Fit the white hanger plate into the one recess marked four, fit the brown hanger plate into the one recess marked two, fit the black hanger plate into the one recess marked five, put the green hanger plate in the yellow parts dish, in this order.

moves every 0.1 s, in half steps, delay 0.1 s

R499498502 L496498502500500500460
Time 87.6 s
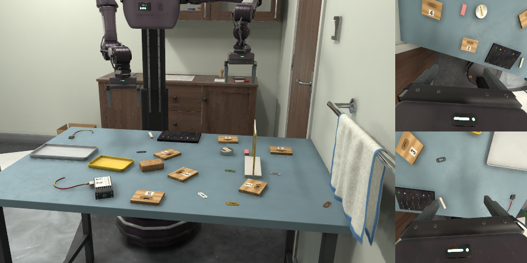C518 R424596620500600500400500491110e393544706 L550571641500600500400500491110e567477708

R498492499490500497500 L494498499500504500460
R499480497476500493500 L489498491500510500460
R499458495468500491500 L481496482500524500500
R500432493465500488500 L471494471498540499460
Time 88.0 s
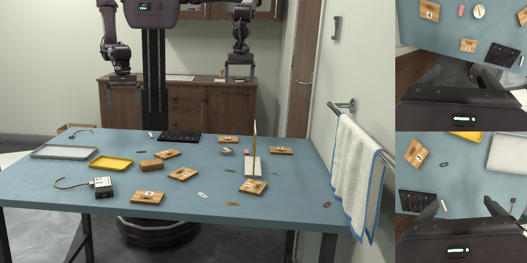C518 R424592619503599488400502490110e391545709 L548571639500600500400500497093e567477707

R499414495471500490500 L467494466498552499460
R499404497479500492500 L468496464500562500460
R500404496482500494500 L470498464500566500469
R499412497482500494500 L471496466497566501500
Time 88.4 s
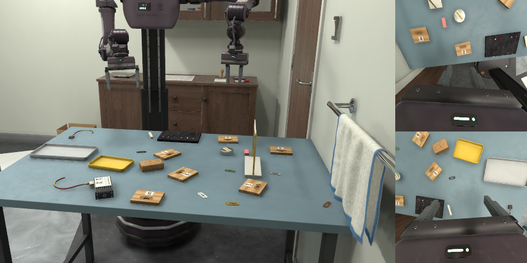C518 R425573618510594468401507489110e388546716 L541571631500600500408500539036e563477698

R500432500487500495500 L470496468496564502500e478492466
R499456502492500498500 L471496471496564502500e477488465
R497476501 L471494471496566502500
R497490501 L471496471495566504500
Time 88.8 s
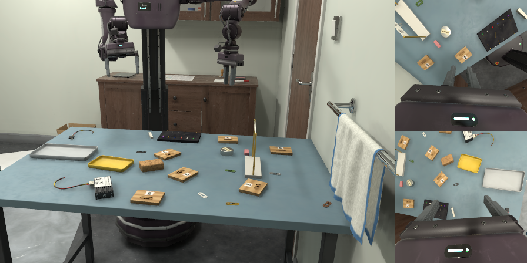C518 R425560617512591460401509489110e387546716 L535570623498600499438499579026e558475691

L471496471497566505500
L472496472498566503500
L471496471498566503500
R498500503 L471496471500566504500
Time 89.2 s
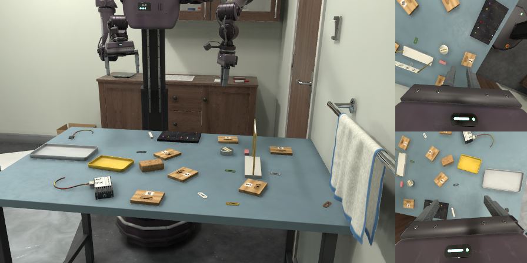C518 R425559617512591460401509489110e386546716 L529570616493600499485500599026e553474685

L469496470499566502500
L466494468499566502500e442490454
L465496465500560500500e432492450
L466496463500554500500e429496451
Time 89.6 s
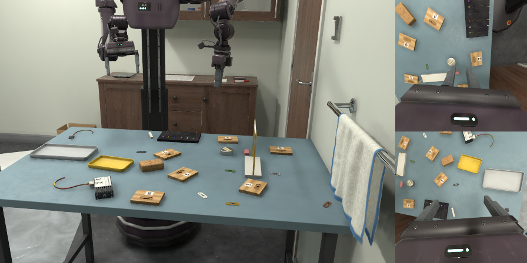C518 R425559617512591460401509489110e386546716 L523570609492600503536500593026e543473676

Re505498499 L472496472500542500500e440502464
L481494482498526499500
L488496493498514499500
hold
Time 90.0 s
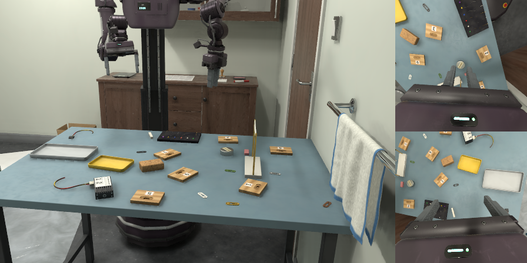C518 R425559617513591460401509489110e387546716 L517569602493600505560500580026e531472669

hold
hold
hold
hold
hold
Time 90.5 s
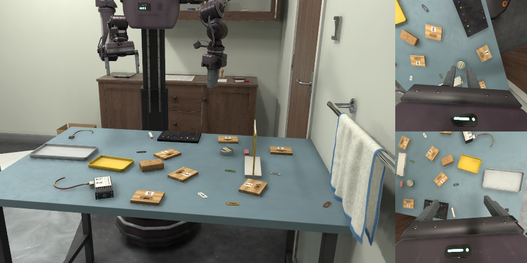C518 R425559617512591460401509489110e387546716 L517569602493600505561500579026e530472668

R495498504 L496498507
L495496509
hold
hold
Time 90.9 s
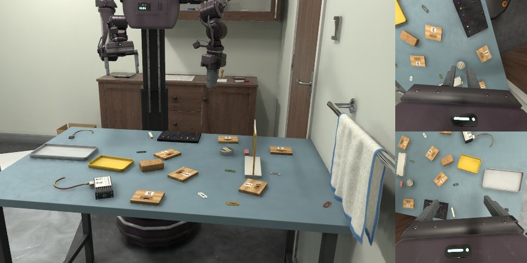C518 R425559617513591460401509489110e387546716 L517569603494600505561500579026e531472669

hold
B501501499
B505503497
B511507493
B517511489
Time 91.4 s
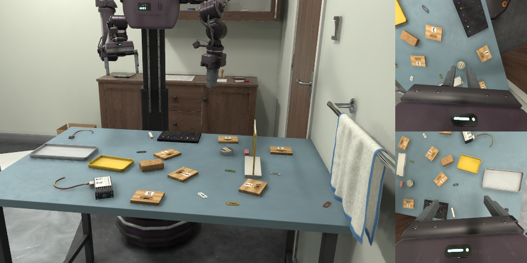C518 R424559617512591460401509489110e387546716 L517569602494600505561500579026e531472668

B522515486
B528518483
B533521480
L501498503 B537523477
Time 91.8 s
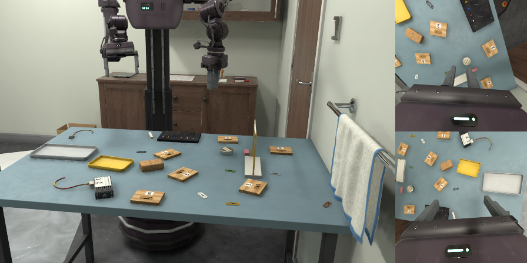C518 R426559608511591460401509493110e393546709 L517569590494600505564500577026e534472655

B540525475
B543527473
B545528472
B546528471
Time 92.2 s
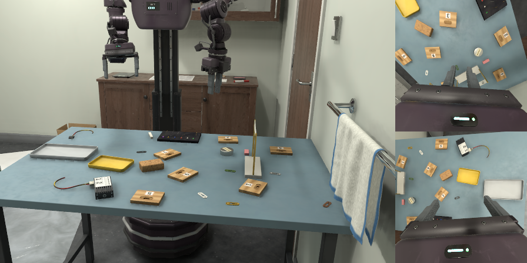C518 R428559593508591459400509501110e403546696 L518569567494600506570500571026e540472631

B546529471
B547529471
B546528471
R498498503 B543527473
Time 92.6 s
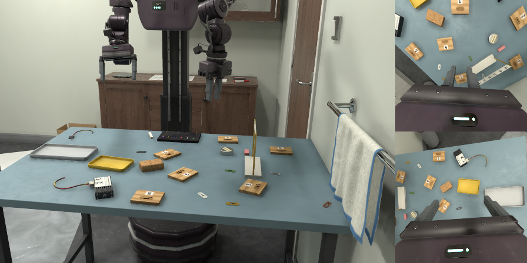C518 R428559575504591459401509510110e412546680 L516569541495600506576500565026e543472602

B540526474
R497498505498500499500 B538524476
B534522479
B529519482
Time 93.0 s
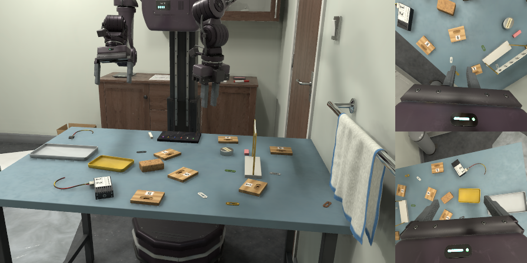C518 R427559558500591458402509518110e420546665 L511569518495600507581500558026e544471577

L499498506 B524515485
B519512488
L498496508500500500500 B513509492
B507505495
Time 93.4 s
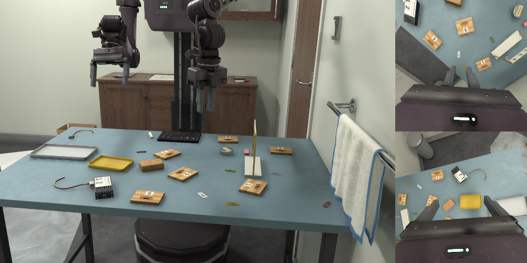C518 R426559548499591458403509523110e424546656 L508569504496600507584500554026e544471562

hold
hold
hold
hold
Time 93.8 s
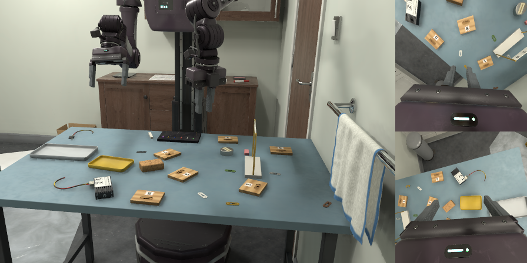C518 R426559548498591458403509524110e425546654 L507569502496600507584500554026e544471559

hold
hold
hold
hold
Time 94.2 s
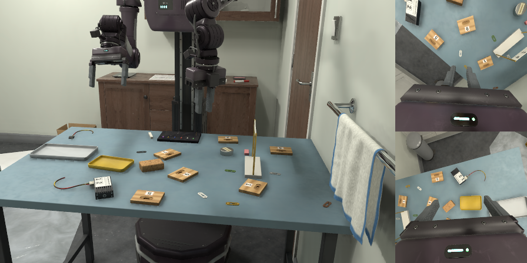C518 R426559547498591458403509524110e425546654 L507569502496600508584500554026e543472559

hold
R498500503 L500500504
R499506502e502508492 L500506504e488514500
R499516502e502518492 L500516504e489522498
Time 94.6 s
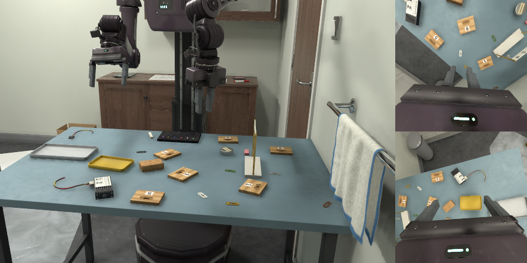C518 R425559547498591458403509524110e425546654 L507569502496600507584500554026e543472559

R499526502e501528494 L500526504e489530498
R499534502e501534494 L498532503e489540498
R501542503e500538496 L500540504e488546500
R500548504e501540498 L500548504e487550499
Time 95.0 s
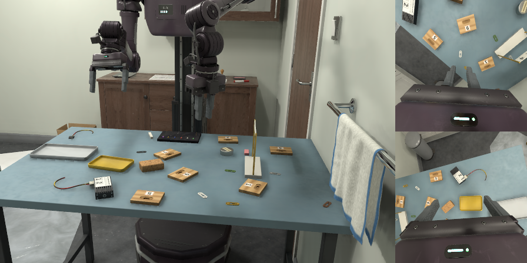C518 R426565547498591458403509524110e425552654 L507575502496600507584500554026e543478559

R498546503e502540497 L500546504e487550499
R499540502e501540494 L500540504e489546498
R499536502e501540494 L501536503e491542499
R501538503e501540494 L500536504e489544498
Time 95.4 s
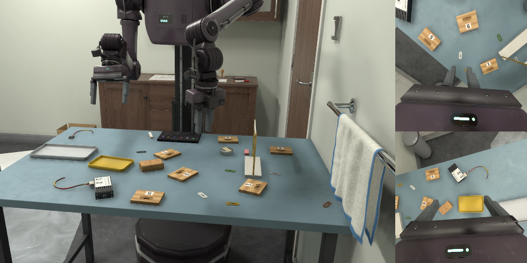C518 R425576547498591458403509524110e425561654 L507586502496600507584500554026e543488559

R501540503e503540495 L500538504e489544498
R499540502e503540495 L500540504e488546500
R498538503e501540494 L498536503e489544498
R498538503e501540494 L500538504e489544498
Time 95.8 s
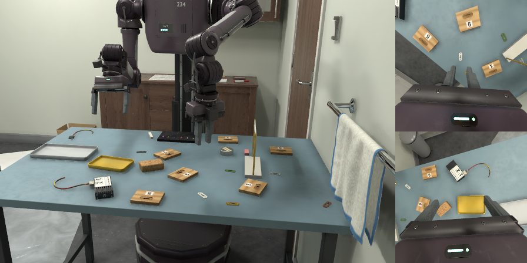C518 R426585547498591458403509524110e425570654 L507595502496600507584500554026e543497559

R499538502e501540494 L500536504e491544499
R501538503e501540494 L500538504e489544498
R501540503e500540496 L501540503e489546498
R499542502e500540496 L501540503e489546498
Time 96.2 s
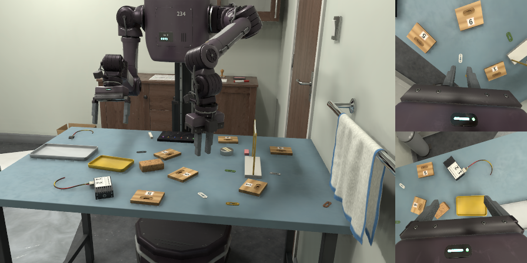C518 R426594547498591458403509524110e425579654 L507604502496600507584500554026e543506559

R499536502e501540494 L500536504e491542499
R499538502e501540494 L498538503e491544499
R499538502e503540495 L501538503e491544499
R500538504e502540497 L500538504e491544499
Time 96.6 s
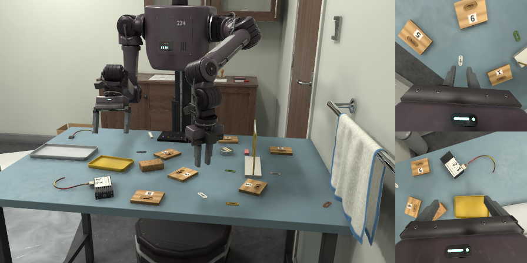C518 R426603547498591458403509524110e425589654 L507613502496600507584500554026e543515559

R500540504e500540496 L500538504e491544499
R499540502e501540494 L500538504e491546499
R499538502e501540494 L501538503e491544499
R499534502e501540494 L501534503e491542499
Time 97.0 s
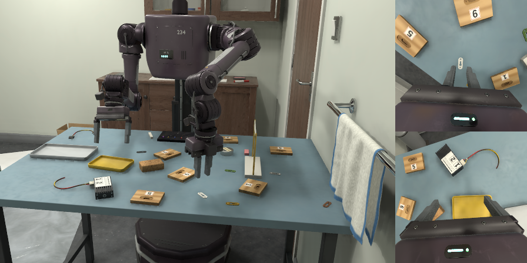C518 R426612547498591458403509524110e425598654 L507622502496600507584500554026e543524559

R499528502e501538491 L498526503e494538499
R499518502e501530491 L500516504e494528499
R501508503e501514494 L500508504
hold
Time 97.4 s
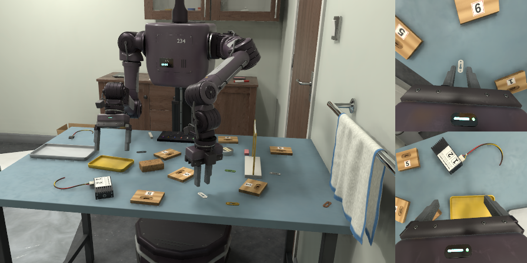C518 R425619547498591458403509524110e425606654 L507629502496600507584500554026e543531559

hold
hold
hold
L501502503
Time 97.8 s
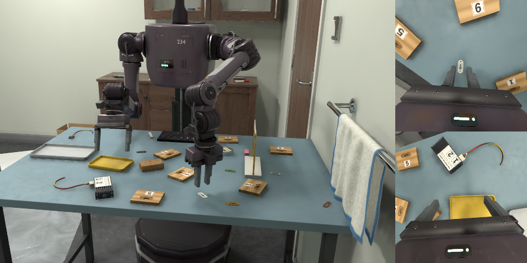C518 R426619547498591458403509524110e425606654 L507629502496600507584500554026e543532559

L503522499500498500500
L503540495500494500500
L502538497
L502524501
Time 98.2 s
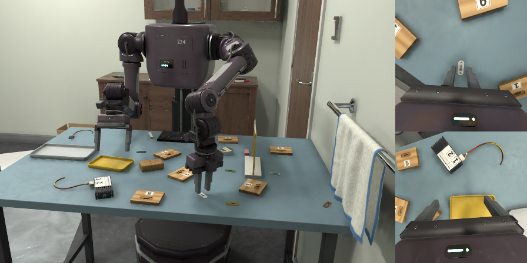C518 R426619547498591458403509524110e425606654 L508635501495600508583500556026e541535559

L500514504
L501506503
L501502503
hold
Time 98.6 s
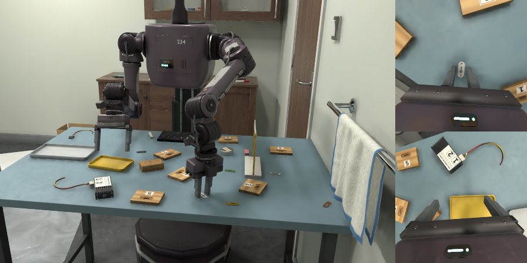C518 R426619547498591458403509524110e425606654 L508638501495600507583500556026e539538559

hold
hold
L501502503500500500497
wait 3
L501502503498500499497
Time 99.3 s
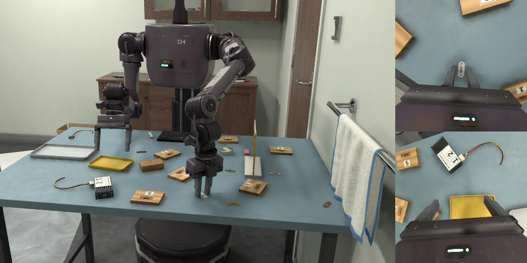C518 R426619547498591458403509524110e425606653 L508638501495600507583500556025e539538559

L501502505498500499497
L501502505500500500500
L500502504500500500497
hold
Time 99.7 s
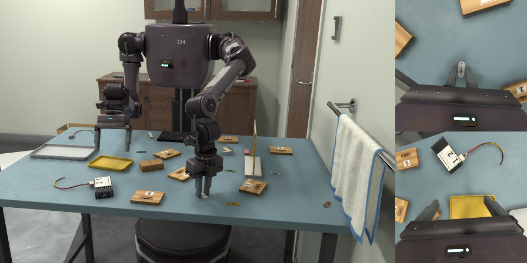C518 R426619547498591458403509524110e425606653 L508638501495600507583500556020e539538559

R499500502 L500502504500500500497
hold
L501502503502500501497
hold
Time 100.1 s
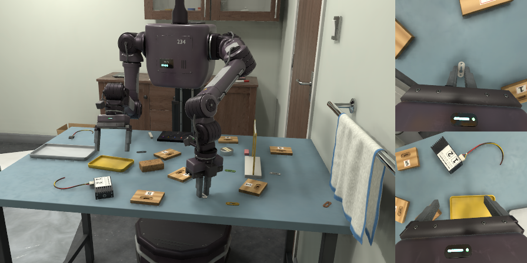C518 R426619547498591458403509524110e425606653 L508638501495600507583500556016e539538559

L500502504500500500500
hold
hold
L501490505
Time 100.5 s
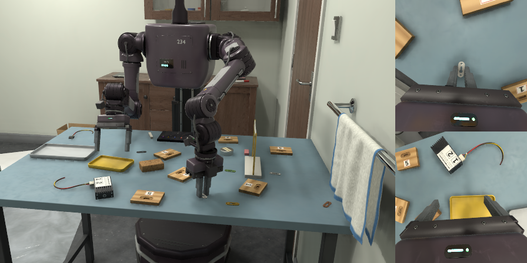C518 R426619547498591458403509524110e425606654 L508638500495600507583500556016e539538559

L507476509
L525456513500496500497
L546444520500492500500
L570444528500490500500
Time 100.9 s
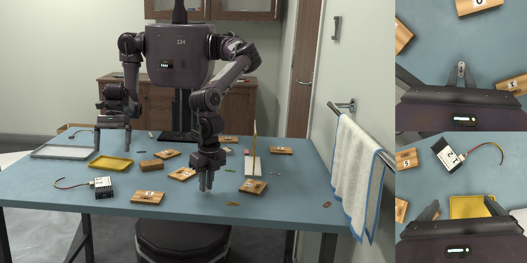C518 R425619547498591458403509524110e425606654 L512631502495600507582500558016e544534559

L583450533500488500500
L587456533500486500500
L589460534500484500500
L587460533500484500500
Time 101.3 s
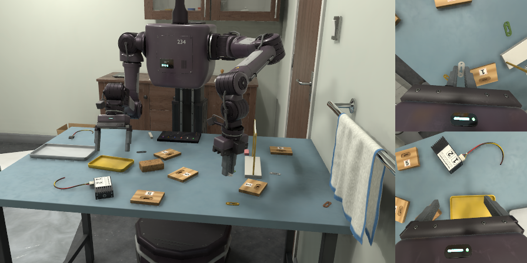C518 R426619547498591458403509524110e425606654 L530621508494600506576500565016e565527565

L589462534501482498500e566482542
L590464537499480497500e563486547
L589468539498480496500e563490554
L587474545499480497500
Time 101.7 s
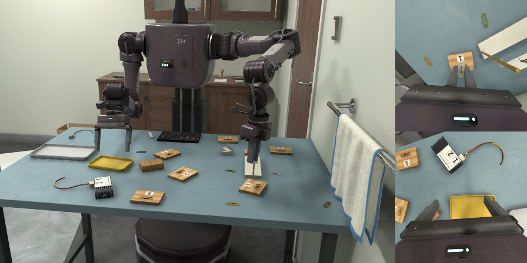C518 R426619547498591458403509524110e425606654 L551613516495600504565500576016e583523576

L586482551499480497500
L580498561498480496500
L569510571498480496500
L556518582499480497500
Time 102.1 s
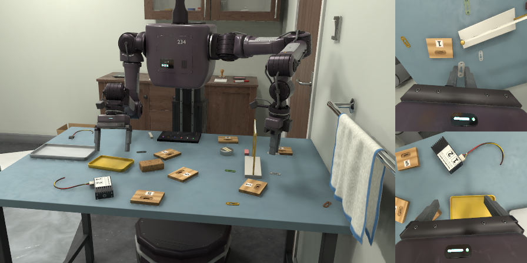C518 R426619547498591458403509524110e425606653 L570611528496600502552500585016e597525591

L543520588499480497500
L534522595500480496500
L529522596499480497500
L526522597499480497500
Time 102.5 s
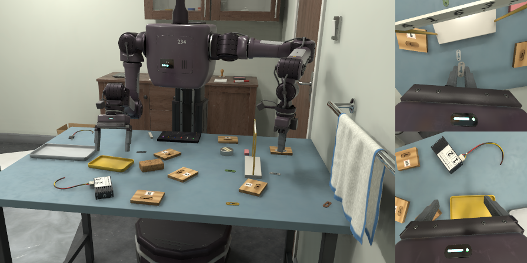C518 R426619547498591458403509524110e425606653 L579616548498600501539500592016e607533611

L525524599499482497500e514516594
L522524599501482498500e509492594
L524522600501482498500e502474590
L525522599500486500500e496464589
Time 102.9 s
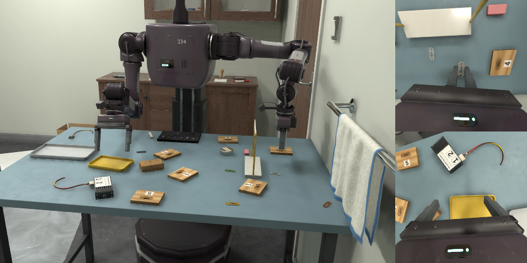C518 R426619547498591458403509524110e425606653 L585622569500600500524500597016e611536633

L524520596500488500500e488454583
L521520589500488500500e484458574
L518518578500490500500e481478568
L513512557500494500500
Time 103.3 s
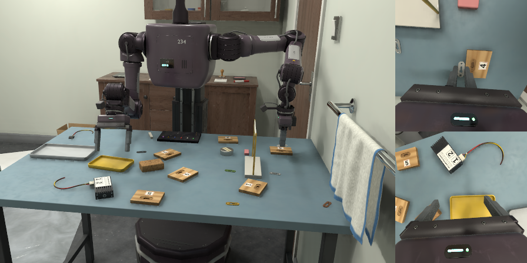C518 R426619547498591458403509524110e425606653 L591627590500600500515500599016e608527652

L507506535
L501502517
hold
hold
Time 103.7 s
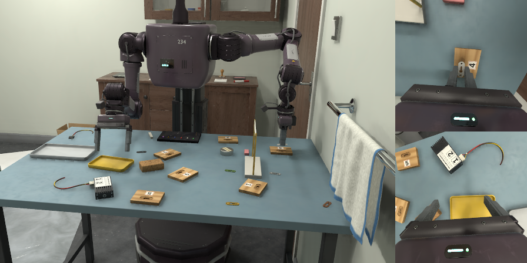C518 R426619547498591458403509524110e425606653 L592628596500600500513500599016e606525660

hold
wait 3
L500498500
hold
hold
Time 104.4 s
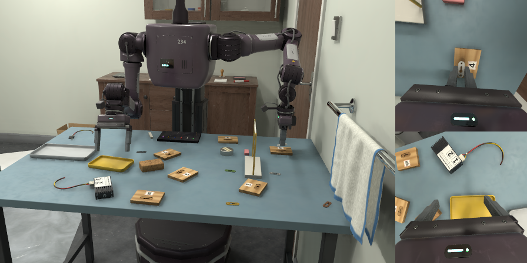C518 R426619547498591458403509524110e425606653 L592628596500600500513500599016e606525660

hold
L501512503
L504522505
L502524504
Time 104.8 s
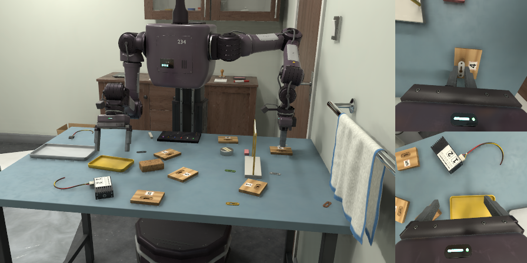C518 R426619547498591458403509524110e425606653 L593630596500600500513500599016e606525659

L501520503499498502500
L499514502500498504500
L496506502500500507500
L496502500499500509500
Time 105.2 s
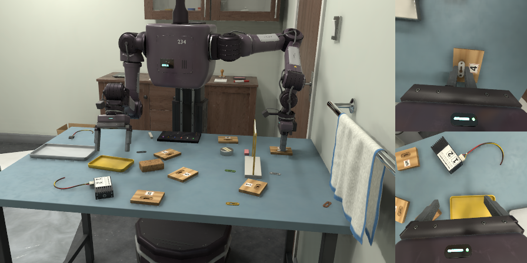C518 R426619547498591458403509524110e425606653 L593634596497600500512500599016e607526658

L495500501499500509500e500506500
L493498503501500505500
L497498505501500503500
L496500502
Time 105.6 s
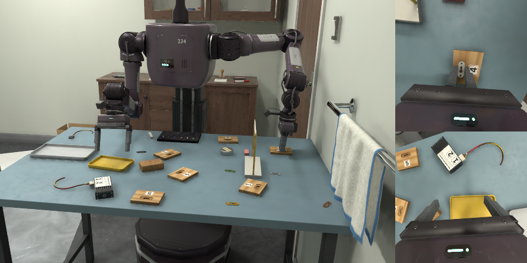C518 R426619547498591458403509524110e425606653 L592635596492600501512500599016e607526658

hold
hold
hold
L500498500500502500500
L502498501
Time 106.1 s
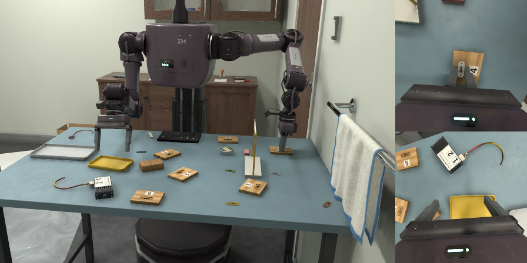C518 R426619547498591458403509524110e425606653 L592635596492600501513500599016e607526658

hold
L499498502
L496498502
L495498504
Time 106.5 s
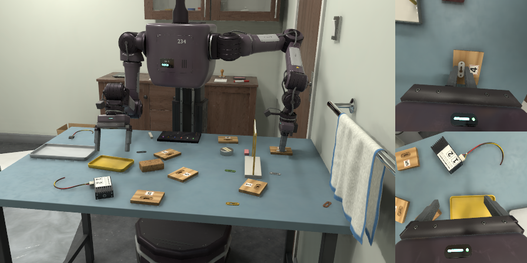C518 R426619547498591458403509524110e425606653 L592635596492600501513500599016e607526658

hold
L496500502
hold
hold
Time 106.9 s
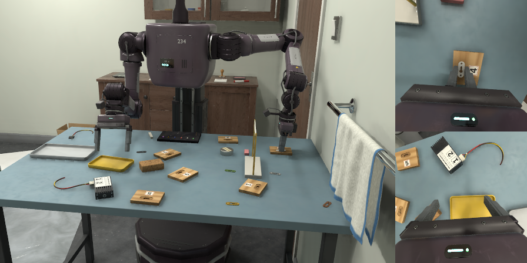C518 R426619547498591458403509524110e425606653 L592635596492600501513500599016e607526658

hold
L502498501
L502498501500502500500
hold
hold
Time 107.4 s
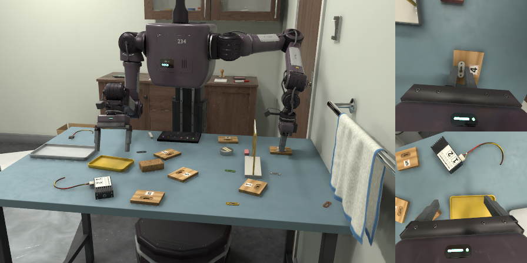C518 R426619547498591458403509524110e425606653 L592635596492600501514500599016e607526657

hold
L495498504
hold
L497500501
hold
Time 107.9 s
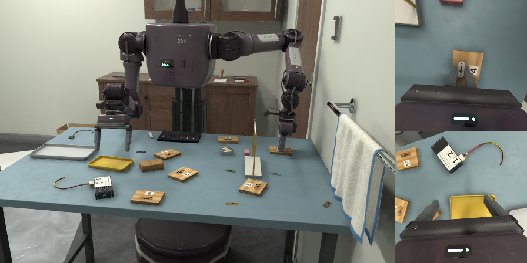C518 R426619547498591458403509524110e425606653 L591635596492600501514500599016e607526658

hold
hold
L499498502
hold
L498498503
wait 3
L499500502
L499500502500500500511
hold
hold
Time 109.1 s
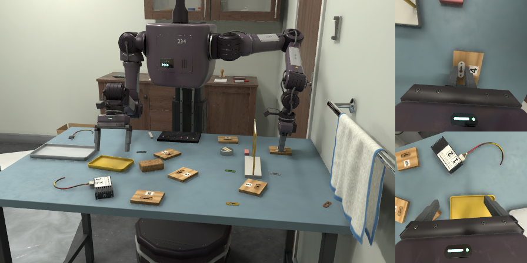C518 R426619547498591458403509524110e425606653 L591635596492600501514500599016e607526657

hold
hold
hold
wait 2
L499488497500500500526e500504504
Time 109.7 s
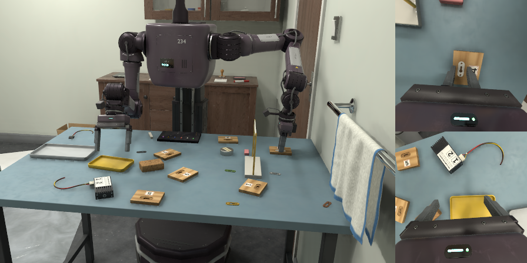C518 R426619547498591458403509524110e425606653 L591635596492600501514500599027e607526657

L499478490500498500500e500506500
L501470468500486500500e506506482
L503468441500472500500e513512466
L506472424500460500500e516518446
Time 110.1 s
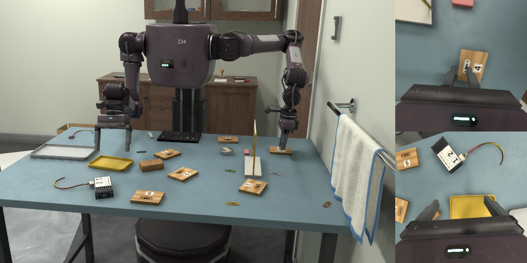C518 R426619547498591458403509524110e425606653 L592630591492600500506500600032e607527656

L506476415500452500500e515520439
L506480415499448502500
L504484419498446503500
L504484423496442507500
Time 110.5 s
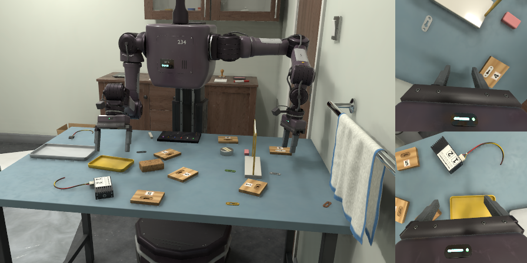C518 R426619547498591458403509524110e425606653 L593625572491600497469500595053e610531644

L503484425495440509500
L503484425492440509500
L501486424489440510500
L503488425488440509500
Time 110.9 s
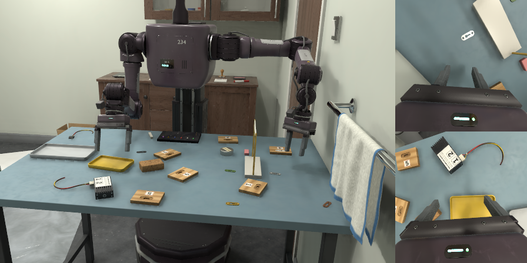C518 R426619547498591458403509524110e425606653 L594622554487598487430500571053e611533634

L503490425486440508500e499510471
L503492425485440505500e498510468
L504492423485438505500e496506467
L506496424484438504500
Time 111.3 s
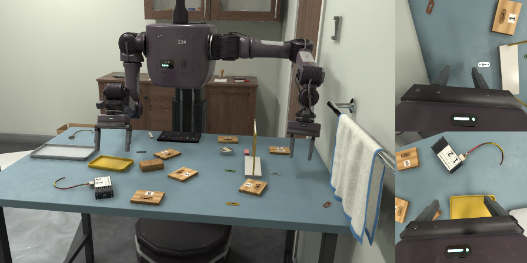C518 R426619547498591458403509524110e425606653 L595621536491596472405500532053e611534628

L504498423485440502500
L504502423487440499500
L504506423489440498500
L504510423492442498500
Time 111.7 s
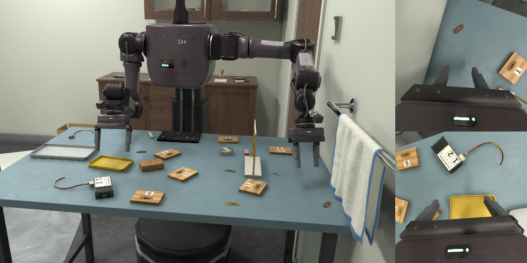C518 R426619547498591458403509524110e425606653 L596621519506592462401500485053e609534616

L507512422495444497500
L515514420497446498500
L521516422498448499500
L526520429498454499500
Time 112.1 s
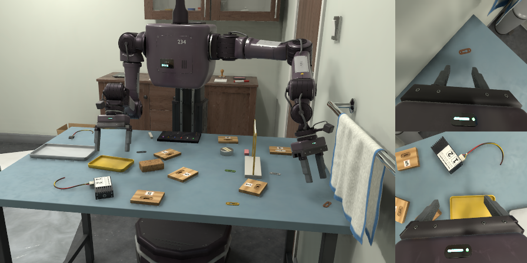C518 R426619547498591458403509524110e425606653 L599625500523591465417500445053e600533595

L529520440498464499500
L524516460500476500500e436516439
L514510480500486500500
L506502494
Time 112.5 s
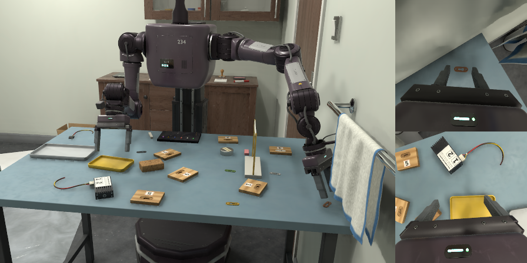C518 R426619547498591458403509524110e425606654 L604629488531591472433500426053e585536577

L501500503
hold
hold
hold
hold
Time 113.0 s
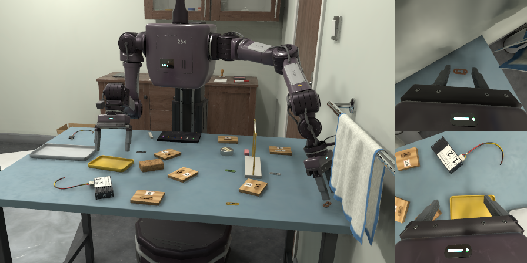C518 R426619547498591458403509524110e425606654 L605630487532591472433500425053e583537576

hold
L497496505
hold
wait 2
L501512503
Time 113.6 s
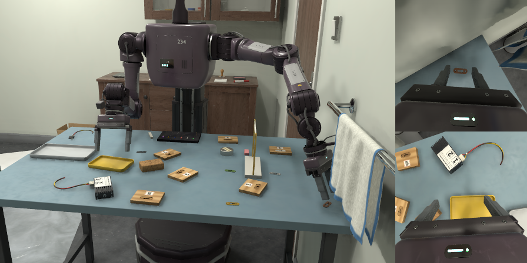C518 R426619547498591458403509524110e425606654 L605630487532591472433500425053e583537576

L502526501500498500500
L502528501
L499522502
L498512503
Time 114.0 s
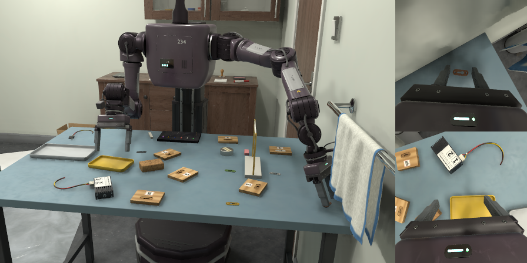C518 R426619547498591458403509524110e425606654 L605636487532591472434500425053e581540574

L500504504
L500500504
hold
hold
L498498503
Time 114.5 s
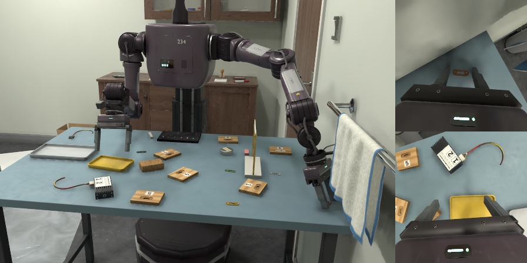C518 R426619547498591458403509524110e425606654 L605637487532591472434500425053e580541574

L498498503500500500497
hold
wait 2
L498498503500500500497
hold
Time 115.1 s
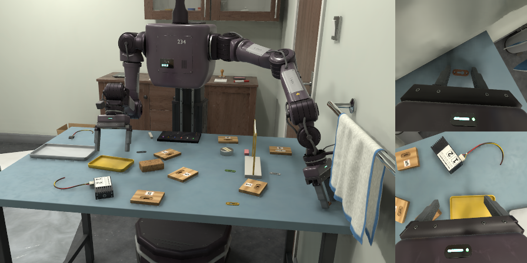C518 R426619547498591458403509524110e425606654 L605637487532591472434500425047e581541574

L498498503500500500497
hold
L500498504500500500497
hold
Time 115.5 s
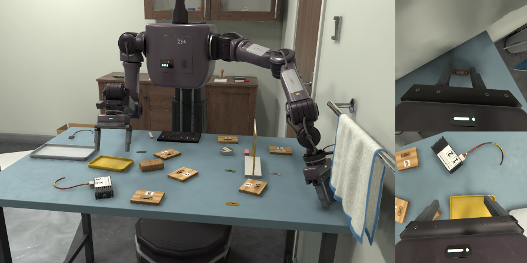C518 R426619547498591458403509524110e425606654 L605637487532591472434500425042e581541574

L500498504500500500497
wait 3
L496486507
L494472515
L485458537
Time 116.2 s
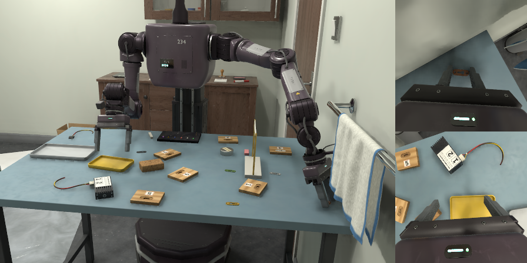C518 R426619547498591458403509524110e425606654 L605636488532591472434500425041e582540575

L477454563
L482462585
L491474602
L497478607
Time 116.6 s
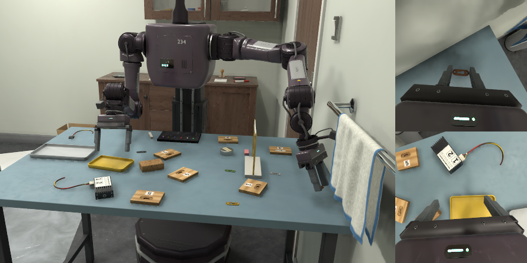C518 R426619547498591458403509524110e425606654 L601628500532591472434500425041e594535587

L499476607
L499476607
L496474609
L494472608e524504596
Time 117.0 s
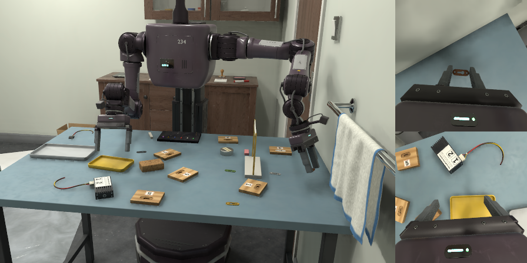C518 R426619547498591458403509524110e425606653 L601623523532590472434500425041e606533608

L492472607e517512596
L490472606
L490472606
L490474606
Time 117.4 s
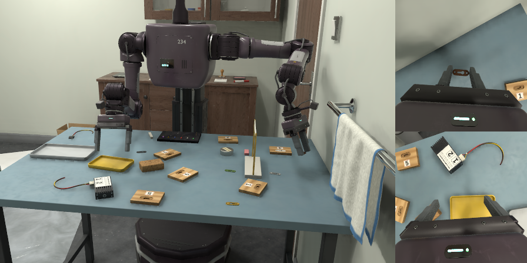C518 R426619547498591458403509524110e425606653 L600617547532590471434499425041e611535630

L490474606e487486600
L492472600e483462595
L493476589e476462588
L495482562e477484566
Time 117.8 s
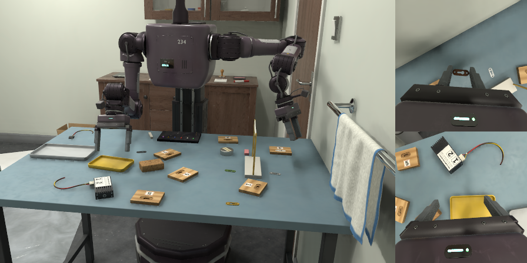C518 R426619547498591458403509524110e425606653 L598611570532591472434500425041e608531653

L496490537
L499496518
hold
hold
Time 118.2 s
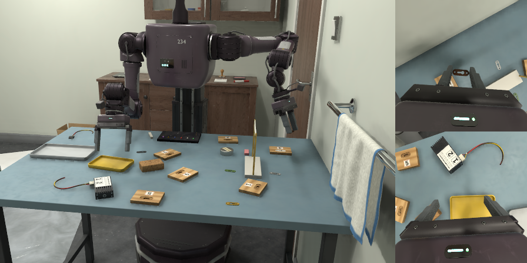C518 R426619547498591458403509524110e425606653 L597608579532591472434500425041e604529664

hold
hold
B496496496
B488488489
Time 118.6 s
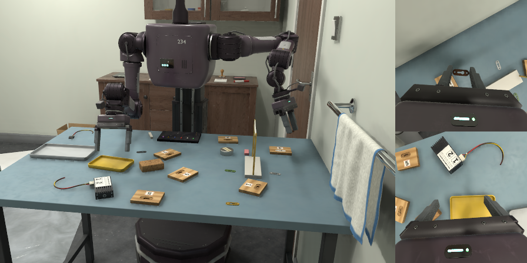C518 R425619547498591458403509524110e425606653 L597608579532591472434500425041e604529664

B479480481
B471474475
B464468469
B459463464
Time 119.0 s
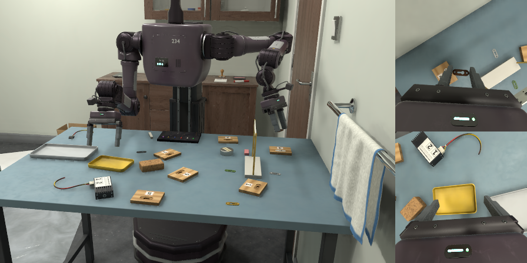C518 R411619564495591458405509530110e419606667 L585608585530591470429500429041e599529669

B456460461
B454458459
B453458459
B454459459
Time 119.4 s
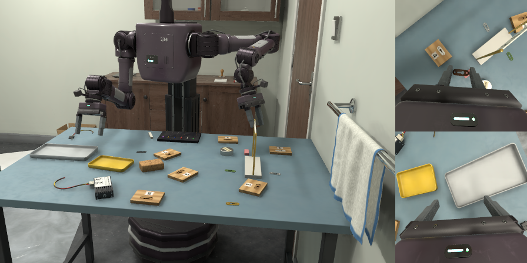C518 R388619599490591459410509542110e408606698 L562608597526591467421500439041e587529679

B456461461
B461465466
B467470471
B474476476
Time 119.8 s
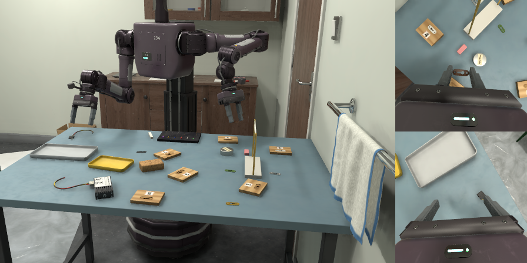C518 R370619634486591460415509552110e402606731 L543608612522591464415500448041e576529690

B482483483
B490490491
hold
hold
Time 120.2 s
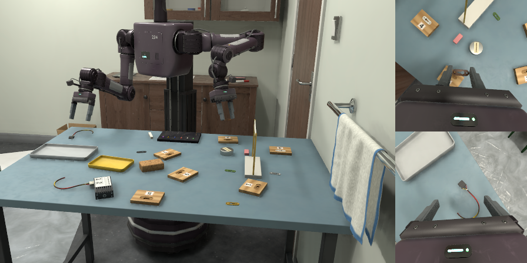C518 R364619647484591461417509555110e400606746 L536608618520591463412500452041e572529695

hold
hold
hold
L500506512500506500500
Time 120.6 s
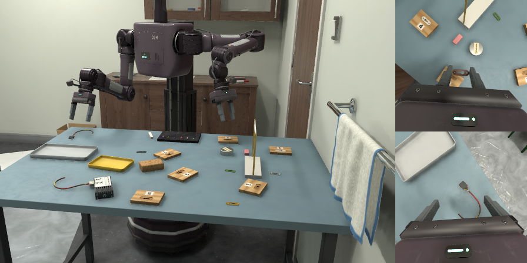C518 R364619646484591461417509555110e400606746 L537608617520591463412500452041e572529695

L502522515502516501500
L504540525510532503500
L503550534518546506500
L502554536522554506500e497500521
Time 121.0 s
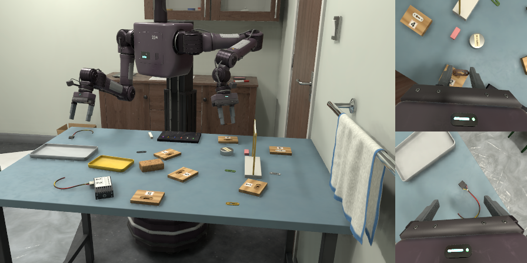C518 R364619646484591461417509555110e400606746 L537615622512593465405501468041e571528702

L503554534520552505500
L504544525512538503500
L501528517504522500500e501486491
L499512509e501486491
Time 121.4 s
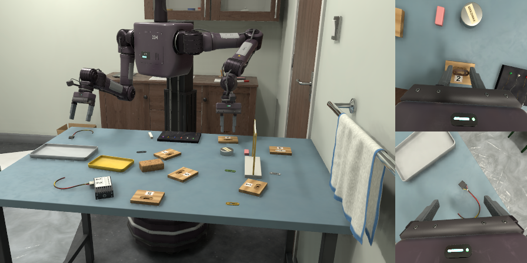C518 R364619646484591461417509555110e400606746 L538626627500597475400500501041e571528704

R499498502
L501498503500500500500
hold
hold
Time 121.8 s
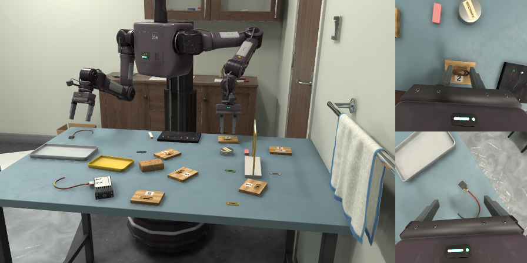C518 R364619646484591461417509555110e400606746 L538627628499597476400500503041e571526704

L501504503
L501512503498500499500e501492487
L502516501493500500500e499486497
L502516501486500501500e496490514
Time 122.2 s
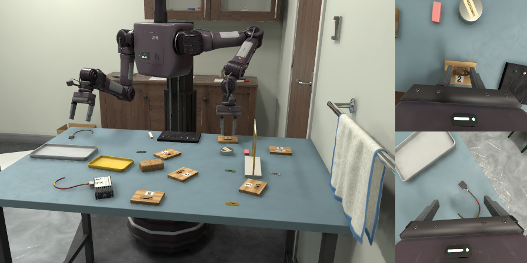C518 R364619646484591461417509555110e400606746 L538629628499597475400500503041e571525702

L502514501481500500500e495492520
L500512500484500500500e496492514
L500508500488500500500e498490499
L500504500e500492493
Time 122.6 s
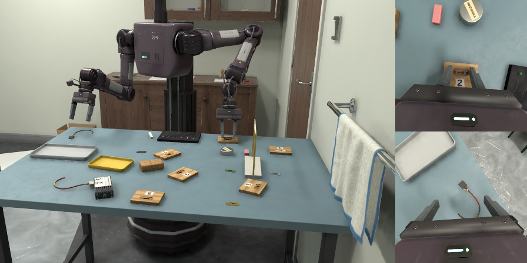C518 R364619646484591461417509555110e400606746 L538633628499593464400500503041e570523706

L499502502e501492494
Le500500496
hold
hold
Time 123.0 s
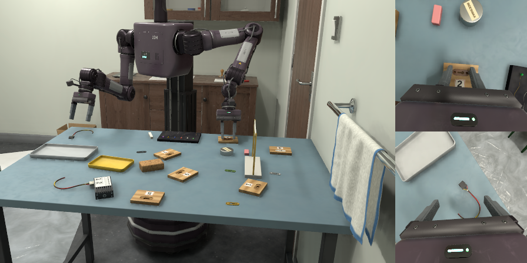C518 R364619646484591461417509555110e400606746 L538633627499593462400500503041e570521704

hold
L501498503
hold
L501500503e501492487
Le501484482
hold
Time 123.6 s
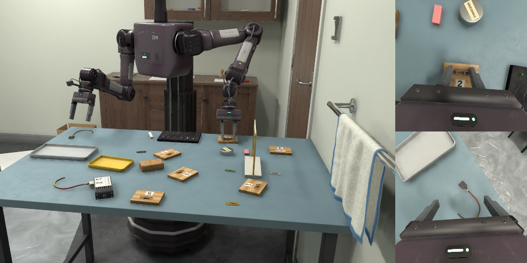C518 R364619646484591461417509555110e400606746 L539633628499593462400500503041e570520704

L500498500e500488484
L498498499e501482475
Le500486477
L500500500
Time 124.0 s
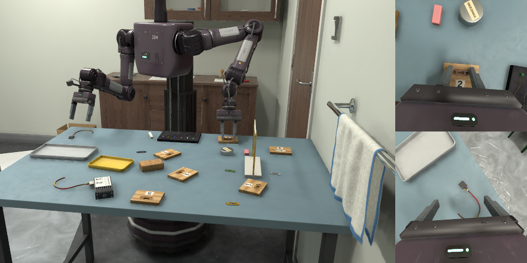C518 R364619646484591461417509555110e400606746 L538634627499593462400500503041e570517700

Le500492488
hold
hold
hold
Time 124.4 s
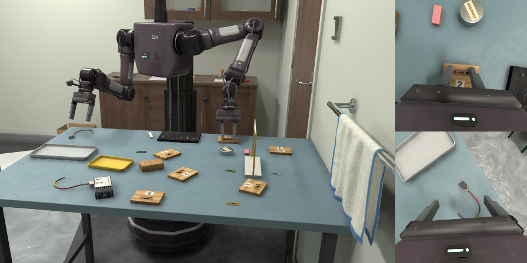C518 R364619646484591461417509555110e400606746 L539634627499593462400500503041e570515698

hold
hold
L500500500
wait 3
L499498502500500500509
hold
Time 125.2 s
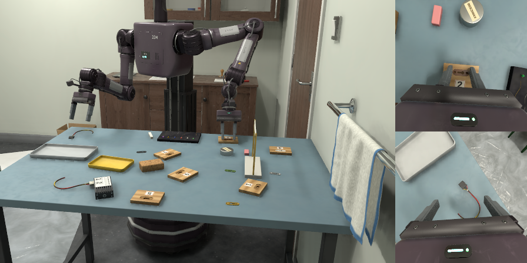C518 R364619646484591461417509555110e400606746 L539634627499593462400500503041e570516697

hold
hold
hold
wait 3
L499486502500500500497
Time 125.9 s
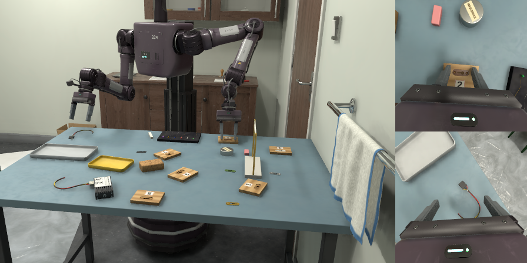C518 R364619646484591461417509555110e400606746 L539634627499593463400500503050e570516697

L496472502500502500500
L479456497500508500500
L459448487500514500500
L434456477501522498497
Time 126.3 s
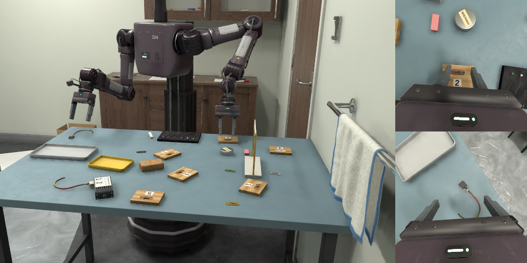C518 R364619646484591461417509555110e400606746 L535627625497593463400500507047e569513699

L415470470503528499500e508518447
L407486468504532500497e508530423
L405494469505536499500e503534404
L405498472509538496497e496540390
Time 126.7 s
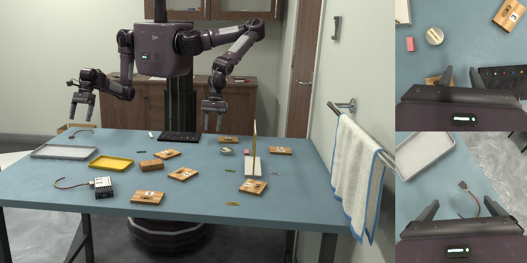C518 R364619646484591461417509555110e400606746 L516622619490594467405500530041e571515688

L407498473512540495500
L410498472513540494497
L410500472512540491500
L409500474511542490497
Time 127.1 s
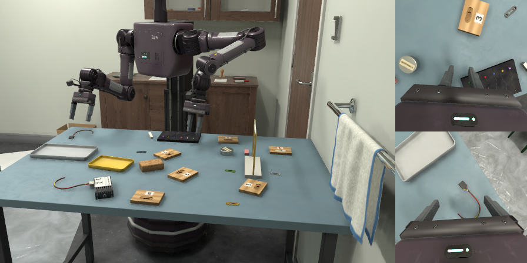C518 R364619646484591461417509555110e400606746 L496622612485597479418500558035e567524663

L410498475511542490500
L411498473511542490497
L411498470508540491500
L411498470505538491497
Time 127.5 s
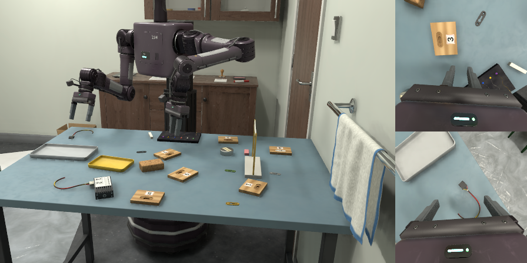C518 R364619646484591461417509555110e400606746 L476622605488599492441499581029e553534639

L410500472502538492500
L408504471500536496500e403508440
L411510470501532498500e401492448
L424522471498526499500e411494461
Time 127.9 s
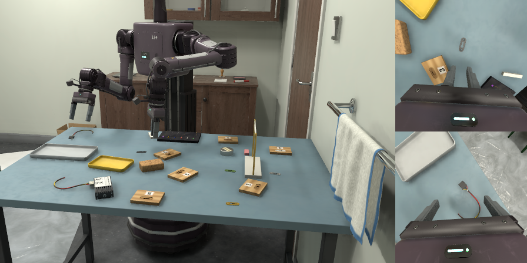C518 R364619646484591461417509555110e400606746 L455623598492600497466500594026e532540624

L441534479498520499500e433504476
L467534489500512500500e454510487
L489526498499506502500
L498512503
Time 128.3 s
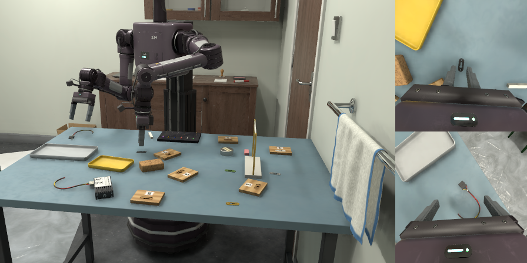C518 R364619646484591461417509555110e400606746 L444630594492600499479499598026e517540618

L502502504
hold
hold
L499514502
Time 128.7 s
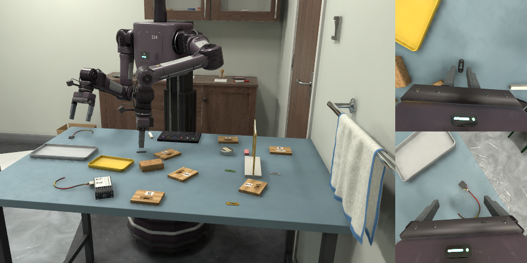C518 R364619646484591461417509555110e400606746 L444631594491600498480500598026e517540618

L499528502500502500500
L501528503
L500520504
L500514504
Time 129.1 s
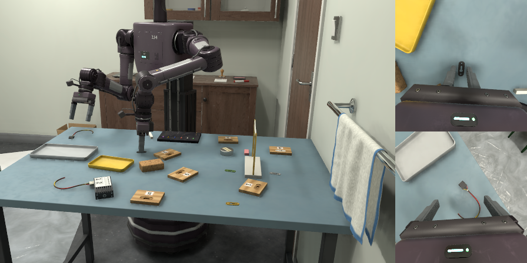C518 R364619646484591461417509555110e400606746 L444637594491600499481500598026e516542618

L499506502
L499502502
hold
hold
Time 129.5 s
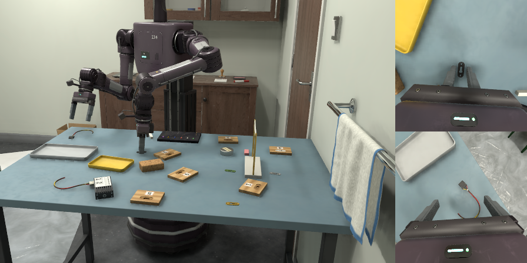C518 R364619646484591461417509555110e400606746 L444638594491600498481500598026e516543618

L499502502500500500497
hold
hold
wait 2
L499502502500500500497
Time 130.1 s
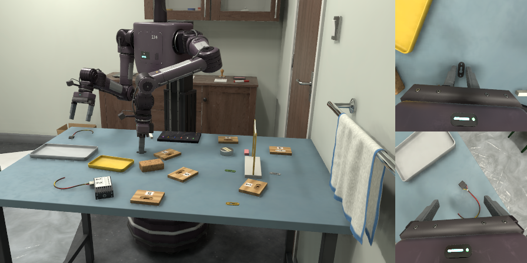C518 R364619646484591461417509555110e400606746 L444638594492600498481500598024e515543618

hold
L500502504500500500497
hold
L500502504500500500497
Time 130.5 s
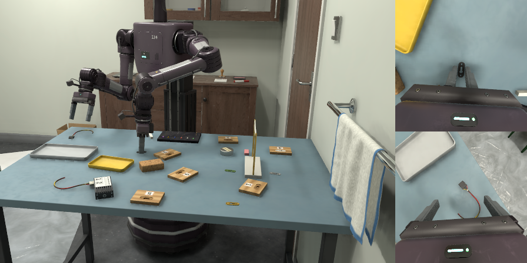C518 R364619646484591461417509555110e400606746 L444638594492600498481500598019e515543618

hold
L501502503500500500497
hold
L501502503500500500497
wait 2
L501488503
L503472499500502500500
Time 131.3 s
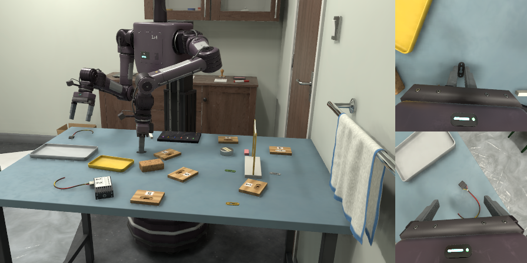C518 R364619646484591461417509555110e400606746 L445638594492600499481500598016e515543618

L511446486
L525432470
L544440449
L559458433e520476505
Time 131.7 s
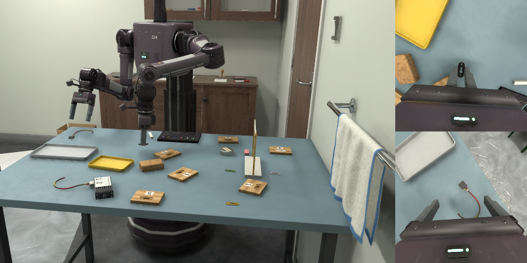C518 R364619646484591461417509555110e400606746 L448626589492600498482500598016e518539619

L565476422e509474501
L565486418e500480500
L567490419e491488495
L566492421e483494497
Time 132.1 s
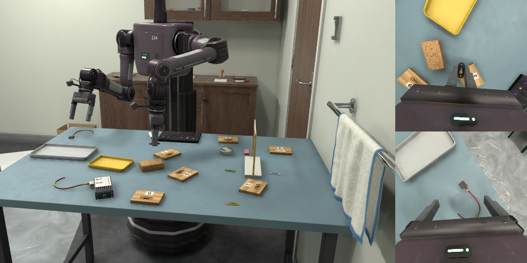C518 R364619646484591461417509555110e400607746 L463622570492600499481500598016e522534619

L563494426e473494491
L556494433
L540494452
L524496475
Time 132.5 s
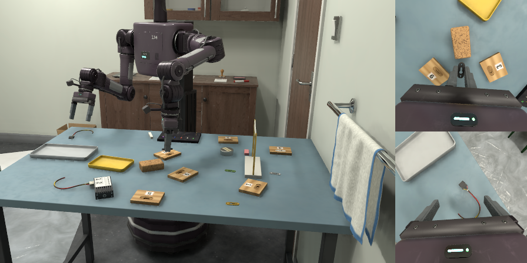C518 R364619646484591461417509555110e400606746 L476621554492600499481499598016e518533618

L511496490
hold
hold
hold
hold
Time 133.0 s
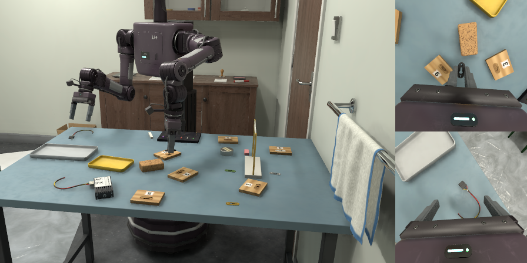C518 R364619646484591461417509555110e400606746 L478620551492600499481500598016e515533617

hold
hold
L501498505
hold
L500498504
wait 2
B502503499
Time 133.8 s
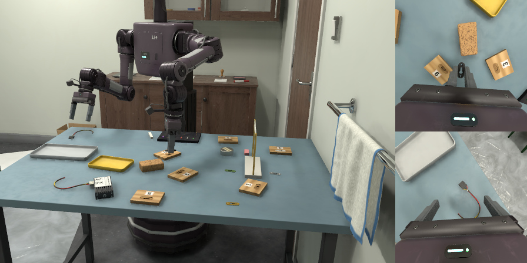C518 R364619646484591461417509555110e400606746 L479621552492600499481500598016e516533617

B508510495
B515521489
B522531484
B529539480
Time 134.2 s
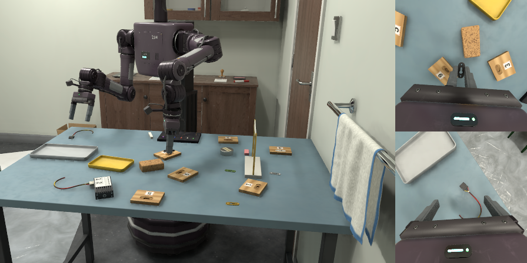C518 R364619643483591461418510557110e402606742 L477620547492600498483500599016e515533611

B534544478
B536547476
B536547475
B534546476
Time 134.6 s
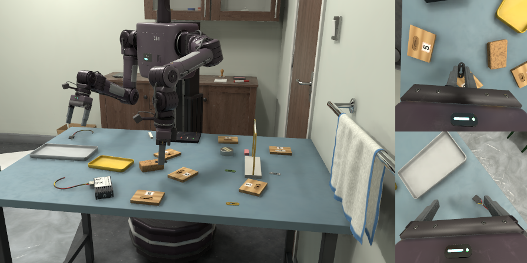C518 R366619626481591463422509562110e409606723 L472621522492600499490500599016e513533585

B531542478
B526535481
B520526486
B512517491
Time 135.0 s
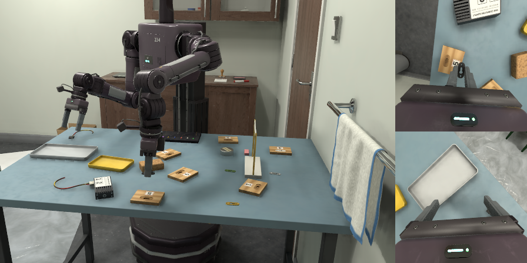C518 R365619610478591464427509567110e416606705 L464621499492600500497500600016e511533559

B505507496
hold
hold
hold
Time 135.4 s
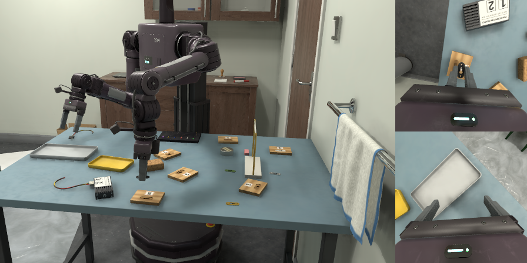C518 R365619608478591464428509569110e418606700 L462620495492600500498500600016e510533553

hold
hold
hold
hold
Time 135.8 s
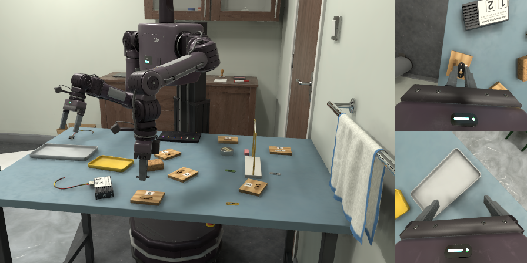C518 R365619607478591464428509569110e417606700 L462621495492600500498500600016e509533553

hold
L503504499498504499500
L507512492499510497500
L513522487501518491500
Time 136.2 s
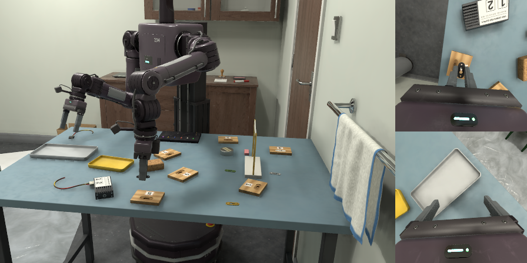C518 R365619608478591464428509569110e417606700 L462621494492600500500500600016e509533553

L515526483498524487500
L511522490499520490500
L508514495499512495500
L504506500
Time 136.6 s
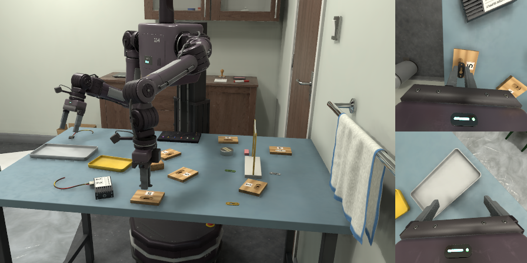C518 R365619607478591464428509569110e417606700 L464627491499600501514500599016e499536553

hold
hold
hold
hold
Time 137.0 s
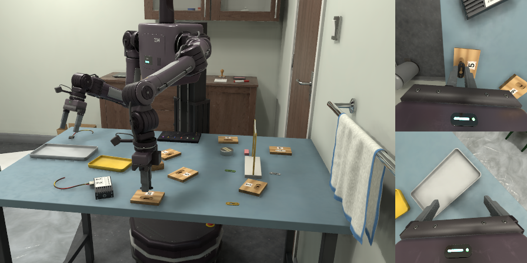C518 R365619607478591464428509569110e417606700 L465628490500600500516500599016e498536553

hold
hold
hold
L501498505
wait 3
L500510504
L498524503
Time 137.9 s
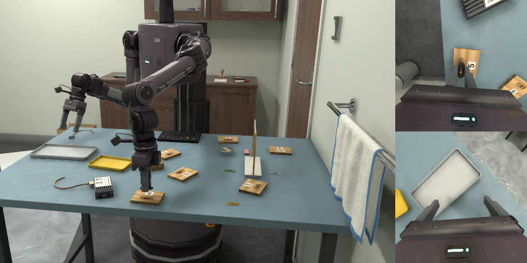C518 R365619607478591464428509569110e417606700 L465628490500600500516500599016e498536553

L497528505
L500520504
L501512505
R501498503 L501506505
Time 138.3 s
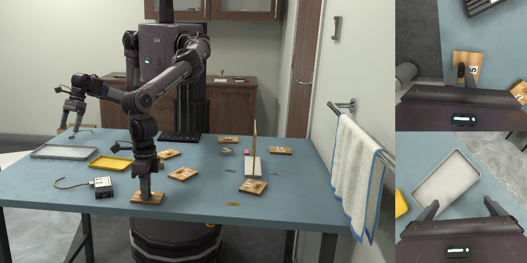C518 R365619607478591464428509569110e417606700 L464634490500600500516500599016e495540554

hold
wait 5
L501496505
hold
L501496505
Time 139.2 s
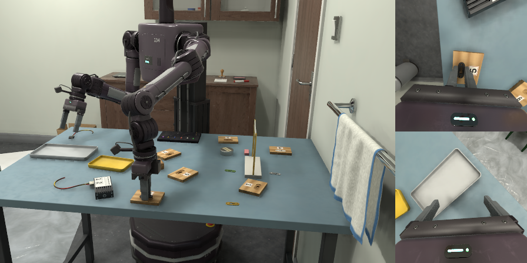C518 R365619607478591464428509569110e417606700 L464635490500600500516500599016e494541554

hold
hold
L501498505
hold
hold
hold
L501498505500500500511
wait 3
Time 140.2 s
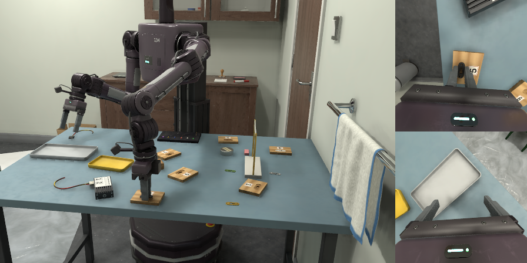C518 R365619607478591464428509569110e417606700 L464635490500600500517500599016e494541554

hold
hold
hold
hold
L501484505500502500500
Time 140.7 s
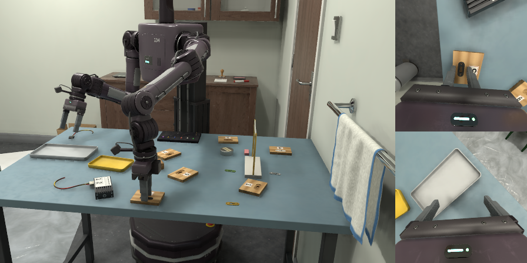C518 R365619607478591464428509569110e417606700 L465635490500600500516500599027e494541554

L505470508500506500500
L515454518500522500500
L529444529500538500500
L545452541500550500500
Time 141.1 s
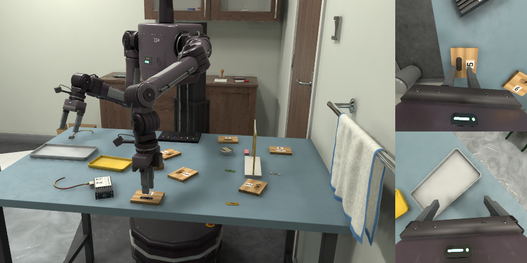C518 R365619607478591464428509569110e417606700 L467628492500600500528500596027e500537553

L555468549500560500500
L555482552500564500500
L552490550500564500500
L550496546500564500500
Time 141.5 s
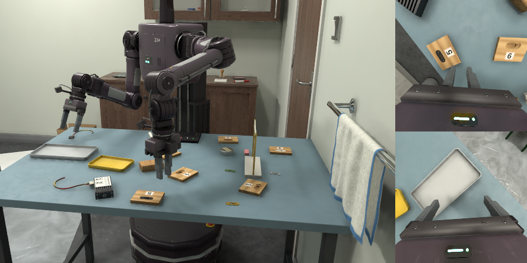C518 R365619607478591464428509569110e417606700 L479622502500600499568500573027e522530555

Re499500497 L548498545500566500500e555492521
L546498544501568498500
L547496542501566498500
L547498542502566501500
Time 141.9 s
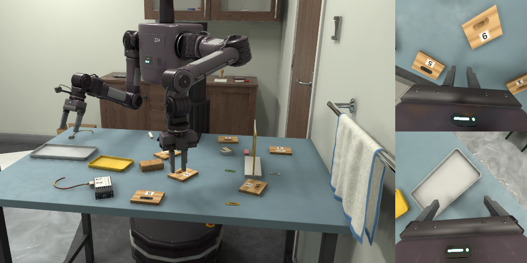C518 R365619607478591464428509569110e417606700 L489621511500600499596500530027e537529561

L545498541502568501500
L544498540500568500500
L544498540500566500500
L544498540500566500500
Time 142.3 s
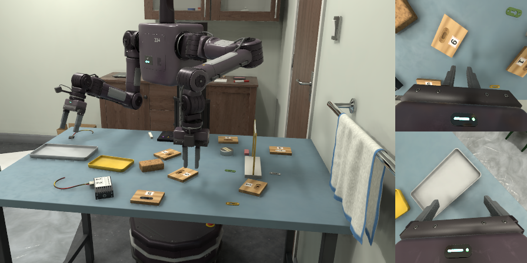C518 R365619607478591464428509569110e417606700 L500621520500600500598500478027e549531568

L544498540500568500500
L545498541501568498500
L545498541500566500500
L547500542500566500500
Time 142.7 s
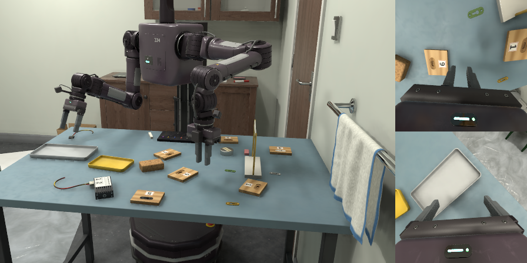C518 R365619607478591464428509569110e417606700 L510621528500600500573500432027e559534577

L548500545500566500500e534496544
L550500546500566500500e533480546
Re498500499 L551500547500566500500e529466545
L553504548500566500500e523460547
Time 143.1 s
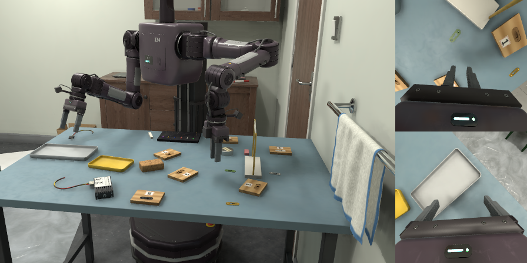C518 R365619607478591464428509569110e417606700 L521622538500600500531500405027e567533589

L555510549500564500500e521458547
L551522544500556500500e516468540
L543532537500548500500e512482530
L525532524500532500500
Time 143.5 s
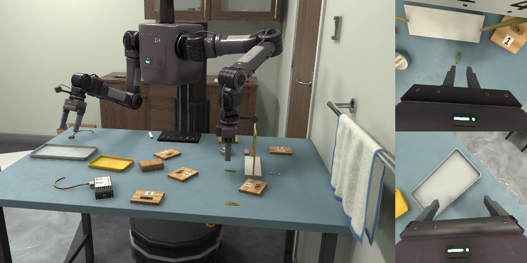C518 R365619607478591464428509569110e417606700 L532626547500600500485500401027e572525599

L510526511500518500500
L502514504500508500500
hold
hold
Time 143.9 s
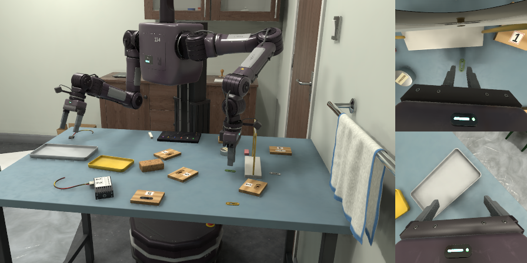C518 R365619607478591464428509569110e417606700 L535631549500600500473500404027e573524601

hold
hold
hold
L497500498
hold
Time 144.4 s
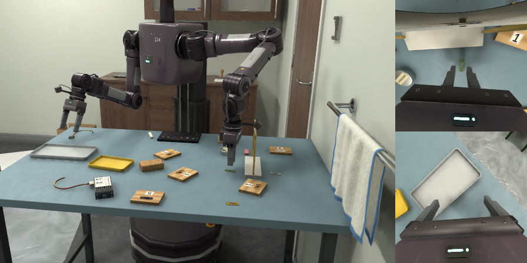C518 R365619607478591464428509569110e417606700 L535631549500600500473500404027e573524601

hold
hold
L501514503500502500500
L499530502
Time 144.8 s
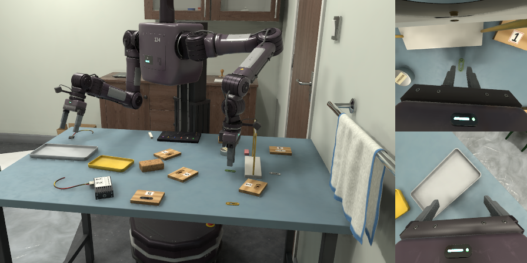C518 R365619607478591464428509569110e417606700 L534631549500600500473500404027e573524600

L499530502
L499522502
L500514504
L500506504
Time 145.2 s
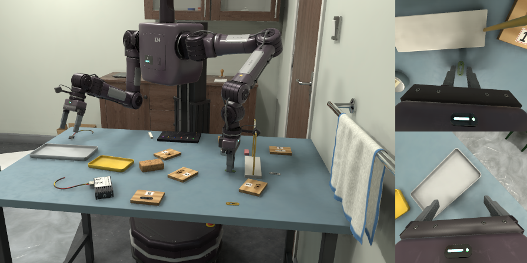C518 R365619607478591464428509569110e417606700 L534637549500600500472500404027e571524597

hold
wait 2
L501500503500500500497
hold
hold
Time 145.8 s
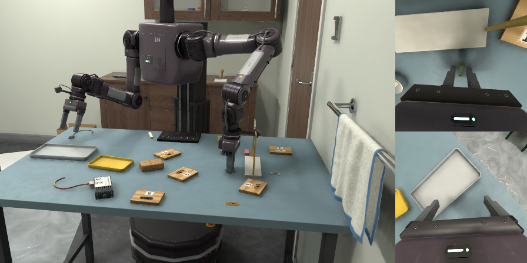C518 R365619607478591464428509569110e417606700 L534638549500600500472500404027e571524596

hold
L501500503500500500497
L501500503500500500497
L501500503500500500497
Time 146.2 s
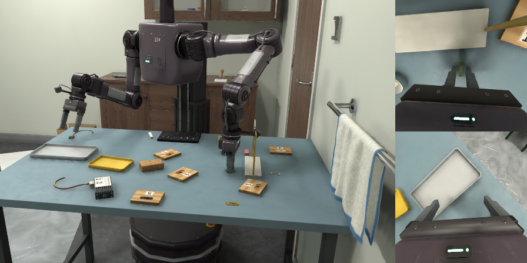C518 R365619607478591464428509569110e417606700 L534638549500600500472500404021e571525596

L501500503500500500497
L500500504500500500497
L499500502500500500497
L499500502500500500497
hold
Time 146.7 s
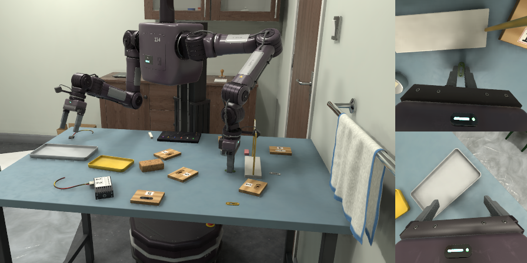C518 R365619607478591464428509569110e417606700 L534638549500600500472500404016e571524596

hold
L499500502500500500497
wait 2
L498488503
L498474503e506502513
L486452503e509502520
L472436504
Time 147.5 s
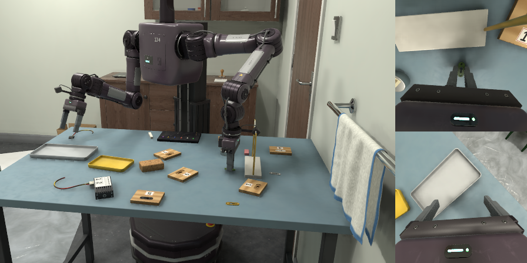C518 R365619607478591464428509569110e417606700 L534636549500600500472500404016e572525598

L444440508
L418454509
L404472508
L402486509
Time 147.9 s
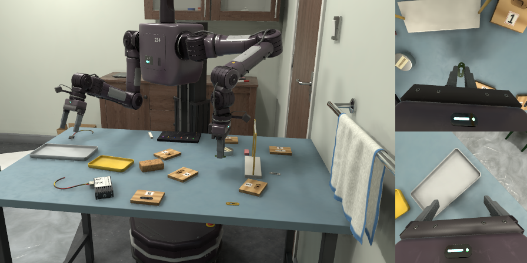C518 R365619608478591464428509569110e417606700 L522623550500600500472500404016e571525596

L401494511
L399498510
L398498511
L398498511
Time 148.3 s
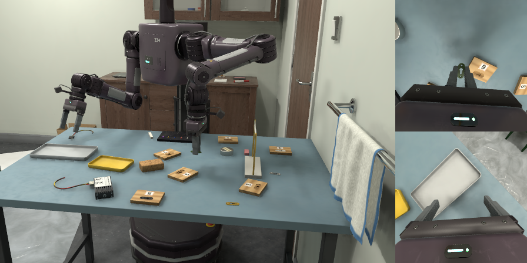C518 R365619607478591464428509569110e417606700 L500622552500600500472500404016e562529581

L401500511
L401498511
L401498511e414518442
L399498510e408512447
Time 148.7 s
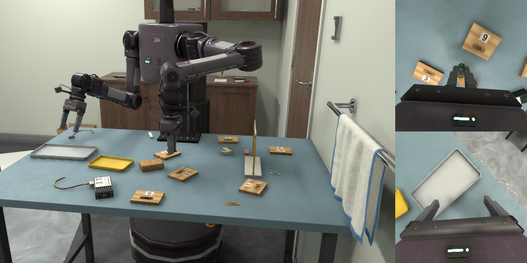C518 R365619607478591464428509569110e417606700 L477622554500600500472500404016e546535567

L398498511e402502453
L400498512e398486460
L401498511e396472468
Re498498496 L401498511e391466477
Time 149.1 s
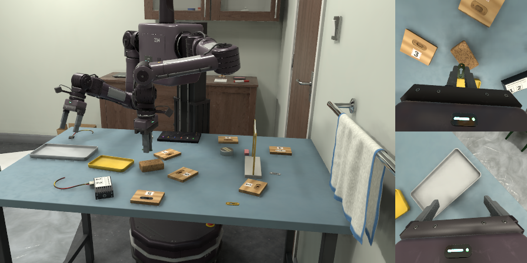C518 R365619607478591464428509569110e417606700 L454622556500600500472500404016e525535556

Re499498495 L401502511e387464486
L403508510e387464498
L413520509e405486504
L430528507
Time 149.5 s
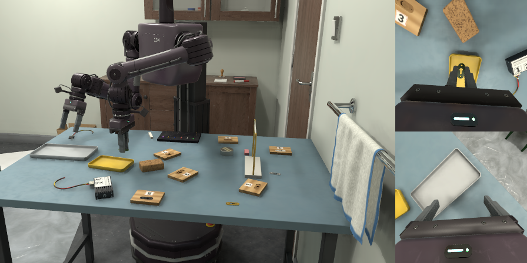C518 R365619607478591464428509569110e417606700 L432623558501600500472500404016e500527553

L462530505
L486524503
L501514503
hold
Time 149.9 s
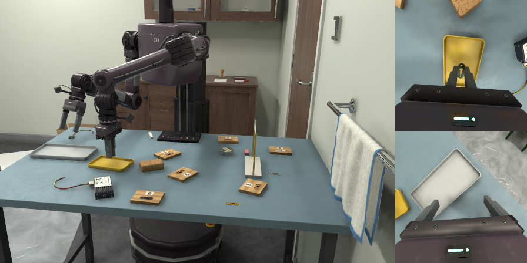C518 R365619607478591464428509569110e417606700 L422629558500600500472500404016e489529555

hold
hold
L495512501
L492524502
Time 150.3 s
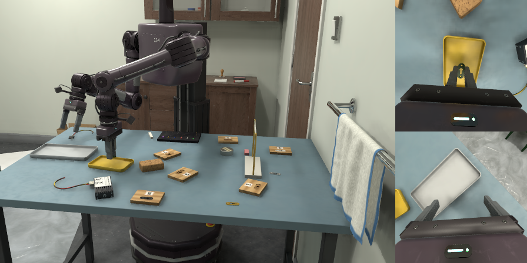C518 R365619607478591464428509569110e417606700 L422630558500600500472500404016e489530555

L493526503
L498522503
L502514501
L502506501
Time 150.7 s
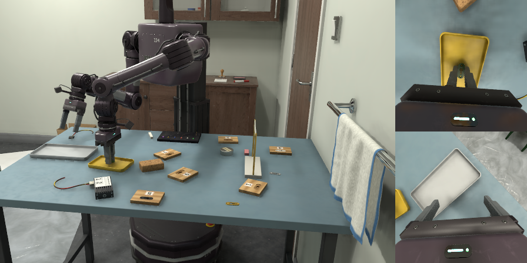C518 R365619607478591464428509569110e417606700 L421636559500600500472500404016e486533555

hold
hold
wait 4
L502498504
hold
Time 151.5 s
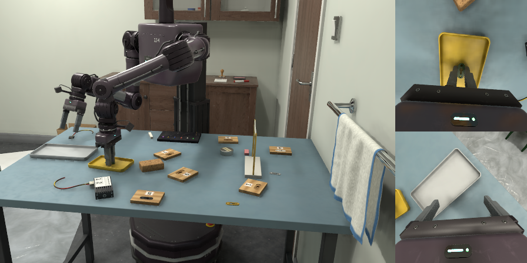C518 R365619607478591464428509569110e417606700 L421637558500600500472500404016e486533555

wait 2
L499500502500500500511
hold
L501498503
hold
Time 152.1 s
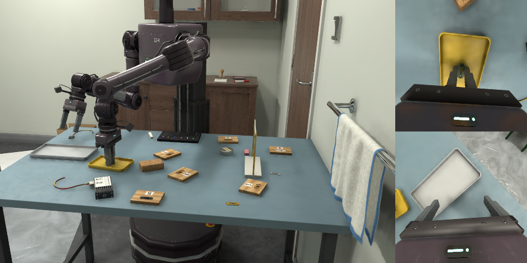C518 R365619607478591464428509569110e417606700 L421637559500600500472500404016e486533555

L502498501
hold
hold
hold
L501488503
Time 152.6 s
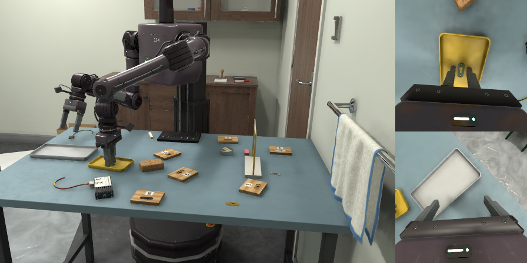C518 R365619607478591464428509569110e417606700 L421637559500600500472500404027e486533555

L501472503
L501450503
L501432503
L501424503e506456501
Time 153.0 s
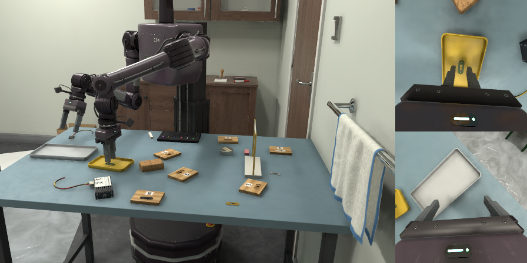C518 R365619607478591464428509569110e417606700 L421631559500600500472500404027e488531555

L501426503e500448504
L501446503e500460504
L502468501
L501484503
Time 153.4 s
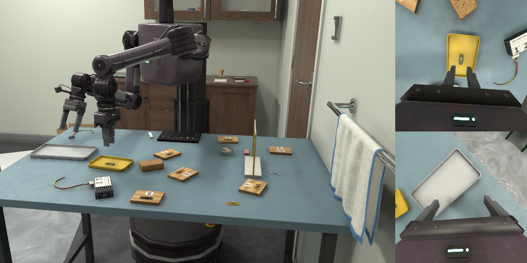C518 R365619607478591464428509569110e417606700 L421616559500600500472500404027e490521555

L499494502
hold
hold
hold
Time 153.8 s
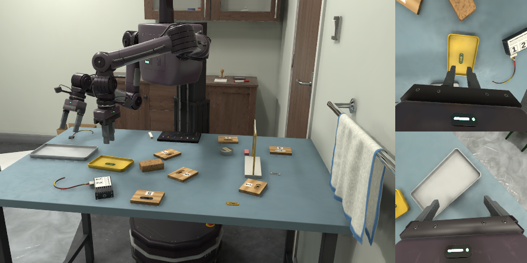C518 R365619607478591464428509569110e417606700 L421614559500600500472500404027e490520555

hold
hold
hold
hold
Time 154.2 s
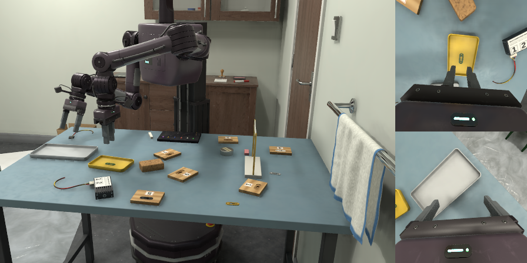C518 R365619607478591464428509569110e417606700 L421614559500600500472500404027e490520555

hold
hold
hold
hold
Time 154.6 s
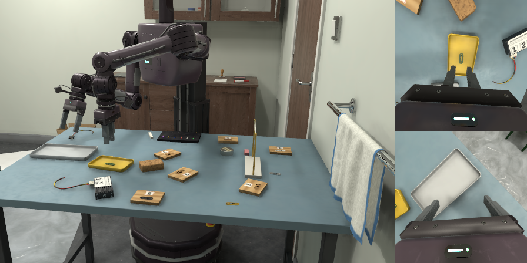C518 R365619607478591464428509569110e417606700 L421614559500600500472500404027e490520555

done
